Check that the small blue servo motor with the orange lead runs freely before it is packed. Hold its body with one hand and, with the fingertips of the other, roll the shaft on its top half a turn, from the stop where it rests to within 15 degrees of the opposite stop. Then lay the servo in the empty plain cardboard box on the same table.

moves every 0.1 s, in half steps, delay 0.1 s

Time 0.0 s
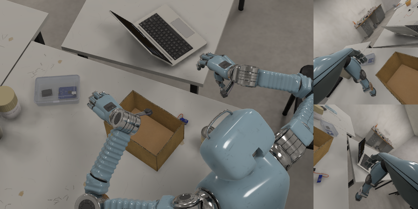C559 R535909526500600500442500581108t516523626i525655627m507655627r489656622l472656603e627893495 L441899481500600500558500419108t516477626i525345627m507345627r489344622l472344603e434890390

hold
Ri499500500m500498500
Ri497500500m499478502r500488503l500497502
Ri494500500m498444492r499453501l502470515
Ri493500500m500429471r500422477l507429508
Ri495500500m502444455r502428450l509415471
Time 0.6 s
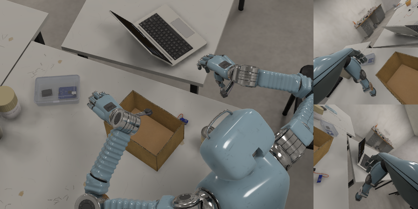C559 R535909526500600500442500581094t516523626i520655627m505611624r488620625l473634615e627893495 L441899481500600500559500419108t516477626i525345627m507345627r489344622l472344603e434890390

Rr502461454l504445448
Rr502489475l501481460
Rm500497495l500499482
Rm500499498r500499497l501499493
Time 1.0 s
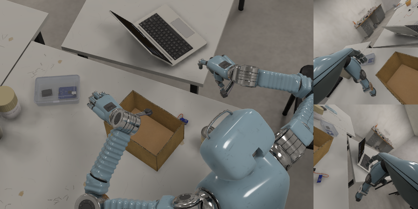C559 R535909526500600500442500581073t516523627i517655627m507570583r490564574l479561569e627893495 L441899481500600500559500419108t516477626i525345627m507345627r489344622l472344603e434890390

Rl501500496
Rl501500498
Rl501500499 Lr500506502
Lr499531502l501518512
Li501500500r500576483l506560514
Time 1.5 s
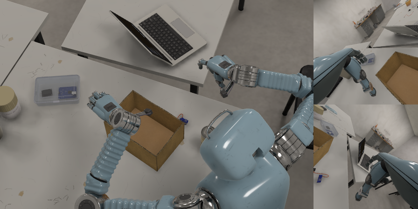C559 R535909526500600500441500581073t516523626i517655627m507569582r490563572l479561564e627893495 L441899481500600500559500419108t516477626i525345627m507345627r489346623l472344603e434890390

Lr501579455l508587484
Lr502548453l506568449
Lr501516470l502529454
Ll501504478
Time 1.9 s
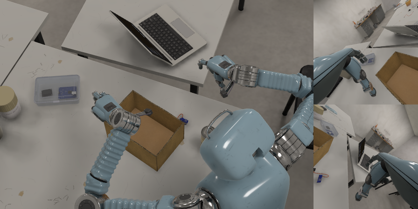C559 R535909526500600500441500581073t516523626i517655627m507569582r490563572l479561563e627893495 L441899481500600500559500419108t516478627i526345627m507345627r489433584l479436590e434890390

Lr501502496l500499493
Lr501501497l501499495
R499500499t500507501i500490500 L501500499t500493501i500510500m500509500l501500495
R497502497500498500500t500509502i500488500 L503500497500496494500t500491502i500512500m500512500r500500499
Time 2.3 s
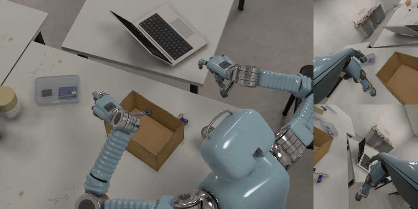C559 R535909526500600500441500581073t516523626i517655627m507569582r490563572l479561563e627893495 L441899481500600500559500419108t516477626i526345627m507345627r490437572l479439565e434890390

R496506496499496501500t500511500i500488500 L504500493500492486500t500489500i500512500m500512500
R492512494497494503500t500511500i500488500 L507500490500488477500t500489500i500512500m500512500
R489516491496492501500t500511500i500488500 L511502486500482469500t500489500i500512500m500512500
R483520489496488501500i500488500 L513504482500478460500t500493500i500512500m500512500e500502497
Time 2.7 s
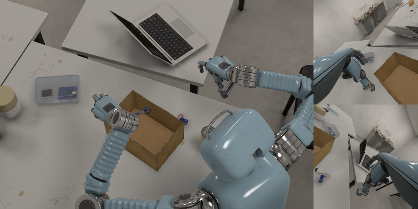C559 R533911525499600499439500579052t516536627i517639627m507569582r490563572l479561563e627894495 L443899480510600500562494422087t516464627i526361627m506360627r491437571l479440563e434890391

R479524487496486501500i500488500 L514506480500474455500t500495498i500512500m500512500e492484483
R475528483494482503500t500504499i499495500 L516504479500472452500t500496499i500512500m500512500e489478474
R472534480493480504500t500506500i500496500 L516504479502472451500t500491500i500512500m500512500e493486473
R469538480491478506500t500511500i500498500 L514506477500470449500t500488500i500512500m500512500e494492469
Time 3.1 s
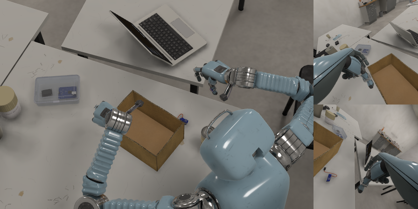C559 R529916522499600495431503572038t516543628i516625627m507569582r490563572l479561563e627898494 L447900476541591506571472435064t516457628i526378627m506377627r491437571l479440563e433889388

R468540479491478506500t500511500 L516508476499470448500t500488500i500505500m500510500e499506470
R466540477491476506500t500499500i500497500r500500499l501500499 L517508477500470446500t500488499i500505500m500505500
R465540479491476506500t500501500i500499500r500501500 L520510477502470448500t500488499m500503500
R465542479491476506500i500499500 L521510476500470449500t500488499
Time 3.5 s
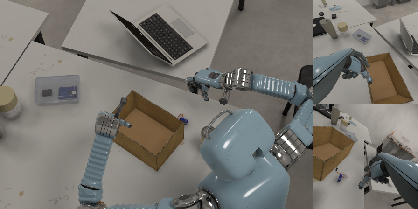C559 R522925517497599488419504559028t517552628i516622627m507570582r490563572l479561563e625903492 L452901472570568519567445451038t516443628i526388627m506389627r491437571l479440563e433890382

R468540479491478506500t499503500i500498500m500499496r500500497l501500497 L520510475500472449500t500497500i499504499m500503499r500500499
R469536480494480506500i500501500m500499500r499500500l501500500 L521510476500472449500t500499500i500501500m501500500r500500501
R472532483494480506500t499500500i500500501m500499500r500500501 L521510476500472449500t500498499r500500501
R476528484494484503500t500501500i500499500m500499497r500500499l501500499 L524510476500472452500
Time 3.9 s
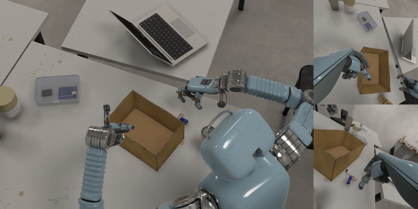C559 R514933512495598482410504544026t516552628i516621627m507569581r491563570l479561561e622907491 L458902468585538537551422464026t516434627i525392627m507392627r491437571l479440563e436899375

R482524487494488503500m500499496r500500496l501500496 L523510477500476455500i500499500
R484518490497490503500m501499496 L523508480502480462500t500499500
R489514491497492503500t500499500i500502500m500500501r500500503l501500502 L518506485500484472500
R492510494499494501500t499503499i500503500m500500502r500500503l501499503 L511504489500490480500
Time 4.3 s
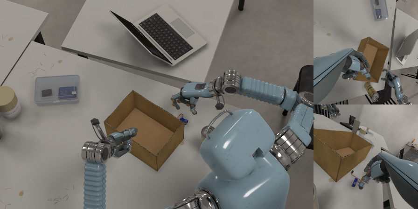C559 R509939509496597477406504534026t517552628i516620627m507569580r491562568l479561559e618910491 L463902463583506555526408471024t516431626i526391627m507391627r491437572l479440563e442909366

R496506496499496501500l500500502 L506502494500494489500
R499502499r500501501l500500501 L503500497500498494500
hold
hold
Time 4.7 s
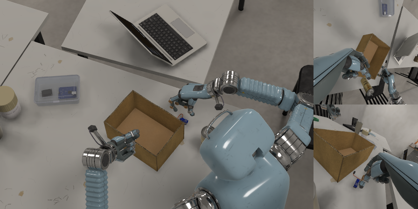C559 R508940508495597476405503531024t517555628i516623627m507570582r491563571l479561562e618911491 L464902462581500559520406472024t516431626i526391627m507391627r491437572l479440563e443911364

R500512497e496512493
R500526497l501500500
R500540494
R500546492e506508492 L500500500
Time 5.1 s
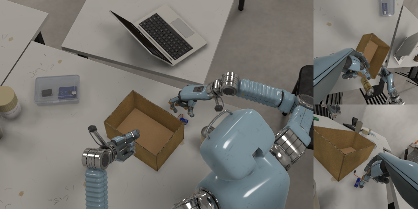C559 R508943508495597476405503531024t517556628i516623627m507570582r491563572l479561563e618913490 L464902462581500558520406472024t516431626i526391627m507391627r491437572l479440563e443911365

R499542493e508494500
R500532494e508486506
R500522494e506486506
R501514496e503490506
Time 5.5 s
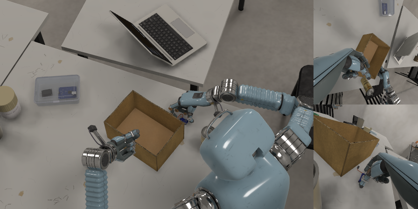C559 R508953506496597476405503531024t517556628i516623627m507570582r491563572l480561563e619912490 L464902463581500558520406472024t516431626i526391627m507391627r491437572l479440563e443911365

hold
hold
R500500500
R500500500t500505499i500495500
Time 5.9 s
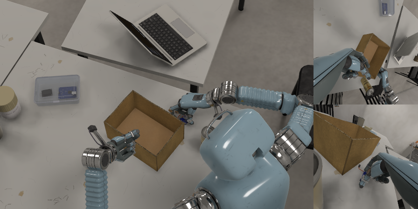C559 R508954506495597476405503531024t517556628i516623627m507570582r491563572l480561563e620911490 L464902462581500558520406472024t516431626i526391627m507391627r491437572l479440563e443911365

hold
Rt499505499i500495500
Rt499505499i500495500
Rt499505499i500495500
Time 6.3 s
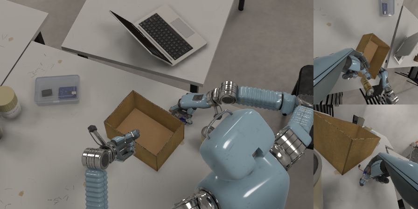C559 R508954506495597476405503531013t517563627i516616627m507570582r491563572l480561563e619911490 L464902462581500558520406472024t516431626i526391627m507391627r491437572l479440563e443911365

Rt499505499i500495500
Rt499501500i500498500
Rt500504500i501494499m501499497r499500497l500500498
Rt500507500i502490499m501499496r499499496l501500496
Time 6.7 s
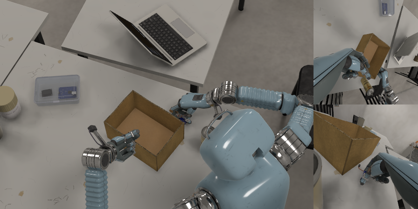C559 R508954506495597476405503531010t517565627i516614627m507570581r491563571l479561562e619911490 L464902462581500558520406472024t516431626i526391627m507391627r491437572l479440563e443911365

Rt500508499i501490499
Rt499510498i501488498m500499496r500500496l501500496
Rt499510498r500500496
Ri501488498m500499496r500500496l501500497
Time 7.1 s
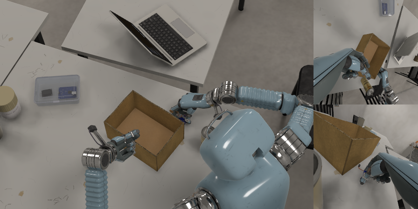C559 R508954506495597476405503531007t517567627i516612627m507569580r491562566l479561558e619911490 L464902462581500558520406472024t516431626i526391627m507391627r491437572l479440563e443911365

Rm500499496r500500496l501500497
Rr500500496l500500497
hold
R500496500m501499496r499501497l500501497 L500496500
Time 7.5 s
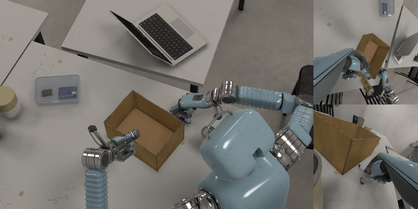C559 R508954506495597476405503531007t517567627i516612627m506569579r491562562l479561554e619911490 L464902462581500558520406472024t516431626i526391627m507391627r491437572l479440563e443911365

R500488500e501476507 L501488499e497480494
R500476500e503456508 L501476499e496460487
R501464499r499502499e501446507 L501466499e497448486
R501456499e501442504 L501458499e496442487
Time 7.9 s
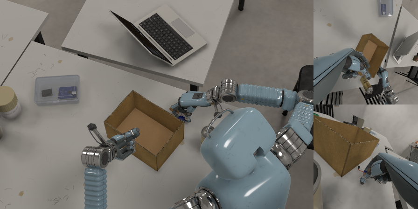C559 R508950506495597476405503531007t517567627i516612627m507569579r490562559l478562552e620907491 L464898462581500558520406472024t516431626i526391627m507391627r491437572l479440563e442906363

R500448500e501438507 L500448500e494436489
R500448500r500502499e500440506 L500446500e494438491
R501454499e500446503 L500454500e499444493
R500456500e501448501 L500456500e499448493
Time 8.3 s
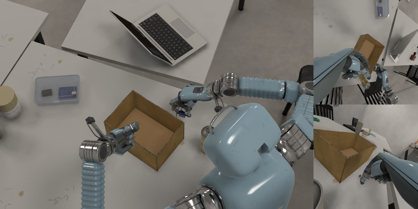C559 R508939506495597476405503531007t517567627i516612627m507569579r490564558l478562552e620894493 L464888462581500558520406472024t516431626i526391627m507391627r491437572l479440563e441893361

R500460500e500452500 L500460497e500452494
R500460500e500452500 L499460499e500452494
R500458500e500452500 L500458500e500450494
R501460499e500452500 L500460500e500452494
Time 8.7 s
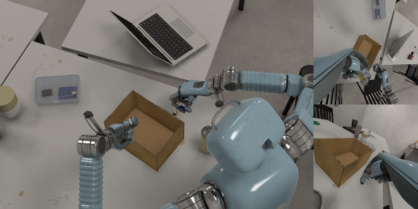C559 R508930506495597476405503531007t517567627i516612627m507569579r490565558l478562551e620883493 L464879462581500558520406472024t516431626i526391627m507391627r491437572l479440563e441882360

R501460499e500454500 L501462499e500454494
R500460500e500454500 L500460500e499454496
R500460500e499454501 L500458500e500452497
R500462500e500454500 L500460500e501454496
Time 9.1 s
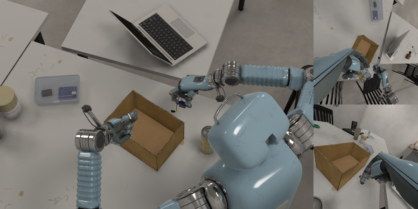C559 R508921506495597476405503531007t517567627i516612627m507569579r490565558l478562551e620872493 L464870462581500558520406472024t516431626i526391627m507391627r491437572l479440563e441872359

R500460500e500454500 L500462500e500452494
R500458500e499454501 L500460500e499450496
R500460500e499454501 L501460499e499452496
R501462499e499454501 L501462499e500452494
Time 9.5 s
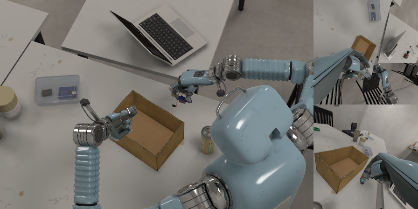C559 R508912506495597476405503531007t517567627i516612627m507569579r490565558l478562551e620860493 L464860462581500558520406472024t516431626i526391627m507391627r491437572l479440563e441858358

R501468499e500456500 L500468500e501454493
R501478499e497464500 L500478500e501462493
R500490500e499478501 L500490500e500476494
hold
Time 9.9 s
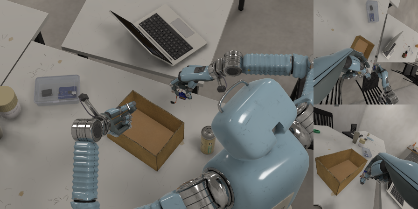C559 R508907506495597476405503531007t517567627i516612627m507569579r490565558l478562551e620853493 L464855463581500558520406472024t516431626i526391627m507391627r491437572l479440563e441851357

hold
hold
hold
hold
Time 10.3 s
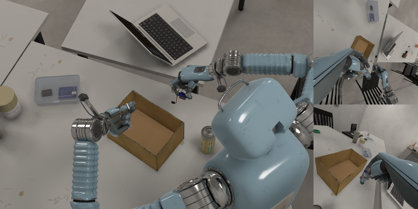C559 R508907506495597476405503531007t517567627i516612627m507569579r490565558l478562551e620852493 L464855463581500558520406472024t516431626i526391627m507391627r491437572l479440563e441850356

R499494499497502497500 L500498500501500501500
R497488497494506497500
R494480494487514496500 L503498500503500503500
R492476491482520493500 L504498501504500504500
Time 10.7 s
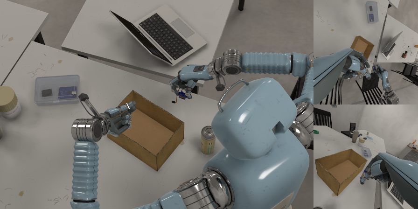C559 R508905506496596473406506534007t517567627i516612627m507569579r490565558l478562551e619852494 L464855463581500558520406471024t516431626i526391627m507391627r491437572l479440563e441850356

R490470490476524490500 L506498503507500504500
R489466489472530489500 L507498504508500506500
R489462489468534487500 L507500504510500507500
R490464487463538486500 L508498506510500507500
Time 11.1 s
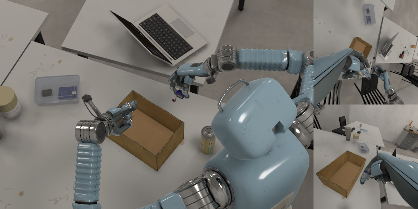C559 R505897502496588453418524552007t517567627i516612627m507569579r490565558l478562551e614850496 L466855464581500558525410465024t516431626i526391627m507391627r491437572l479440563e442852355

R489464489460540486500 L508498506511500509500
R489466489462540484500 L510498507513500510500
R490466487459542484500 L510498507516500510500
R492466486458544483500 L511498509517500511500
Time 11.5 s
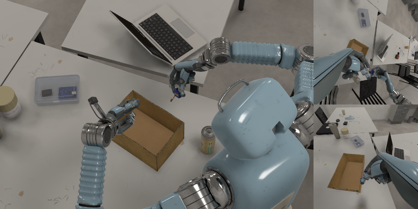C559 R503890499488574434437546563007t517567627i516612627m507569579r490565558l478562551e609849499 L467855465581500558530414458024t516431626i526391627m507391627r491437572l479440563e443854354

R493466487458544483500 L513498510518500513500
R492466486455546483500 L513498510518500513500
R492466486455546483500 L511498509518500513500
R493466484455546483500 L513498507517498511500
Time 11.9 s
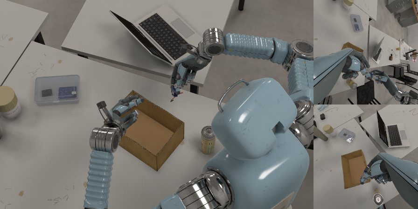C559 R500882495470552420467573559007t517567627i516612627m507569579r490565558l478562551e602846501 L470855467581500558538424447024t516431626i526391627m507391627r491437572l479440563e446858352

R494468483455546483500 L514498509517498511500
R494468483455546483500 L514500509518500513500
R493466482456546481500 L513498510518500513500
R494466480458544483500 L511498509517500511500
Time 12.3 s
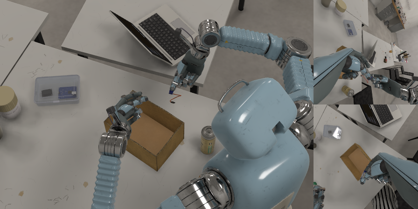C559 R498874492447529420495593537007t517567627i516612627m507569579r490565558l478562551e597845502 L472854469581500559545436438024t516431626i526391627m507391627r491437572l479440563e449863351

R493466479459544484500 L511498509514500511500
R493464479459542484500 L510500507514500511500
R493464479460538486500 L510500507514500509500
R493464479463536486500 L508498506513500507500
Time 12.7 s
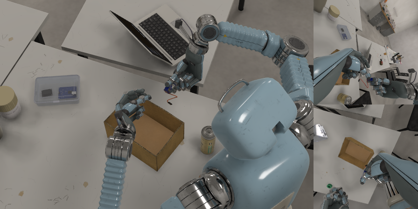C559 R495865488426515435515599505007t517567627i516612627m507569579r490565558l478562551e594843503 L475854471581501559550448431024t516431626i526391627m507391627r491437572l479440563e452867350

R490464479465536487500 L507498504510500507500
R490464479469534489500 L506500503507500507500
R493468482473528490500 L506500503504500504500
R494472486477522491500 L506498503506500503500
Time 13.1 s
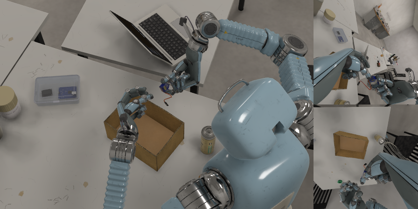C559 R492857484412508454522595476007t517567627i516612627m507569579r490565558l478562551e592842504 L476854472581501559553455428024t516431626i526391627m507391627r491437572l479440563e455871350

R494480489484514496500
R497488492492508497500 L501500501501500501500
R499494496496504499500
R500498500
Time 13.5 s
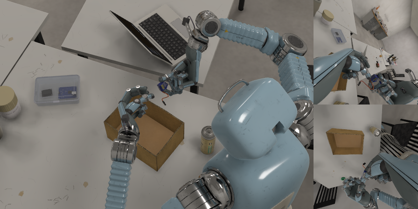C559 R491854482408508462522591464007t517567627i516612627m507569579r490565558l478562551e592841504 L477854473581501558553457427024t516431626i526391627m507391627r491437572l479440563e456872350

hold
hold
hold
L510504504503496494500
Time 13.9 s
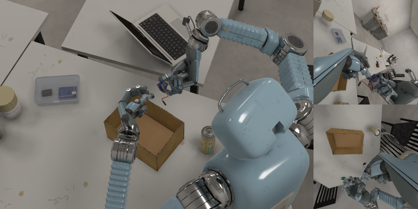C559 R491854482408507462522591464007t517567627i516612627m507569579r490565558l478562551e592841504 L477854473581501559553457427024t516431626i526391627m507391627r491437572l479440563e456872350

L521506510504492490500
L532508516506492486500
L537508520506492486500
L531502520504494490500
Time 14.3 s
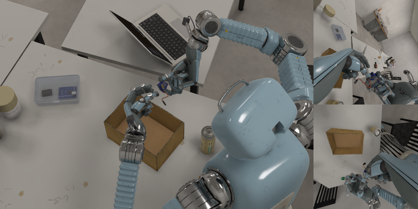C559 R491854482408507462522591464007t517567627i516612627m507569579r490565558l478562551e592841504 L481855476578492562553455428024t516431626i526391627m507391627r491437572l479440563e461878353

L525498517
L518498513
L511498509
L506498503
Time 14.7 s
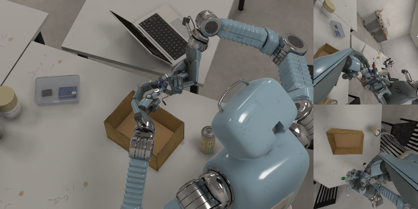C559 R491854482408507462522591464007t517567627i516612627m507569579r490565558l478562551e592841504 L486855479576489564553455428024t516431626i526391627m507391627r491437572l479440563e466884359

hold
L500500500
L500500500t500500502i500505500m500505500
Lt500497500
Lt500495500i500505500m499505500
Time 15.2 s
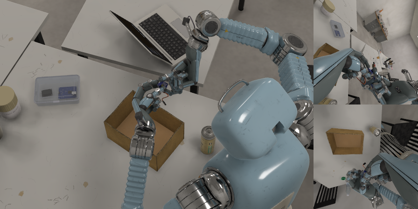C559 R491854482408507462522591464007t517567627i516612627m507569579r490565558l478562551e592841504 L486855479576489564553455428021t516431627i526393627m507393627r491437572l479440563e466884360

Lt500496499i500505500m500505500
Li500505500m500505500
Li500505500m500505500
Li499502499m500502499r500500499
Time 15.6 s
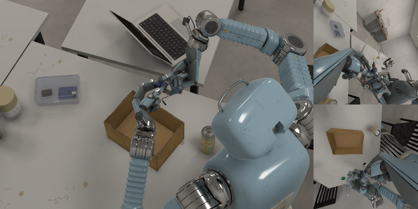C559 R491854482408507462522591464007t517567627i516612627m507569579r490565558l478562551e592841504 L486855479576489564553455428011t516426627i526398628m507398627r491437572l479440563e466884360

Lt500491498i499506498m499506498r500500497l501500497
Lt501482495i498510497m499510496r500501496l501500496
Lt502480494i498511497m499511496r500500496
Li498512496m499512495r500500496l501500496
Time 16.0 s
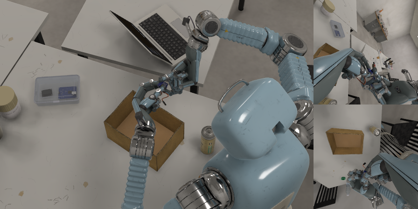C559 R491854482408507462522591464007t517567627i516612627m507569579r490565558l478562551e592841504 L486855479576489564553455428008t516425627i526401627m507400627r491438569l480440560e466884360

Lt503478489i497516496m499517495r500500496
Lr499500496l501500497
Lr499500496l500500497
hold
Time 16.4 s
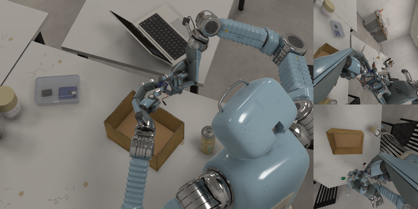C559 R491854482408507462522591464007t517567627i516612627m507569579r490565558l478562551e592841504 L486855479576489564553455428007t516424627i525401627m507401628r491438564l480439556e466884360

Lr500499497l500500497
hold
Rt500508499i502490499m501499497r500500501 Lr500499498l500499498
Rt499501500i501497500m501499499r500500502l501499504 Lr499499498l500499498
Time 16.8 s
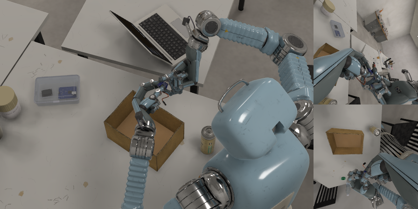C559 R491854482408507462522591464007t517567627i516612627m507569579r490565558l478562551e592841504 L486855480576489564553455429007t516425626i525402627m507401628r491438560l479439553e466884360

Rt499494501i500504501m500500502r500499507l502497507
Rt499492501i500507501m500500502r500499508l501499506 Lr499498499l501499499
Rt499492500i500507500m500501502
Rt499496500i500507500l501500502
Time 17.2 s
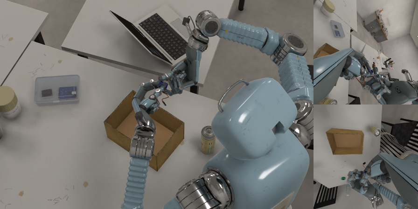C559 R491853482408507462522591464012t517563627i516615627m506568581r491564564l479560558e592841504 L486855479576489564553455429007t516425626i525402627m507401628r490437558l478438551e466884360

Ri500506500r500500503l501500502
Ri500506500l501500502
R507502504500490497500i500506500r500500503l501500502
R515504516499474496500i500506500l501501502
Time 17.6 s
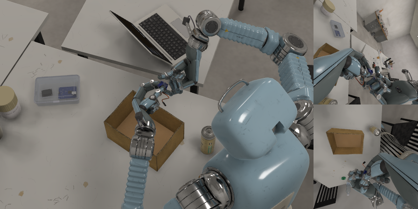C559 R491853482408507462522591464017t517559627i516617627m506569582r491564568l479560561e592841504 L486855479576489564553455428007t515425626i525402627m507401628r490436558l478437551e467884360

R520502523497464494500i500501500r500500502
R520502526499460493500i500497500r500499502
R523506517494470489500t499505499i500489500 L500500500507500504500
R525514506485490482500i500495500 L499500499517500511500
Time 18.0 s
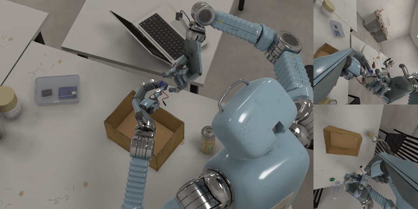C559 R496854487421511439535588470018t517560627i516620627m506569582r491563571l480561563e585838505 L486855480576489564554456428007t516425626i525402627m507401628r490436558l478437551e467885359

R525518494477504477500t499505499i500495500e503500500 L501500499524500518500
R523520486475510477500t499501500m501500500e507500501 L501500499528500520500
R516514487480508483500t499501500i500496500m501499497r499500497l500500497 L500502500523500514500
Rt499501500i500499500m500499500r499500500l501500500 L499502499510500507500
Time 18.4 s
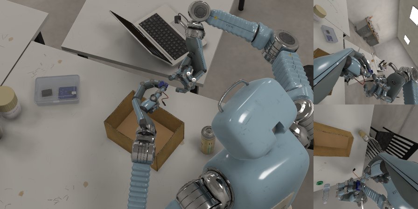C559 R501858485422513439547576455010t517565627i516613627m507569581r491563572l480561563e586839505 L487855479578488561558476422007t516425626i525402627m507401628r490436558l478437551e471887354

R500502497t499503500i500498500m500499497r500500498l501500498 L499500499
Rt499501500m500499500r500500501l501500501
R501500499500500500500t499501500i500497500m500499498r500500498l500500499
Ri500501500m500500501r500500501l500500502
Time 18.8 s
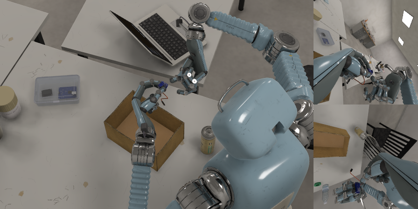C559 R502859485422513439548574453007t517567627i516611627m507569581r491563570l480561561e586839504 L486855479578488561558479421007t516425626i525402627m507401628r490436558l478437551e471887354

R497500494504504501500t500500499i500501500
R492502486510510504500
R490504482510512504500
R492504486l501500500
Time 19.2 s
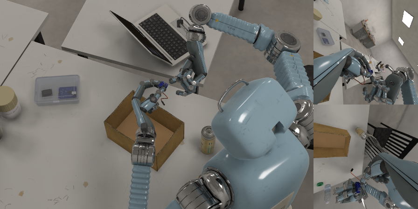C559 R501859484419514443546576454008t517566626i516612627m507569581r491563571l479561563e588839504 L486855479578488561558479421007t516425626i525402627m507401628r490436558l478437551e471887354

R489504491501502501500
R483502491
R483502489
R483502486t499498500
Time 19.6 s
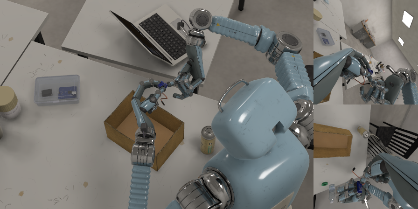C559 R498860482417514446543578454006t518568626i516612627m507569581r491563571l479561563e588840504 L486855479578488561558479422007t516425626i525402627m507401627r490436558l478437551e471886354

R484500487t498497500
R486500489
Rt498496500 L513498504501500499500
R490498490
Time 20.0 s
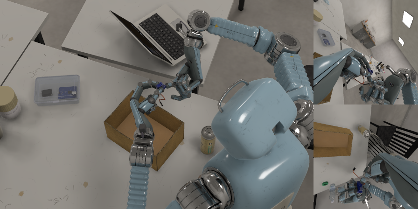C559 R497861481417514446543578454006t517568626i516612627m507569581r491563571l479561563e587840504 L485855479578488562559479422007t516425626i525402628m507401627r490436558l478437551e470886353

hold
Rt498496500 Lt504478490m498516494r500499499
Rm499500500
Rt498495500 L514500506
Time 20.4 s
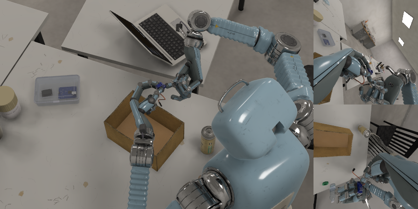C559 R497861481417514446543578454006t517567626i516612627m506569581r491563571l479561563e587840504 L485855479578488562559479422007t516425626i525402628m505402627r490436558l478437551e471886353

hold
hold
Rt499495501 Lm501514495
hold
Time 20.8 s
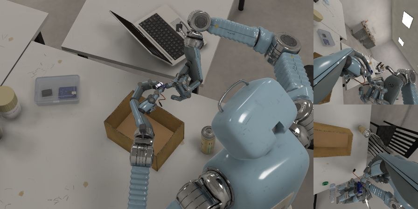C559 R497861481417514446543578454007t516567626i516612627m506570581r491563571l479561563e587840504 L485855479578488562559479422007t516425626i525401628m504402626r490436558l479437551e471886353

R489496491504496501500 L514500506496502496500
R489496491510494504500 L514500506490502493500
R486498494520490511500t498496500 L516500504482500487500t502478490
R486500497527488519500 L516500504475500480500
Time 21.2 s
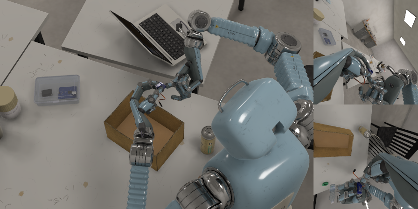C559 R497861481417514446542580457008t516566627i516612627m506569581r491563571l479561563e587840504 L485855479578488562558475422007t516425626i525401628m505402626r490436558l479437551e470886354

R484500499532486521500 L516500504468502476500e476490541
R483498500534486523500 L514500506466502474500e466482548
R483498500534486526500 L514500506466500474500e464480552
R483498500535484527500 L516500504465502473500e463476556
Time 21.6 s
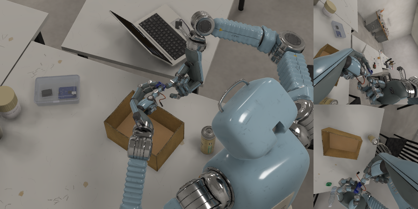C559 R496861482420514442532592479008t515566626i516612627m506570581r491563571l479561563e591839504 L485855479576490565553450431007t516425626i525402628m505402626r490436558l479437551e465883360

R483496500535486527500t500495500 L516498504463502474500
R483496500532486527500 L516498504463502474500
R482496501532486527500t501496500 L516500504465502473500
R482496501532488530500 L514500506465502473500
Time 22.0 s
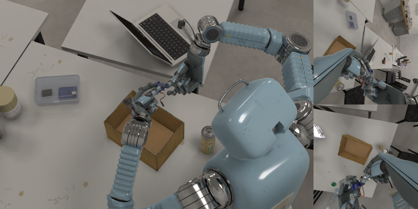C559 R495862484423513437510599508008t515566626i516612627m505570581r491563571l479561563e597840504 L485855479573493567539423450007t516425626i525402628m505402626r490436557l479437551e455875373

R482494499532488530500t502496500 L514500506465502476500
R482494499530490530500 L516500504465502476500
R482494499530490530500 L516500504463502474500
R482494499531490531500t502495500 L516500504463502474500
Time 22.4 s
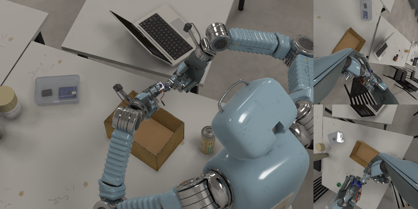C559 R493861486425511434490596527008t515566626i516612627m506570581r491563571l479561563e603843502 L485855479573496569524408469007t516425626i525402628m505402626r490436557l479437551e451870380

R482492499530492533500 L514498506465502473500
R483490497528494534500m499500501 L514498506465500473500
R483490497528494534500t503496500 L516500504465500476500
R484490496528494534500m500500501 L514500506465502476500e491466540
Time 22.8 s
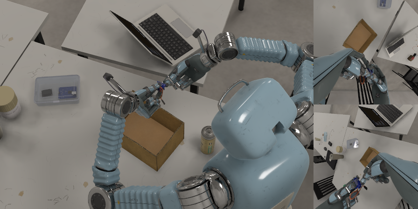C559 R491860487427507432465582545008t516566626i516612627m505570581r491563571l479561563e610848499 L485855479572500569505400495007t516425626i525402628m505402626r490436557l479437551e448864389

R484490496528496534500m501500500 L514500506463502474500e483454528
R483490494528498534500 L513500504463502474500e479448521
R484488493528498534500t502497500 L513500504466502474500e479446518
R486488494528500534500 L513500507466500474500e483448520
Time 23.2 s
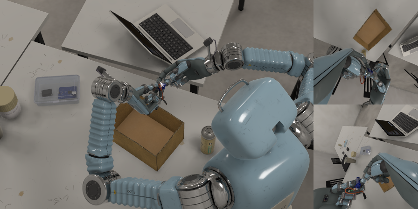C559 R490859488429503430443556560009t516565627i516612627m506569581r491563571l479561563e618857492 L485855478573505568484404524007t516425626i525402628m505402626r490436557l479437551e444852394

R487488493525502534500t501497500 L513500507466500477500e487450524
R489490491522502531500 L513500507468500479500e491456525
R489492491518502524500t501498500 L513500507475500483500e496468521
R490492490513502516500 L510500507484500490500e499478516
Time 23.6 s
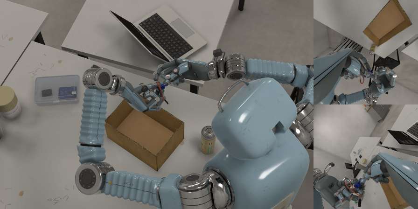C559 R489857489429498430432530567009t516565627i516612627m506569581r491563571l479561563e620864487 L486855478575508566469417546007t516425626i525402628m504403626r490436557l479437551e441843397

L508502506493500496500e500490508
Rt501499500
R494496491
Rt500499500m501499500
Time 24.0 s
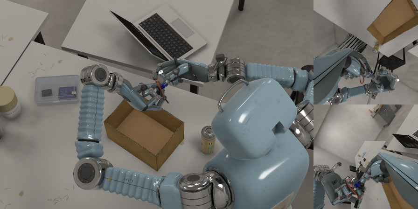C559 R488857489429497430431524569009t516565627i516612627m506569581r491563571l479561563e620865486 L485855478575509565466420549007t515425626i525402628m504403626r490436557l479437551e441842398

hold
Rm501500500
Rt501499500
hold
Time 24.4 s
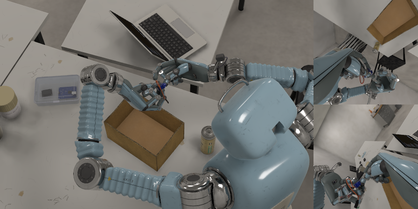C559 R488856489429497430431524569008t516565626i516612627m506569581r491563571l479561563e620865486 L485855478575509565466420549007t515425626i525402628m504403626r490436557l479437551e441842398

Rm499500500
Rt501499500
hold
hold
hold
hold
Rt501500500
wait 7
Rt500500501
hold
hold
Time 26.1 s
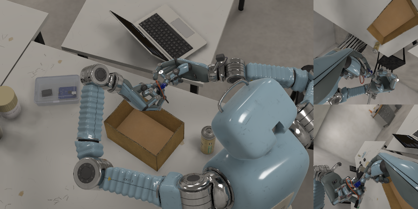C559 R488856489429497430431524569008t516566627i516612627m506569581r491563571l479561563e620865486 L485855478575509565466420549007t515425626i525402628m504403626r490436557l479437551e441841398

Rt501500500
hold
hold
Rt501501500
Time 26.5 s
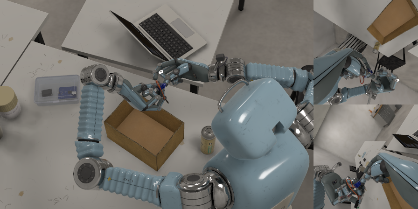C559 R488856489429497430431524569008t516566627i516612627m506569581r491563571l479561563e620864486 L485855478575509565466420550007t515425626i525402628m504403626r490436557l479437551e441842398

hold
Rt502501500
hold
hold
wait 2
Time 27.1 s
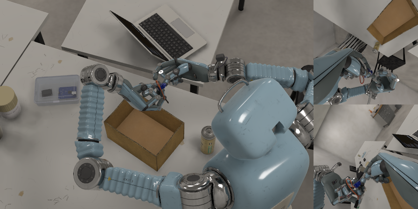C559 R488857489429497430431524569007t516567626i516612627m506569581r491563571l479561563e620864486 L485855478575509565466420549007t515425626i525402628m504403626r490436557l479437551e441841398

hold
Rt502499500
R497496497
R507494507
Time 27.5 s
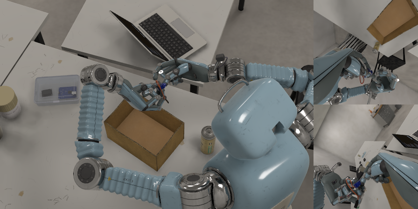C559 R489857489429497430431524569007t516567626i516612627m506569581r491563571l479561563e620865486 L485855478575509565466420549007t515425626i525402628m504403626r490436557l479437551e441841398

R517494514494502494500t501500500m501500500 L508502506504500504500
R523498517487502484500 L504504501516498513500
R518502513483500477500t501499500 L499504499521498518500
R510508504483498474500t499500500 L500500497523500517500
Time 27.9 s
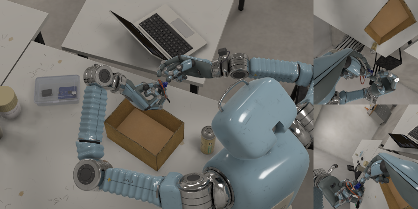C559 R492856492428498430434533567007t518567626i516612627m506569581r491563571l479561563e623859488 L487855479574508567471415543007t515425626i525402628m504402627r490436557l479437551e440842397

R507508499476500467500 L499500499531500523500
R511510497465502453500 L500502500547500533500
R516510493452506440500 L500500500561500544500
R516510490445510433500 L499500499569500550500
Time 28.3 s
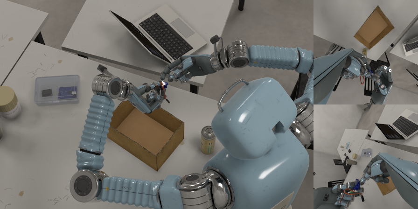C559 R494859492428503431449565556007t517566626i516612627m506569581r491563571l479561563e622849494 L487856480573504568490402516007t515425626i525402628m504402627r490436557l479437551e439843389

R517506486442512430500 L499500499572500550500
R518504485441514432500 L499502499573500551500
R518502482438518435500 L499500499572500553500
R517498480435520437500 L501498499573500551500
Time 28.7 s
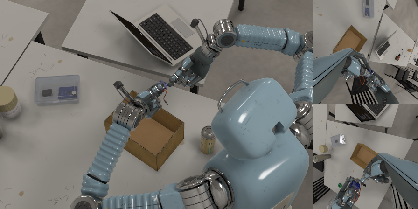C559 R498860489424511435495597522007t517566626i516612627m506569581r491563571l479561563e609837502 L486855480573495568528411463007t515425626i525402628m504402627r490436557l479437551e439849372

R514496480437522442500 L501498499572500550500
R511496480437522447500 L501500499568500548500
R509496483448518459500 L499500499555498538500
R504496490463512474500 L499502499537498526500
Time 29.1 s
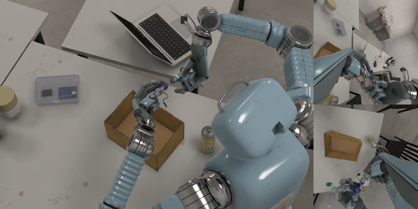C559 R501860485419514442535590473007t517566626i516612627m506569581r491563571l479561563e596833505 L487855479577490563553456428007t515425626i525402628m504402627r490436557l479437551e449865357

R503500494480506486500t500499500 L500504500521498513500
R501500499493502496500
hold
hold
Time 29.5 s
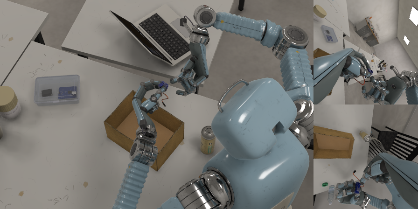C559 R501859484418514444541582461008t517566627i516612627m506569581r491563571l479561563e592834506 L487855479577488562557471423007t515425626i525402628m504402627r490436557l479437551e456873353

hold
hold
R496502490492500500500
R492504483483498500500
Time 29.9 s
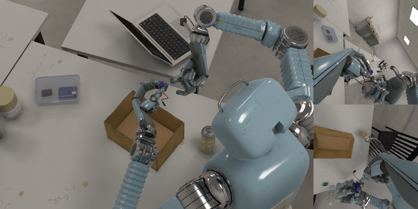C559 R501859484418513444541581459008t517566627i516612627m506569581r491563571l479561563e592834505 L487855479577488562557471423007t515425626i525402628m504402627r490436557l479437551e456873353

R489504486487498499500
R487502490
R486502489
R486502489
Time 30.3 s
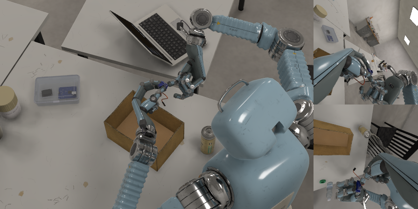C559 R499860481419510442542579455008t517566627i516612627m506569581r491563571l479561563e590836505 L486855479577488563557471424007t515425626i525402628m504402627r490436557l479437551e456873353

R483502486t499500500
R482502484
hold
R487498487
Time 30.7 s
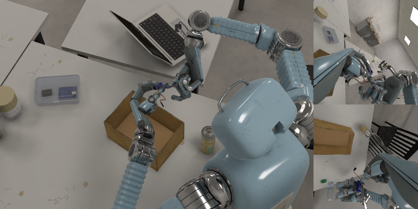C559 R497861480418510443542579454007t517567626i516612627m506569581r491563571l479561563e588837505 L485855479577488563558470424007t515425626i525402628m504403626r490436557l479437551e455872352

R489498489
Rt499498500
hold
Rt498498500m499500500
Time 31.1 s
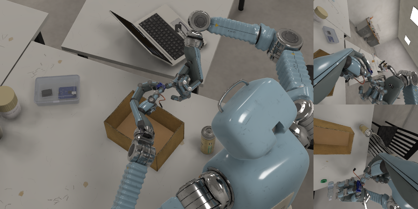C559 R497861480418510443541579454007t517567626i516612627m506569581r491563571l479561563e588837505 L485855479577488563558470424007t516425626i525402628m504403626r490436557l479437551e455872351

hold
R489500491506496503500t498497500 L514496506496500496500
R487502493513494510500t499497500 L514496506489500491500
R487502493521492516500 L514496506480502483500
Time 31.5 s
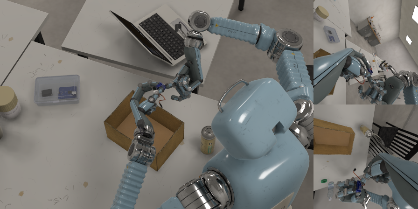C559 R497861480419510443540581457007t516567626i516612627m505569581r491563571l479561563e589837505 L485855479577489563557467425007t516425626i525402628m504403626r490436557l479437551e455871352

R487502496528490520500 L516496504473502479500
R484500499531490523500 L516496504470500476500
R486500503532492524500t501496500 L514498503468500476500e467460538
R487500501532492524500t501496501 L514498503468502476500
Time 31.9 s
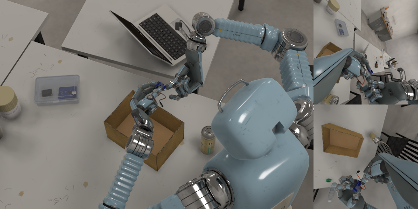C559 R496862481421509440529593476007t515567626i516612627m505569581r491563571l479561563e592836505 L485855479575490566551445434007t516425626i525402628m504402627r490436557l479437551e449865356

R484498501532492524500 L514498503468502476500
R484496501531492526500t502496501 L514498503468502476500
R484496501531492526500 L516498501468504476500
R484496501531492526500 L516500501468502476500
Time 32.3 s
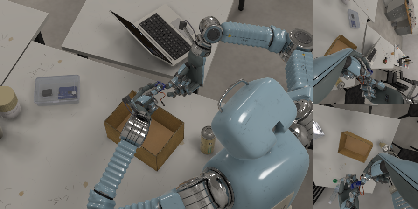C559 R495862483422508437508600502008t515566627i516612627m505569581r491563571l479561563e600837504 L484855479573493568537421452007t516425626i525402628m505402627r490436557l479437551e441854364

R482494501531492526500 L516500501468502476500
R482492501531494526500t502497500 L516500504468502476500
R483492500528494526500t503497500 L516500504466504477500
R484492499525496523500t503498500 L517500503472502480500
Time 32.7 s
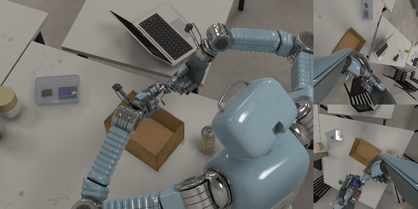C559 R493861484424506436490597521009t515565627i516612627m505569581r491563571l479561563e604838503 L485855479572496569524408470007t516425626i525402628m505402627r490436557l479437551e439850369

R486492500518498518500 L516500501479502484500
R489494497510498510500 L514500500487502490500
R490494496506500503500
Rt504498500
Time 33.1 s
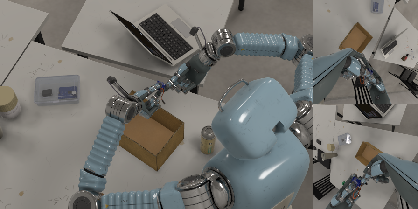C559 R493861485425505434479593531009t515565626i516612627m505569581r491563571l479561563e608840501 L485855479572498569515403482007t516425626i525402628m505402627r490436557l479437551e438846375

hold
Rt504499500
R499494504
R510494513
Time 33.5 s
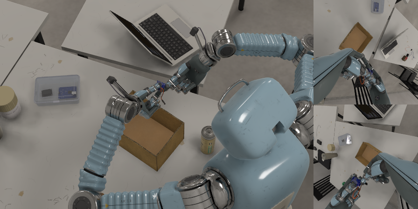C559 R493861485425505434479593532008t516566626i516612627m505569581r491563571l479561563e609840502 L485855479572498569515403482007t516425626i525402628m505402627r490436557l479437551e438846375

R518496516492502491500 L514502503507502507500
R523498514482504482500 L508502500518502516500
R518498510477504477500t500499500 L503502497524502518500
R513500501476504476500 L500500497528500520500
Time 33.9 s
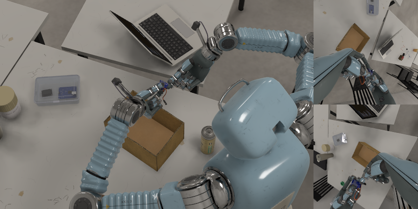C559 R497861488424506435488596523008t519566627i516612627m505569581r491563571l479561563e610838502 L486855480573497568521406474007t516425626i525402628m505402627r490436557l479437551e438848374

R511500494469506469500t498500500m501500500 L500500500537500526500
R513500490458510460500 L500500500547500533500
R511498486452512457500t498500500 L500500500552500536500
R510498484452512457500m501500500 L501498499554500537500
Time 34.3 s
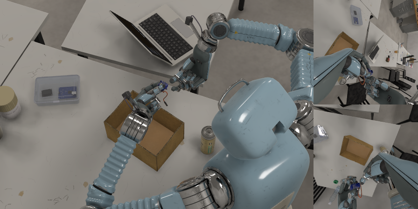C559 R500861487422508438513599497008t518566627i516612627m506569581r491563571l479561563e603835504 L486855480574493567540424448007t516425626i525402628m505402627r490436557l479437551e441854366

R509496489459508464500 L501498499545500531500e538556456
R506498492468506476500t499500500 L501500499534500523500
R503498494482504487500 L500502500520498514500
R501500499494502494500m499500500 L500502500507498504500
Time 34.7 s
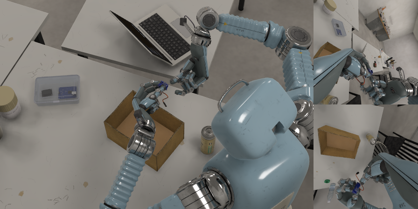C559 R501860485420509440534589468008t517566627i516612627m507569581r491563571l479561563e595834505 L486855479576490564553453429007t516425626i525402628m505402627r490436557l479437551e449865356

Rt500499500
R500500500
L500500500500500500500
hold
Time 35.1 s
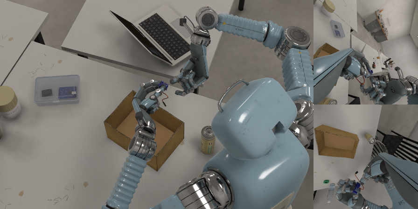C559 R501860485420510441535588467008t517565627i516612627m506569581r491563571l479561563e594834505 L486855479576489564553455429007t516425626i525402628m505402627r490436557l479437551e451867356

R496500496501500499500t499501500 Lm501515494
R492502491503500497500
R489502489m501500500
R490502490
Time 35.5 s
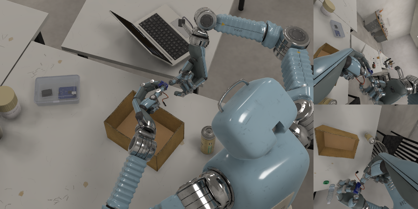C559 R500861483420512441536588469008t517566627i516612627m506569581r491563571l479561563e593834505 L487855479576489564553455429007t516425626i525402628m506402627r490436557l479437551e451867356

R487502490500502500500
R486502489
R483500486
R482500484t499498500
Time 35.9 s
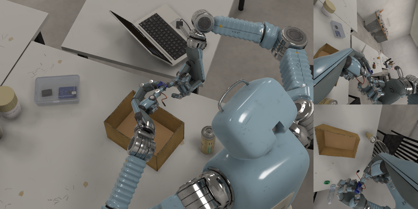C559 R498861482419512442536588468007t517567627i516612627m507569581r491563571l479561563e592835505 L486855479576490564554455429007t516425626i525402628m506402627r490436557l479437551e451867355

R483500486
Rm499500500
Rt499497500
hold
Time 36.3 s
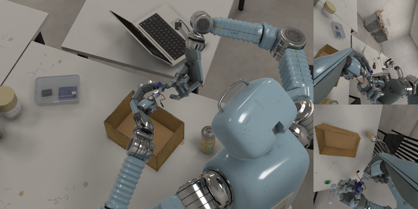C559 R496862481419512442536588468007t517567626i516612627m506569581r491563571l479561563e591835505 L485855479576490564554455429007t516425626i525402628m506402627r490436557l479437551e450866354

hold
Rt499497500
hold
R489498491507496504500t499496500 L514498506494502494500
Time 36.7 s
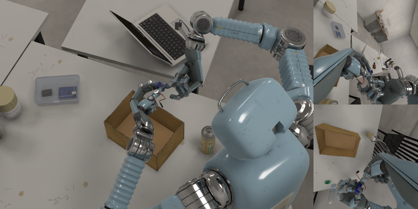C559 R496862481419511442535588468007t517567626i516612627m506569581r491563571l479561563e591835505 L485855479576490564554455429007t516425626i525402628m506402627r490436557l479437551e450866354

R487498493518492513500 L514498506483502486500
R486498494525490517500t498496500 L514498506475500480500
R486498497528490520500 L514498506473500479500e474468537
R486498497528490523500t498495500 L514498506473500479500
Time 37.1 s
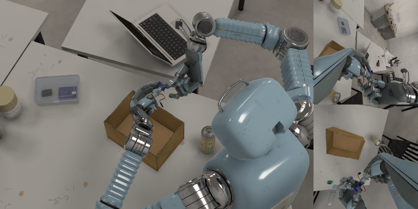C559 R496862482420512441528594481007t516567626i516612627m506569581r491563571l479561563e593835505 L485855479575491566549440436007t516425626i525402628m506402627r490436557l479437551e447862357

R484498496528490523500 L513498504472500477500
R484496496527490521500 L513496504470502479500
R484496496525490523500 L514496506472502480500
R486496494521492518500t500495500 L514498506479500484500
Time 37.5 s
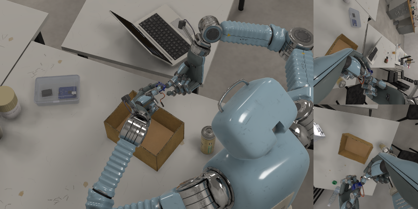C559 R495862484422510438512599501007t515567626i516612627m506569581r491563571l479561563e598835505 L485855479574494567538422451007t516425626i525402628m506402627r490436557l479437551e442854362

L514498506490500490500
hold
L513498504
Rt500494500
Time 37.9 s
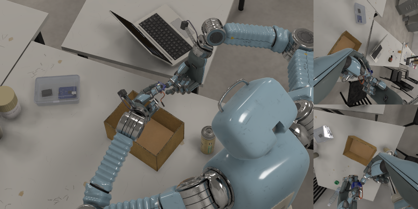C559 R494862484423509437505600508007t516567626i516612627m506569581r491563571l479561563e600836504 L485855479573494568534416457007t516425626i525402628m506402627r490436557l479437551e440851365

Rt500494501
R489496491506498503500 L514498506496502496500
R486496494514496511500 L514498506486502489500
R482494496520494517500t501495500 L514500506479500484500
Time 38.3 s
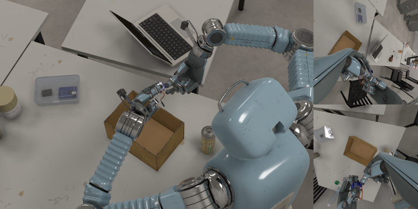C559 R494862484423509437503599511008t516566627i516612627m506569581r491563571l479561563e601836504 L485855479573495568532414459007t516425626i525402628m506402627r490436557l479437551e440851366

R482494496523492523500t501496500 L514500506475500483500
R483492494524494524500 L516500504473502481500
R486492494524494524500 L516500504473502479500
R484490496524494524500 L514500506473500479500
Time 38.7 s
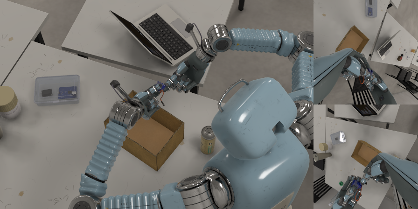C559 R493861486425507435486595526008t516565626i516612627m506569581r491563571l479561563e605838503 L485855479573498569520405476007t516425626i525402628m506402627r490436557l479437551e438847371

R484490496524496524500 L514500506472500480500
R484490496523496523500t502497500 L514500506473502481500
R486490494521496521500 L516500504476502484500
R487490493515498516500e506504497 L516500504482502487500
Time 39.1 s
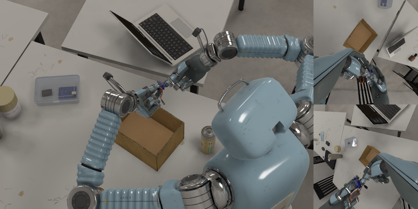C559 R492860487426505433469586541008t516566626i516612627m506569581r491563571l479561563e611841501 L485855479572501569506400495007t516425626i525402628m506402627r490436557l479437551e437844378

Rm499500500
hold
Rm500501500
hold
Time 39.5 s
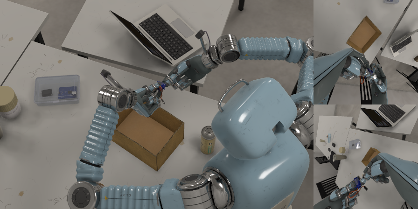C559 R491860487426505432464582544008t516566626i516612627m505569581r491563571l479561563e613841500 L485855479573501569501400500007t516425626i525402628m506402627r490435557l479437551e437843380

hold
R489494491m500500501
hold
R489492491
R487492493t503497500m501500500
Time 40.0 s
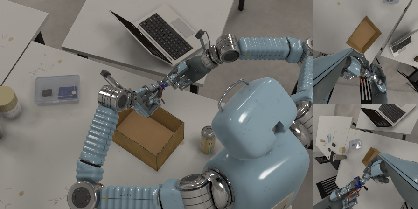C559 R491860487426505432464582544008t516566626i516612627m505570582r491563571l479561563e613841500 L485855479573501569501400500007t516425626i525402628m506402627r490435557l479437551e437843380

R487492493
R487492493t503497501
hold
hold
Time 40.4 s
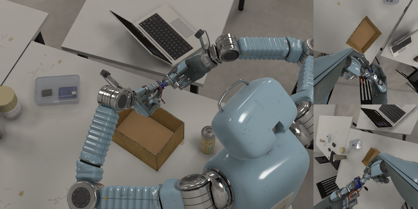C559 R491860487426505432464582544008t515566626i516612627m506570581r491563571l479561563e612841500 L484855479572501569501400500007t516425626i525402628m506402627r490436557l479437551e437843380

Rt504498500m499500500
hold
hold
R500494497
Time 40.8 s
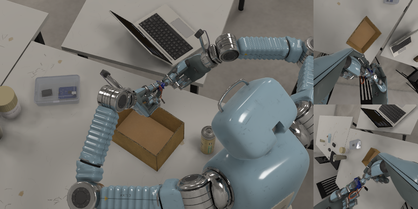C559 R491860487427505432464582544008t516566626i516612627m505569582r491563571l479561563e612841500 L484855479572501569501400500007t516425626i525402628m506402627r490435557l479437551e437843380

R513494504500502500500
R518494510
R516496513
hold
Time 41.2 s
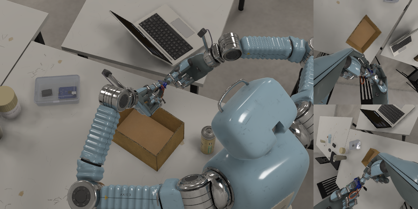C559 R493859489426504433464582545008t519566627i516612627m505569582r491563571l479561563e615840499 L486855479573501569501400500007t516425626i525402628m506402627r490435557l479437551e438843381

R500500500t498500500
R494500494m501500500
R492500491t498501500
R489500489
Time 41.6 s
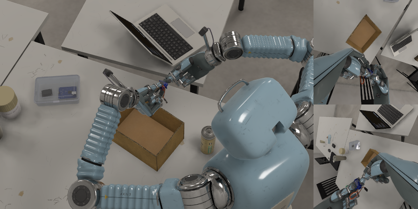C559 R494859489426504433465582545009t518565627i516612627m505569581r491563571l479561563e615840499 L487855479573501568501400501007t516425626i525402628m506402627r490435557l479437551e438843382

R486500486t498501500m501500500
R485500482
R485500482
R487500484
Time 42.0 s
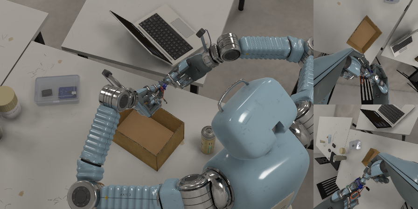C559 R492859488426505433465582545007t517567627i516612627m507569581r491563571l479561563e613841500 L485856479573502568502400501007t516425626i525402628m506402627r490435557l479437551e438843381

hold
Rt499499499
R492500486
hold
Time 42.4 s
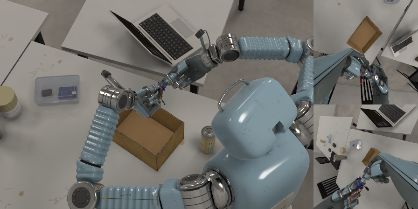C559 R491859487426504433464582544007t516567626i516612627m507569581r491563571l479561563e613841500 L485856478573502568502400501007t516425626i525402628m506402627r490435557l479437551e437843380

Rt500498500
Rm500500501
Rt499497500
Rt499497500m499500500
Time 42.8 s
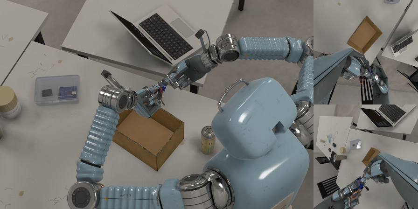C559 R491859487426504433464582544007t517567626i516612627m507570581r491563571l479561563e613841500 L485856478573502568502400501007t515425626i525402628m506402626r490436557l479437551e437843380

hold
Rt499497500
hold
hold
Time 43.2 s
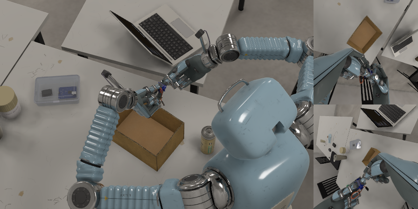C559 R491859487426504433464582544007t516567626i516612627m506570581r491563571l479561563e613841500 L485856478573502568502400501007t515425626i525402628m506402626r490435557l479437551e437843380

hold
Rt499497500
R494502486
hold
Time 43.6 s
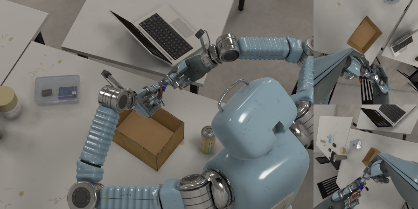C559 R491860487426504433464582544008t516566626i516612627m506570581r491563571l479561563e613841500 L485856478573502568502400501007t515425626i525402628m506402626r490435557l479437551e437843380

R496502484
hold
R496502484
R494502486
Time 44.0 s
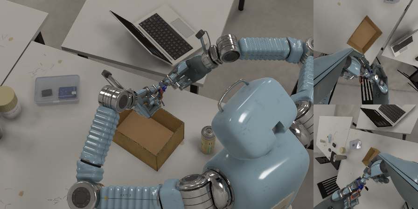C559 R491860487426504433464582544008t517566626i516612627m506570581r491563571l479561563e613841500 L485856478573502568502400501007t515425626i525402628m506402626r490435557l479437551e437843380

Rt498498500
hold
hold
R494498486t498498500
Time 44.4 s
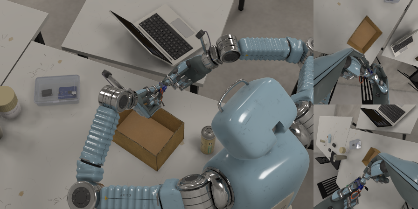C559 R491860487426504433464582544008t517566626i516612627m506570581r491563571l479561563e613841500 L485856478574502568502400501007t515425626i525402628m506402626r490435557l479437551e437843380

R494496486
R494494486t498498500
R492492486t498498500
R492492486m501500500
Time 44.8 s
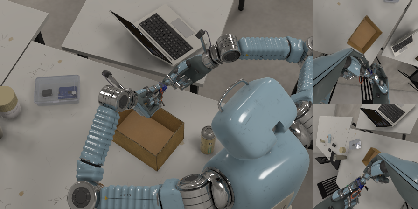C559 R491859487426504433464582544007t516567626i516612627m506570581r491563571l479561563e613841500 L486856478574502568502400501007t515425626i525402628m506402626r490435557l479437551e437843381

R492490486
R496492487
R496492487
Rt498495500
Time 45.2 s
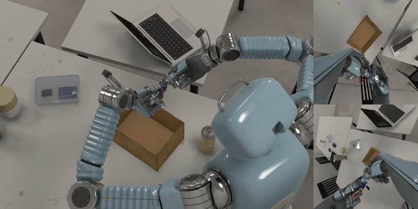C559 R491858487426504433465582545006t516568626i516612627m506570581r491563571l479561563e612840500 L486855478574502568502400501007t515425626i525402628m506402626r490435557l479437551e438843381

hold
hold
Rt499494500m500500501
R499498490t499493501
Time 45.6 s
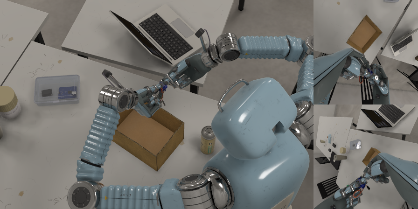C559 R491858487426505433465582545006t516568626i516612627m506570581r491563571l479561563e612840500 L486855478574502568502400501007t515425626i525402628m506402626r490435557l479437551e438843381

R507502501m499500501
R516508510
R521512513t498494500
R521512513500500500500
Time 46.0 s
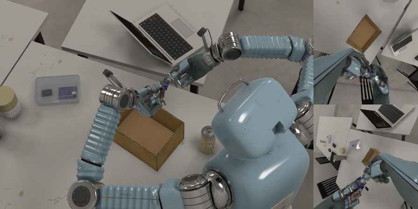C559 R493859488426504433464582544010t517564627i516612627m506570582r491563571l479561563e614840500 L487855479573501568501400501007t515425626i525402628m506402627r490435557l479437551e438843381

Rt499499499
Rt501502499
R500500500t501502499
Rt501501500m501500500
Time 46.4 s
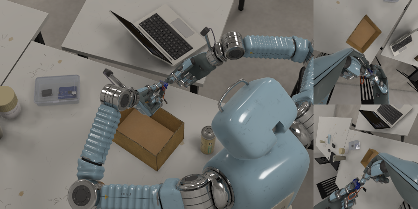C559 R495860490426504433464582544008t517566626i516612627m505570582r491563571l479561563e617840499 L487855479573502568501400501007t515425626i525402628m506402627r490435557l479437551e438843382

hold
hold
R497498497501502504500
R493498496501506507500
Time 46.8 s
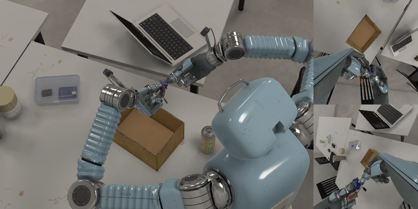C559 R495860490426504433464582545008t518566627i516612627m506570582r491563571l479561563e617840499 L487855479573502568502400501007t515425626i525402628m506402627r490435557l479437551e438843382

R490500493
R490500490t499500500
R489500489
R486500486
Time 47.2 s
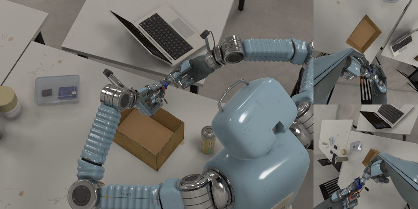C559 R493860488424502435463581546008t517566627i516612627m506570582r491563571l479561563e616842499 L486855479573502568502400501007t515425626i525402628m506402627r490435557l479437551e438843382

R485500484
R483498483
R486498483
hold
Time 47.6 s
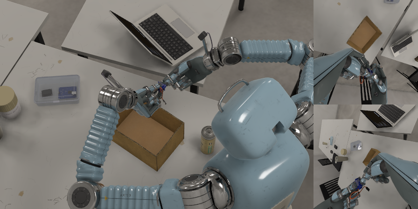C559 R491860487424502435463581546008t517566626i516612627m506570582r491563571l479561563e614843499 L485855478573502568502400501007t515425626i525402628m506402626r490435557l479437551e437843380

hold
hold
hold
hold
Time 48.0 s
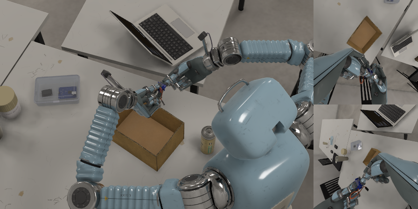C559 R491860487424502435463581546008t517566626i516612627m506570582r491563571l479561563e614843499 L485855478573502568502400501007t515425626i525402628m506402626r490435557l479437551e437843380

R492500486494500491500 L513498507508500506500
R494502483486502483500t500499500 L513498507517500511500
R496502482479502479500m499500500 L513498507524500516500
R496502482476502476500 L511498509530500519500
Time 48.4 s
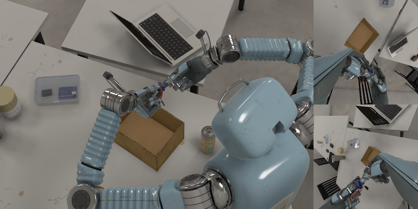C559 R492861487424502435469586540008t517567626i516612627m506570582r491563571l479561563e613842500 L485856478573501568508401493007t515425626i525402628m506402626r490435557l479437551e437844378

R497502480476502473500 L513498507531500520500
R497502480476502473500 L513498507531500520500
R497500480476504473500t499498500 L513498507531500520500
R499500479473504473500 L513498507531500520500
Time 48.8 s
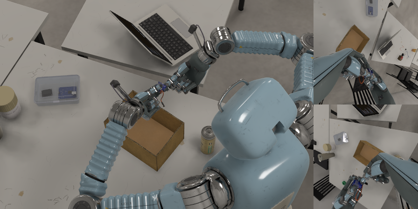C559 R493862485423504436486596522007t517567626i516612627m505570582r491563571l479561563e608839502 L485856479573497568523407472007t515425626i525402628m506402626r490435557l479437551e438847371

R499500479473502473500 L513498507530500521500
R497498480475502474500t499497500 L511496506530500521500
R494498480477502477500 L511496506528500517500
R494498480482502482500 L511498506523500514500
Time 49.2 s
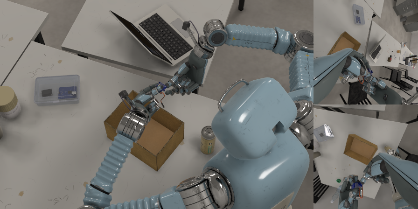C559 R495862484422505438505600503007t516567626i516612627m505570582r491563571l479561563e602837504 L485855479574494567536420453007t515425626i525402628m506402626r490435557l479437551e440851365

R494498483492500489500 L511498506514500509500e507516499
Rt499496500 Le501506507
R490496487500498497500 L513498507
R490496487
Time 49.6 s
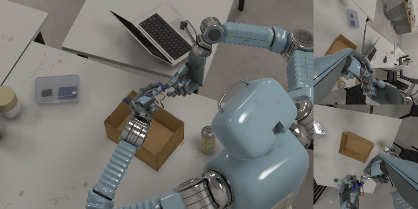C559 R495862483422506438511599496007t516567626i516612627m505570582r491563571l479561563e599837504 L485855478575493566541426447007t515425626i525402628m506402626r490435557l479437551e442854361

hold
hold
R489496489508498506500t498495501m501500500 L513498507494498494500
R486496491514496511500 L513498507486498489500
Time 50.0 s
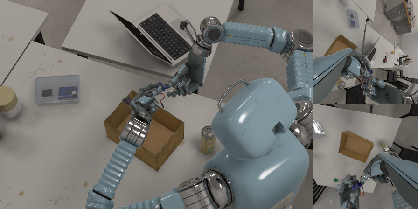C559 R495862483421506438510600498007t516567626i516612627m506570582r491563571l479561563e600837504 L485855479574493567540424448007t515425626i525402628m506402626r490435557l479437551e441853362

R484496493523494517500 L513498507476500482500
R483494494530494524500 L513498507469500477500
R483494494532494527500 L513498507468500476500
R483492494534494528500 L513498507466500474500
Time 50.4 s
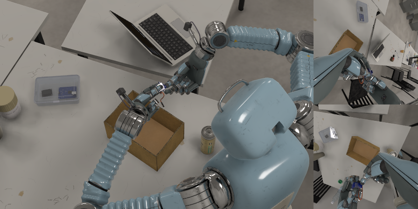C559 R494862485422505437495599513008t516566627i516612627m506569582r491563571l479561563e603838503 L485855479573496568529412463007t515425626i525402628m506402626r490435557l479437551e439849366

R482492496532494530500t499496500 L513498507466500474500
R482492496532494530500 L513498507466500474500
R483490494531496528500 L513498507465500476500
R483490494531498528500 L511498509465500476500
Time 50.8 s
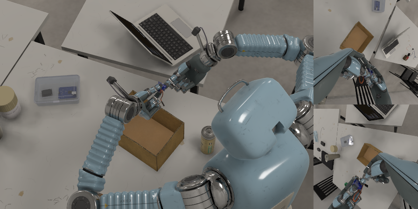C559 R492861486424503435473590535009t516565627i516612627m506569582r491563571l479561563e610841501 L485855478573499569511402487007t515425626i525402628m506402626r490435557l479437551e438845374

R484490493532498530500t499497500 L511496509466500474500
R484490493532498530500 L511496509466500474500
R487490493531498528500t499498500 L511496509466498474500
R487490493531500528500 L510496510466498474500
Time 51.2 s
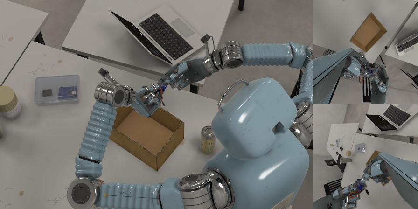C559 R490859488424500435454572553009t516565627i516612627m506569582r491563571l479561563e616845498 L485856478573504568493401513007t515425626i525402628m506402626r490435557l479437551e437842383

R487490493532502530500t499499500 L510496510468500476500
R487492493530502530500m500501500 L510496510468500476500
R489494491524502524500 L513496510473498481500
R492496491518502516500 L513496510482498487500
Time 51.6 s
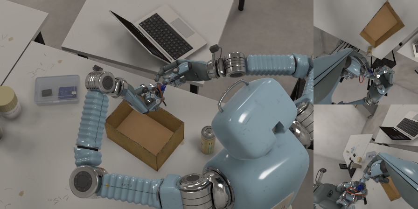C559 R489857489425498434441545567009t516565627i516612627m506570582r491563571l479561563e620854492 L485856478574508566475411538007t515425626i525402628m506402626r490435557l479437551e439840393

R492496489511502509500t499499499 L511496509492498491500
hold
Rt499499499
Rm499500500 L513496510
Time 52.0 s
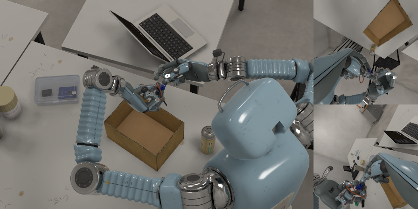C559 R489857489425498434439540569007t517567626i516612627m506570582r491563571l479561563e620856491 L485856478574508567472413541007t515425626i525402628m506402626r490435557l479437551e439840394

Rt498497500
hold
hold
Rt499497500
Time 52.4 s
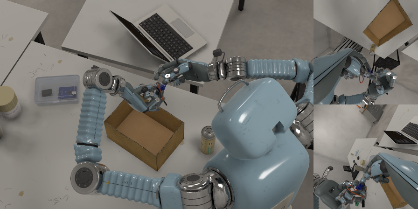C559 R489857489424498434439540569008t516567626i516612627m505570582r491563571l479561563e621856491 L485856478574508567472413541007t515425626i525402628m506402626r490435557l479437551e439840394

hold
R500500494
R511500503e511488500
R518504507493500493500 L508496509508500506500
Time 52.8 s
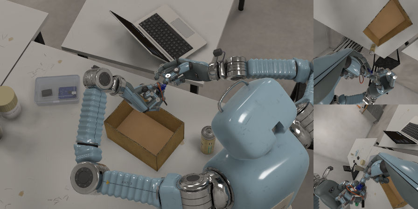C559 R490857490425498434439540569008t516567626i516612627m505570582r491563571l479561563e621856491 L486856478574508566472413541007t515425626i525402628m506402627r490435557l479437551e439840394

R521506510483500483500t498497500 L504498504518500513500
R517508509479500476500 L500500500525498520500
R510508504475500472500t501499500 L499500499531498523500
R510510499463500463500t502500500 L499500499541500530500
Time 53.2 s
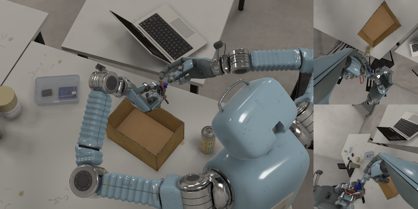C559 R493858492424499435445556562009t515565626i516612627m505570581r491563571l479561563e624846494 L487855480573506568482406528007t515425626i525402628m506402627r490435557l479437551e439841391

R513512496452502452500t501501500 L499502499554500537500
R514510489448502445500m501500500 L499500499562500543500
R516506485445504445500 L500500497562500546500
R513502484454504453500m501499500 L500498497554500540500
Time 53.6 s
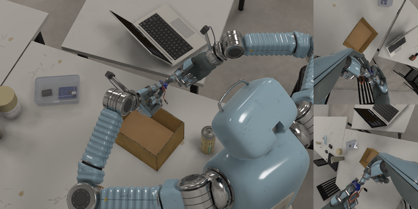C559 R496861490424503436473589536008t517566627i516612627m506570581r491563571l479561563e618834500 L486855480573499569511401487007t515425626i525402628m506402627r490435557l479437551e437843379

R510502487465502464500 L501498499542500528500
R507502493479502479500 L503500500525500517500
R503500497492500491500
L500500500
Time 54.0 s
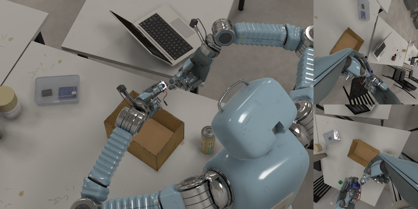C559 R498861488423505437495599515008t517566627i516612627m506569582r491563571l479561563e610831503 L487855479573495568529412462007t515425626i525402628m506402627r490435557l479437551e439848369

hold
hold
R494502494
R492502489
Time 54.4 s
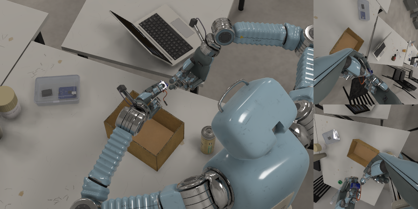C559 R498861488423505436495599515008t517566627i516612627m506569582r491563571l479561563e609831503 L486855480573495568529412463007t515425626i525402628m506402627r490435557l479437551e439848369

R490502487
R489500489
R489500489
R484500487
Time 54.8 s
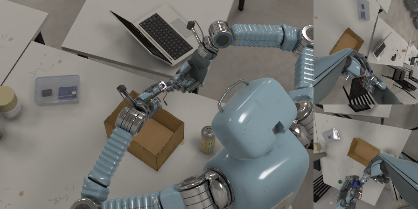C559 R496862486423506436495599515008t517566627i516612627m506569582r491563571l479561563e607831504 L486855479573495568529412463007t515425626i525402628m506402627r490435557l479437551e439848369

R483500486
R483498483
R485498484
Rt500499500
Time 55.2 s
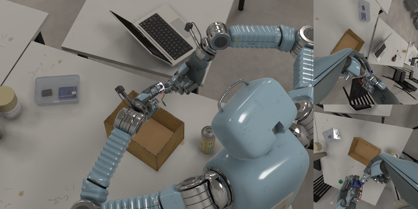C559 R494862484423505436495599514007t517567626i516612627m506569582r491563571l479561563e606832504 L485855479573496568529412463007t515425626i525402628m506402626r490435557l479437551e439847367

hold
Rm500501500
hold
hold
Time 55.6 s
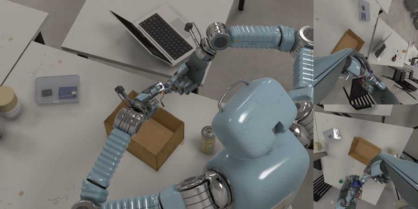C559 R494862484423505436494599514007t517567626i516612627m506570581r491563571l479561563e605832504 L485855479573496568529412463007t515425626i525402628m506402626r490435557l479437551e438847367

R487496490507498504500t500498500 L516498507493502493500
R486496494514498511500 L516498507484502487500
R483494497524498518500 L516498507477500483500
R483494497530496524500m499500501 L516498507472500477500
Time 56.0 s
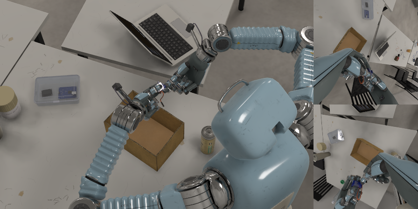C559 R493862485423504436488597520007t516567626i516612627m506570581r491563571l479561563e607833504 L484855479573497568524408470007t515425626i525402628m506402626r490435557l479437551e438846369

R483492497530496527500t500497500 L517496506469502474500
R482490496531496528500 L514496506466502474500
R483490494531498528500 L513498507466500474500
R484490496531498528500 L514498509468500476500
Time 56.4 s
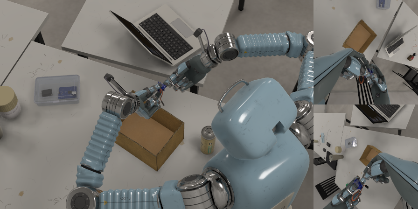C559 R491860487424502435468586540007t516567626i516612627m505570582r491563571l479561563e612835502 L485855478573500569507400493007t515425626i525402628m506402626r490435557l479437551e437843376

R486490494531498528500 L514498509468500476500
R486488494530500530500 L514496509468500476500
R486488494530500530500t499496500m501500500 L513496507468500476500
R487490493531500528500 L513496507466500477500
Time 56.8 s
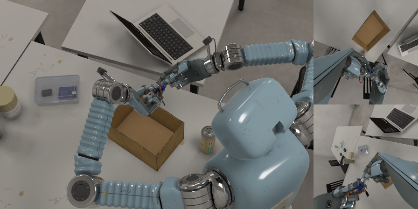C559 R490859488425500434451566556008t517567626i516612627m505570582r491563571l479561563e618840499 L485856478573504568489402518007t515425626i525402628m506402626r490435557l479437551e437841384

R487490493531502528500 L513498510466500477500
R487490493528504528500 L513498510468500476500
R489490491524504524500 L513496510473500479500
R490492490517502517500t499497500 L513496510482500484500
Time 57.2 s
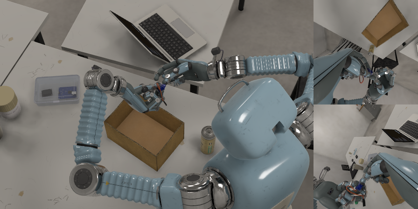C559 R489857489425498434440542568008t517566626i516612627m506570582r491563571l479561563e621850494 L485856478574508566473413541007t515425626i525402628m506402626r490435557l479437551e439840392

R492494489510502510500 L514496509490500493500
L513498507
L511498509
hold
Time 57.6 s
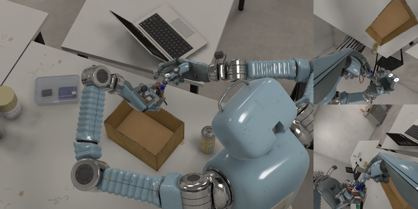C559 R489856490425497434437534570009t516566626i516612627m506570582r491563571l479561563e621855491 L485856478575509566469417547007t515425626i525402628m506402626r490435557l479437551e439839396

hold
Rt499498500
Rm499500500
R500500494
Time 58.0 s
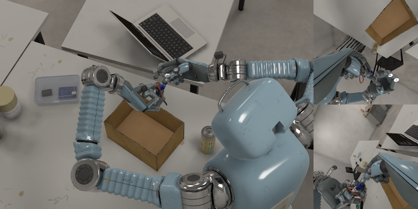C559 R489856490424497435437534570009t516566626i516612627m506570582r491563571l479561563e621855491 L485856478575509566469417547007t515425626i525402628m506402626r490435557l479437551e439839396

R510500504t499494501i500504500
R518504510494500491500t499492501 L511498509508498506500
R523506511485500482500t498492501 L506500506518498513500
R523500500486500486500t498488500i500506500 L500500500517498511500
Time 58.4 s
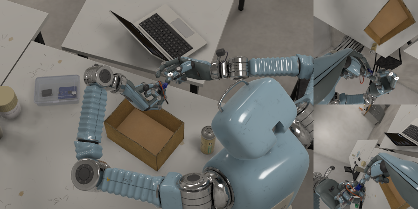C559 R492857491425498434439539569015t516561627i516615627m505570582r491563571l479561563e623851492 L487855479574508566472414543007t515425626i525402628m506402627r490435557l479437551e439839396

R523492489t500494500
R521488482t501499500e521486493
R518488479t502502500m501499500e517490494 L501498501
R511492486t500502500
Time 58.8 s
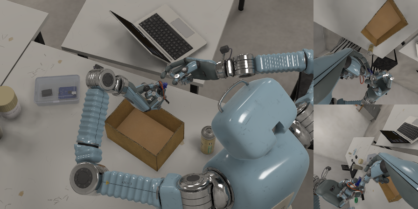C559 R496855489424498435441544567023t516555628i516621627m505570582r491563571l479561563e628844493 L486855479574507567474411538007t515425626i525402628m506402627r490435557l479437551e439840393

R504496493500500500500
hold
Rm501500500
hold
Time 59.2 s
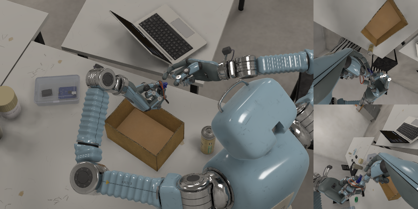C559 R497854487424498435441545567022t516556628i516621627m506569582r491563571l479561563e629843492 L486855479574507567474411538007t515425626i525402628m506402627r490435557l479437551e439840393

R493500496501500499500
R484500493504498499500
R476500487504498499500
R473500484504498499500
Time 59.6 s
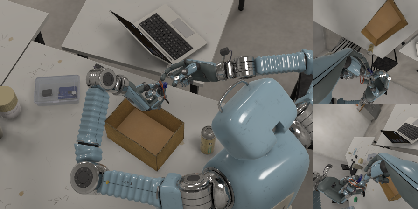C559 R495854486425500434441544568022t517556628i516621627m507570582r491563571l479561563e627844493 L487855479574507567474411538007t515425626i525402628m506402627r490435557l479437551e439840394

R476498484
R484500487
R493500493
hold
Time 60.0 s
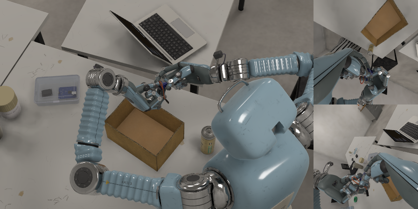C559 R490855483425501434440543568022t517556628i516621627m507570582r491563571l479561563e621849494 L486855479574507567474411538007t515425626i525402628m506402627r490435557l479437551e439840393

hold
Rt500503500i500496500
Rt500505499i500495500
Ri500495500
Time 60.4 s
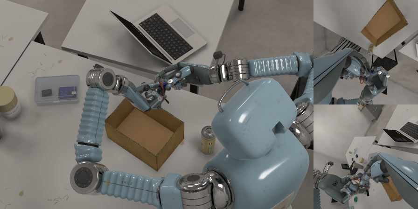C559 R490855483425501434440543568020t517558628i516619627m507570582r491563571l479561563e621849494 L486855479574507567474411538007t515425626i525402628m506402627r490435557l479437551e439840393

Rt499505499i500495500
Rt499500500i500495500m500499500
Ri500495500
Rt499501500i500499500
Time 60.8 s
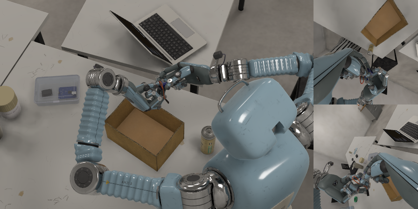C559 R490854483425501434440543568014t517561627i516613627m507570582r491563571l479561563e621849494 L486855479574507567474411538007t515425626i525402628m506402627r490435557l479437551e439840393

Rt499506499i500497499m500499498r500500498l501500498
Rt499509499i501493499m500499496r500499496l501500496
Rt499510499i501491499
Rm500499496r500500496l501500497
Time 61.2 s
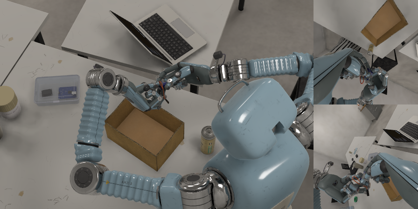C559 R490854483425501434440543568011t517563627i516611627m507570580r491562568l480561559e621849494 L486855479574507567474411538007t515425626i525402628m506402627r490435557l479437551e439840394

Rt500510499i502489498m501499496r500500496l501500497
Rt500509499r499500496l500500497
Rm501499496r499500496l500500497
R500500500r499500496l500500497
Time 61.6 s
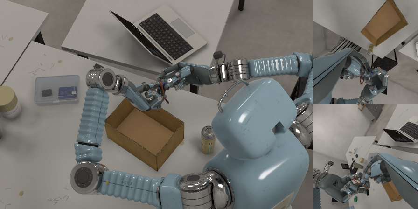C559 R490854483425501433440543568010t517564627i517611627m507570580r491562564l479561556e621849494 L486855480574507567474411538007t515425626i525402628m506402627r490435557l479437551e439840394

hold
Ri501490498r500501497l500501497 Lt503478491m499515495
Lt502482494i498510496m500510496r500500502l501501502
Lt501495499i500499498m501499499r500504505l501501505
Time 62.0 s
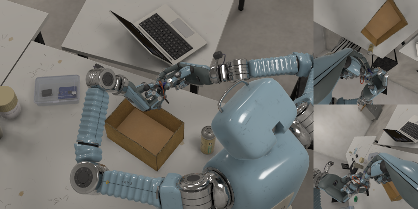C559 R490854483425501433440543568010t518564627i517611627m507569579r491562560l478562552e621849494 L486855480574507567474411538007t515426626i525402628m506402627r490435557l479437551e439840394

Rr499502499l500500499 Lt501506500i501489499m501489500r500501508l501501507
Li501488500m500487501r500500511l501501509
Lt500507498i500489500m500489500
Rt499509499i501491499m500499496r500502499l501500499 Lt500506500i500496500m500496500
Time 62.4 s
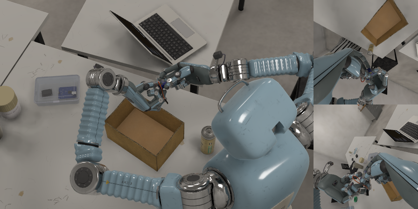C559 R490855483425501434440543568008t518565627i517609627m507569579r490563558l478562551e621849494 L487855479574507567474411538023t516430627i526391627m507390627r491437568l479439561e439840394

Lt500503501r500500502l501500501
Lt500499501m500501500
R503500500 L496500496t500498499
R506500503 L489500489t500498498
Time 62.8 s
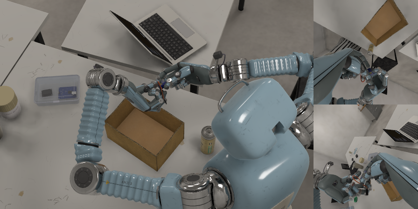C559 R490855483425501434440543568007t517566627i517610627m506569578r491565557l478562551e621849494 L486855479574507567474411538029t516434628i526388627m507388627r491437571l479440563e439840393

R510498507501500499500i501490499m501499496 L479498479
R514498511 L468496470t500500499
R511506511507496499500 L454494459
R506514514513494496500 L439494450
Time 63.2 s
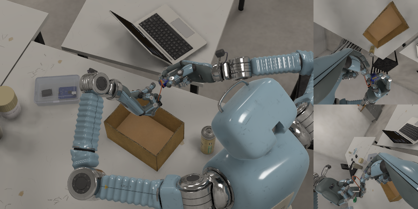C559 R493855485425502433441543568006t518566627i516610627m506568578r491565557l478562551e623846494 L481855474574507567474411538028t516433626i526388627m507389627r491437572l479440563e438839389

R494524511520488492500 L428494442
R483536506528482486500 L417492436
R473544504537476483500 L406490430
R467548501543472480500 L400488427e493460442
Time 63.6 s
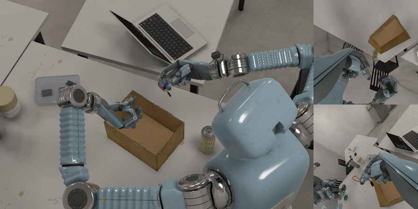C559 R491862487434520428436535568006t518566627i516610627m506568578r491565557l478562551e622840497 L464853461574507567474411538028t516433626i526388627m507389627r491437572l479440563e435836377

R463550500547472479500 L399488426e495454449
R463550497548470478500 L399488426e497460460
R463552494550470476500 L408490433e499464473
R463550494551470478500 L418490443e500464483
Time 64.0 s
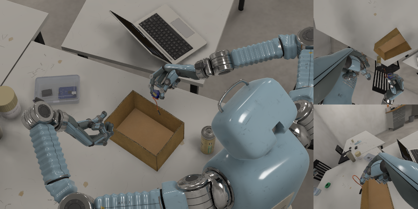C559 R484875487456554428425523562006t518566627i516610627m506568578r491565557l478562551e609833503 L442851445574507567474411537028t516433626i526388627m507389627r491437572l479440563e434828366

R463552494551470478500 L441492457e500472492
R463552494550470476500 L462496473e500478497
R462552493548470478500 L482498487e500488500
R463554491550470479500 Le499500504
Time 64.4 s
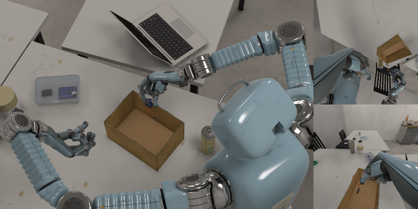C559 R477888486483583447415515551006t518566627i516610627m506568578r491565557l478562551e592829506 L430849437574507567474411537028t516433626i526388627m507389627r491437572l479440563e434822363

R465556490548470480500
R465554490545472480500
R469550491541476482500
R473544493535480485500
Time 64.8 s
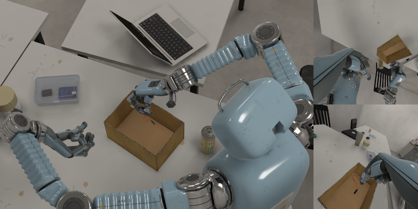C559 R470901486506597478408514536006t518566627i516610627m506568578r491565557l478562551e574828505 L430849437574507567474411538028t516433626i526388627m507389627r491437572l479440563e434822363

R482532493524486490500
R489520494514490494500
R494510497508496497500
hold
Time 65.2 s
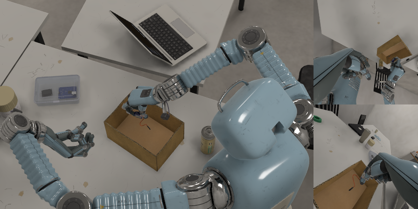C559 R467907485514599495405515528006t518566627i516610627m506568578r491565557l478562551e563829502 L430849437574507567474411538028t516433626i526388627m507389627r491437572l479440563e434822363

R500500500500500500500
hold
hold
hold
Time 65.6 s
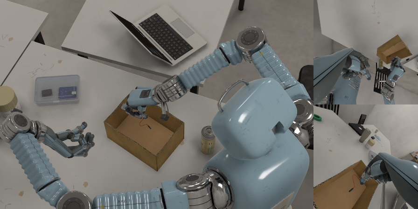C559 R466907485515599496405515529006t518566627i516610627m506568578r491565557l478562551e562829502 L430849437574507567474411538028t516433626i526388627m507389627r491437572l479440563e434822364

R501514499
R501532499
R503558500
R501578501
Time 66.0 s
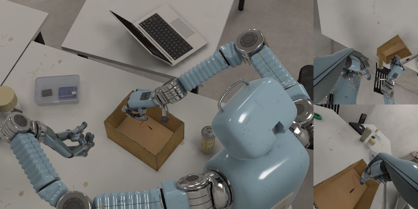C559 R466912485515599496405515529006t518566627i516610627m506568578r491565557l478562551e562832501 L430849437574507567474411538028t516433626i526388627m507389627r491437572l479440563e434822364

R501594499
R501600499
R501598499
R500592500
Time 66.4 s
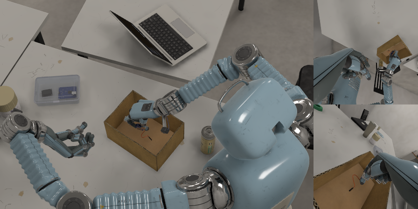C559 R466935485515599495405516528006t518566627i516610627m506568578r491565557l478562551e560848496 L430849437574507567474411538028t516433626i526388627m507389627r491437572l479440563e434822363

R500580500
R503566500
R503548500
R500534500
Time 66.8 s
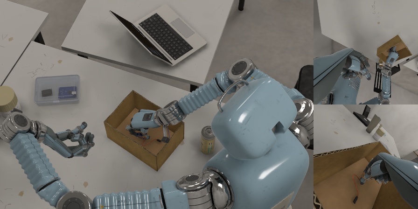C559 R467950485515599496405515528006t518566627i516610627m506568578r491565557l478562551e558858490 L430849437574507567474411538028t516433626i526388627m507389627r491437572l479440563e434822363

R500522500
R500510500
hold
R501500501
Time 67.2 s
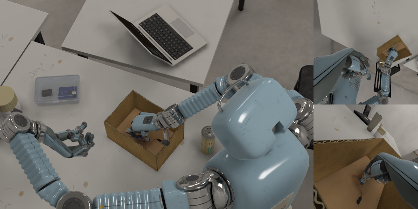C559 R466953485515599496405515529006t518566627i516610627m506568578r491565557l478562551e558860488 L430849437574507567474411538028t516433626i526388627m507389627r491437572l479440563e434822363

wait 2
Rt499506499i501492499
Rt500502500i501497500m500500499
Rt500499500i500501500m500499500
Rt500497500i500503500m500500499
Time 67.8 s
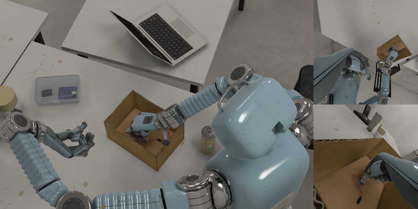C559 R466953486514599496405515529007t518565627i516611627m506568578r491565557l478562551e558860488 L430849437574507567474411538028t516433626i526388627m507389627r491437572l479440563e434822363

Rt500495500i500505500m500500499
Rt499492500i500510500m500500501r500499506l501499505
Rt499494500i500507500m501500502r500499505l501499504
Rt498497500i500503500m501501502r500499509l501499507
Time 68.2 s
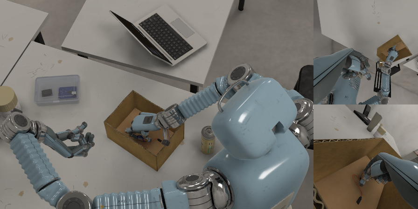C559 R466953486514599496405515529017t518560627i516619627m506568579r491564561l479562554e558860488 L430849437574507567474411538028t516433626i526388627m507389627r491437572l479440563e434822363

Rm501501502r500500505l500500504
R501494499t498499500r499501505l500501504
R501484499r500500503l501500502
R500464500r500500503l501500502
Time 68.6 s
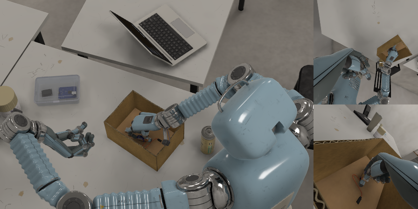C559 R467952485514599496405515529019t518559628i516620627m507568581r490564568l478562560e558860488 L430849437574507567474411538028t516433626i526388627m507389627r491437572l479440563e434822363

R500446500r500500502
R500424500r500500502l501500502
R501408499
R500396500
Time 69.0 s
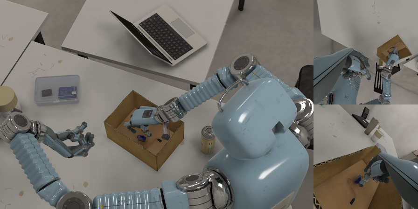C559 R466939485514599496405515529019t518558628i516620627m507568581r491563571l479561562e560853493 L430849437574507567474411538028t516433626i526388627m507389627r491437572l479440563e434822363

R500392500
R500394500
R500402500
R501426499
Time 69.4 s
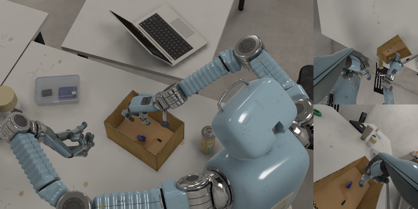C559 R466916486514599496405514529019t518558628i516620627m507568581r491563571l479561562e562838500 L430849437574507567474411538028t516433626i526388627m507389627r491437572l479440563e434822364

R501452499
R500478500
R500492500
hold
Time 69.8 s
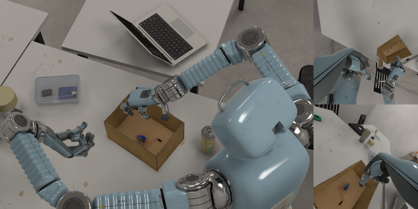C559 R467908485514599496405515529019t518558628i516620627m507568581r491563571l479561562e563829502 L430849437574507567474411538028t516433626i526388627m507389627r491437572l479440563e434822364

hold
hold
R500500500
hold
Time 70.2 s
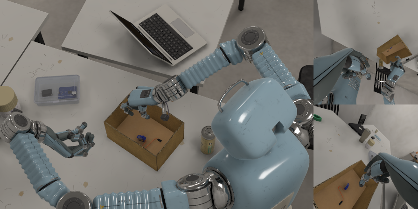C559 R467907485514599496405515529019t518558628i516620627m507568581r491563571l479561562e563829502 L430849437574507567474411538028t516433626i526388627m507389627r491437572l479440563e434822363

hold
hold
hold
hold
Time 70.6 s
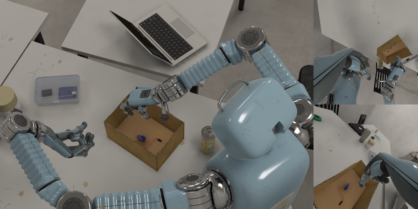C559 R466907485514599496405515529019t518558628i516620627m507568581r491563571l479561562e563829502 L430849437574507567474411538028t516433626i526388627m507389627r491437572l479440563e434822363

done
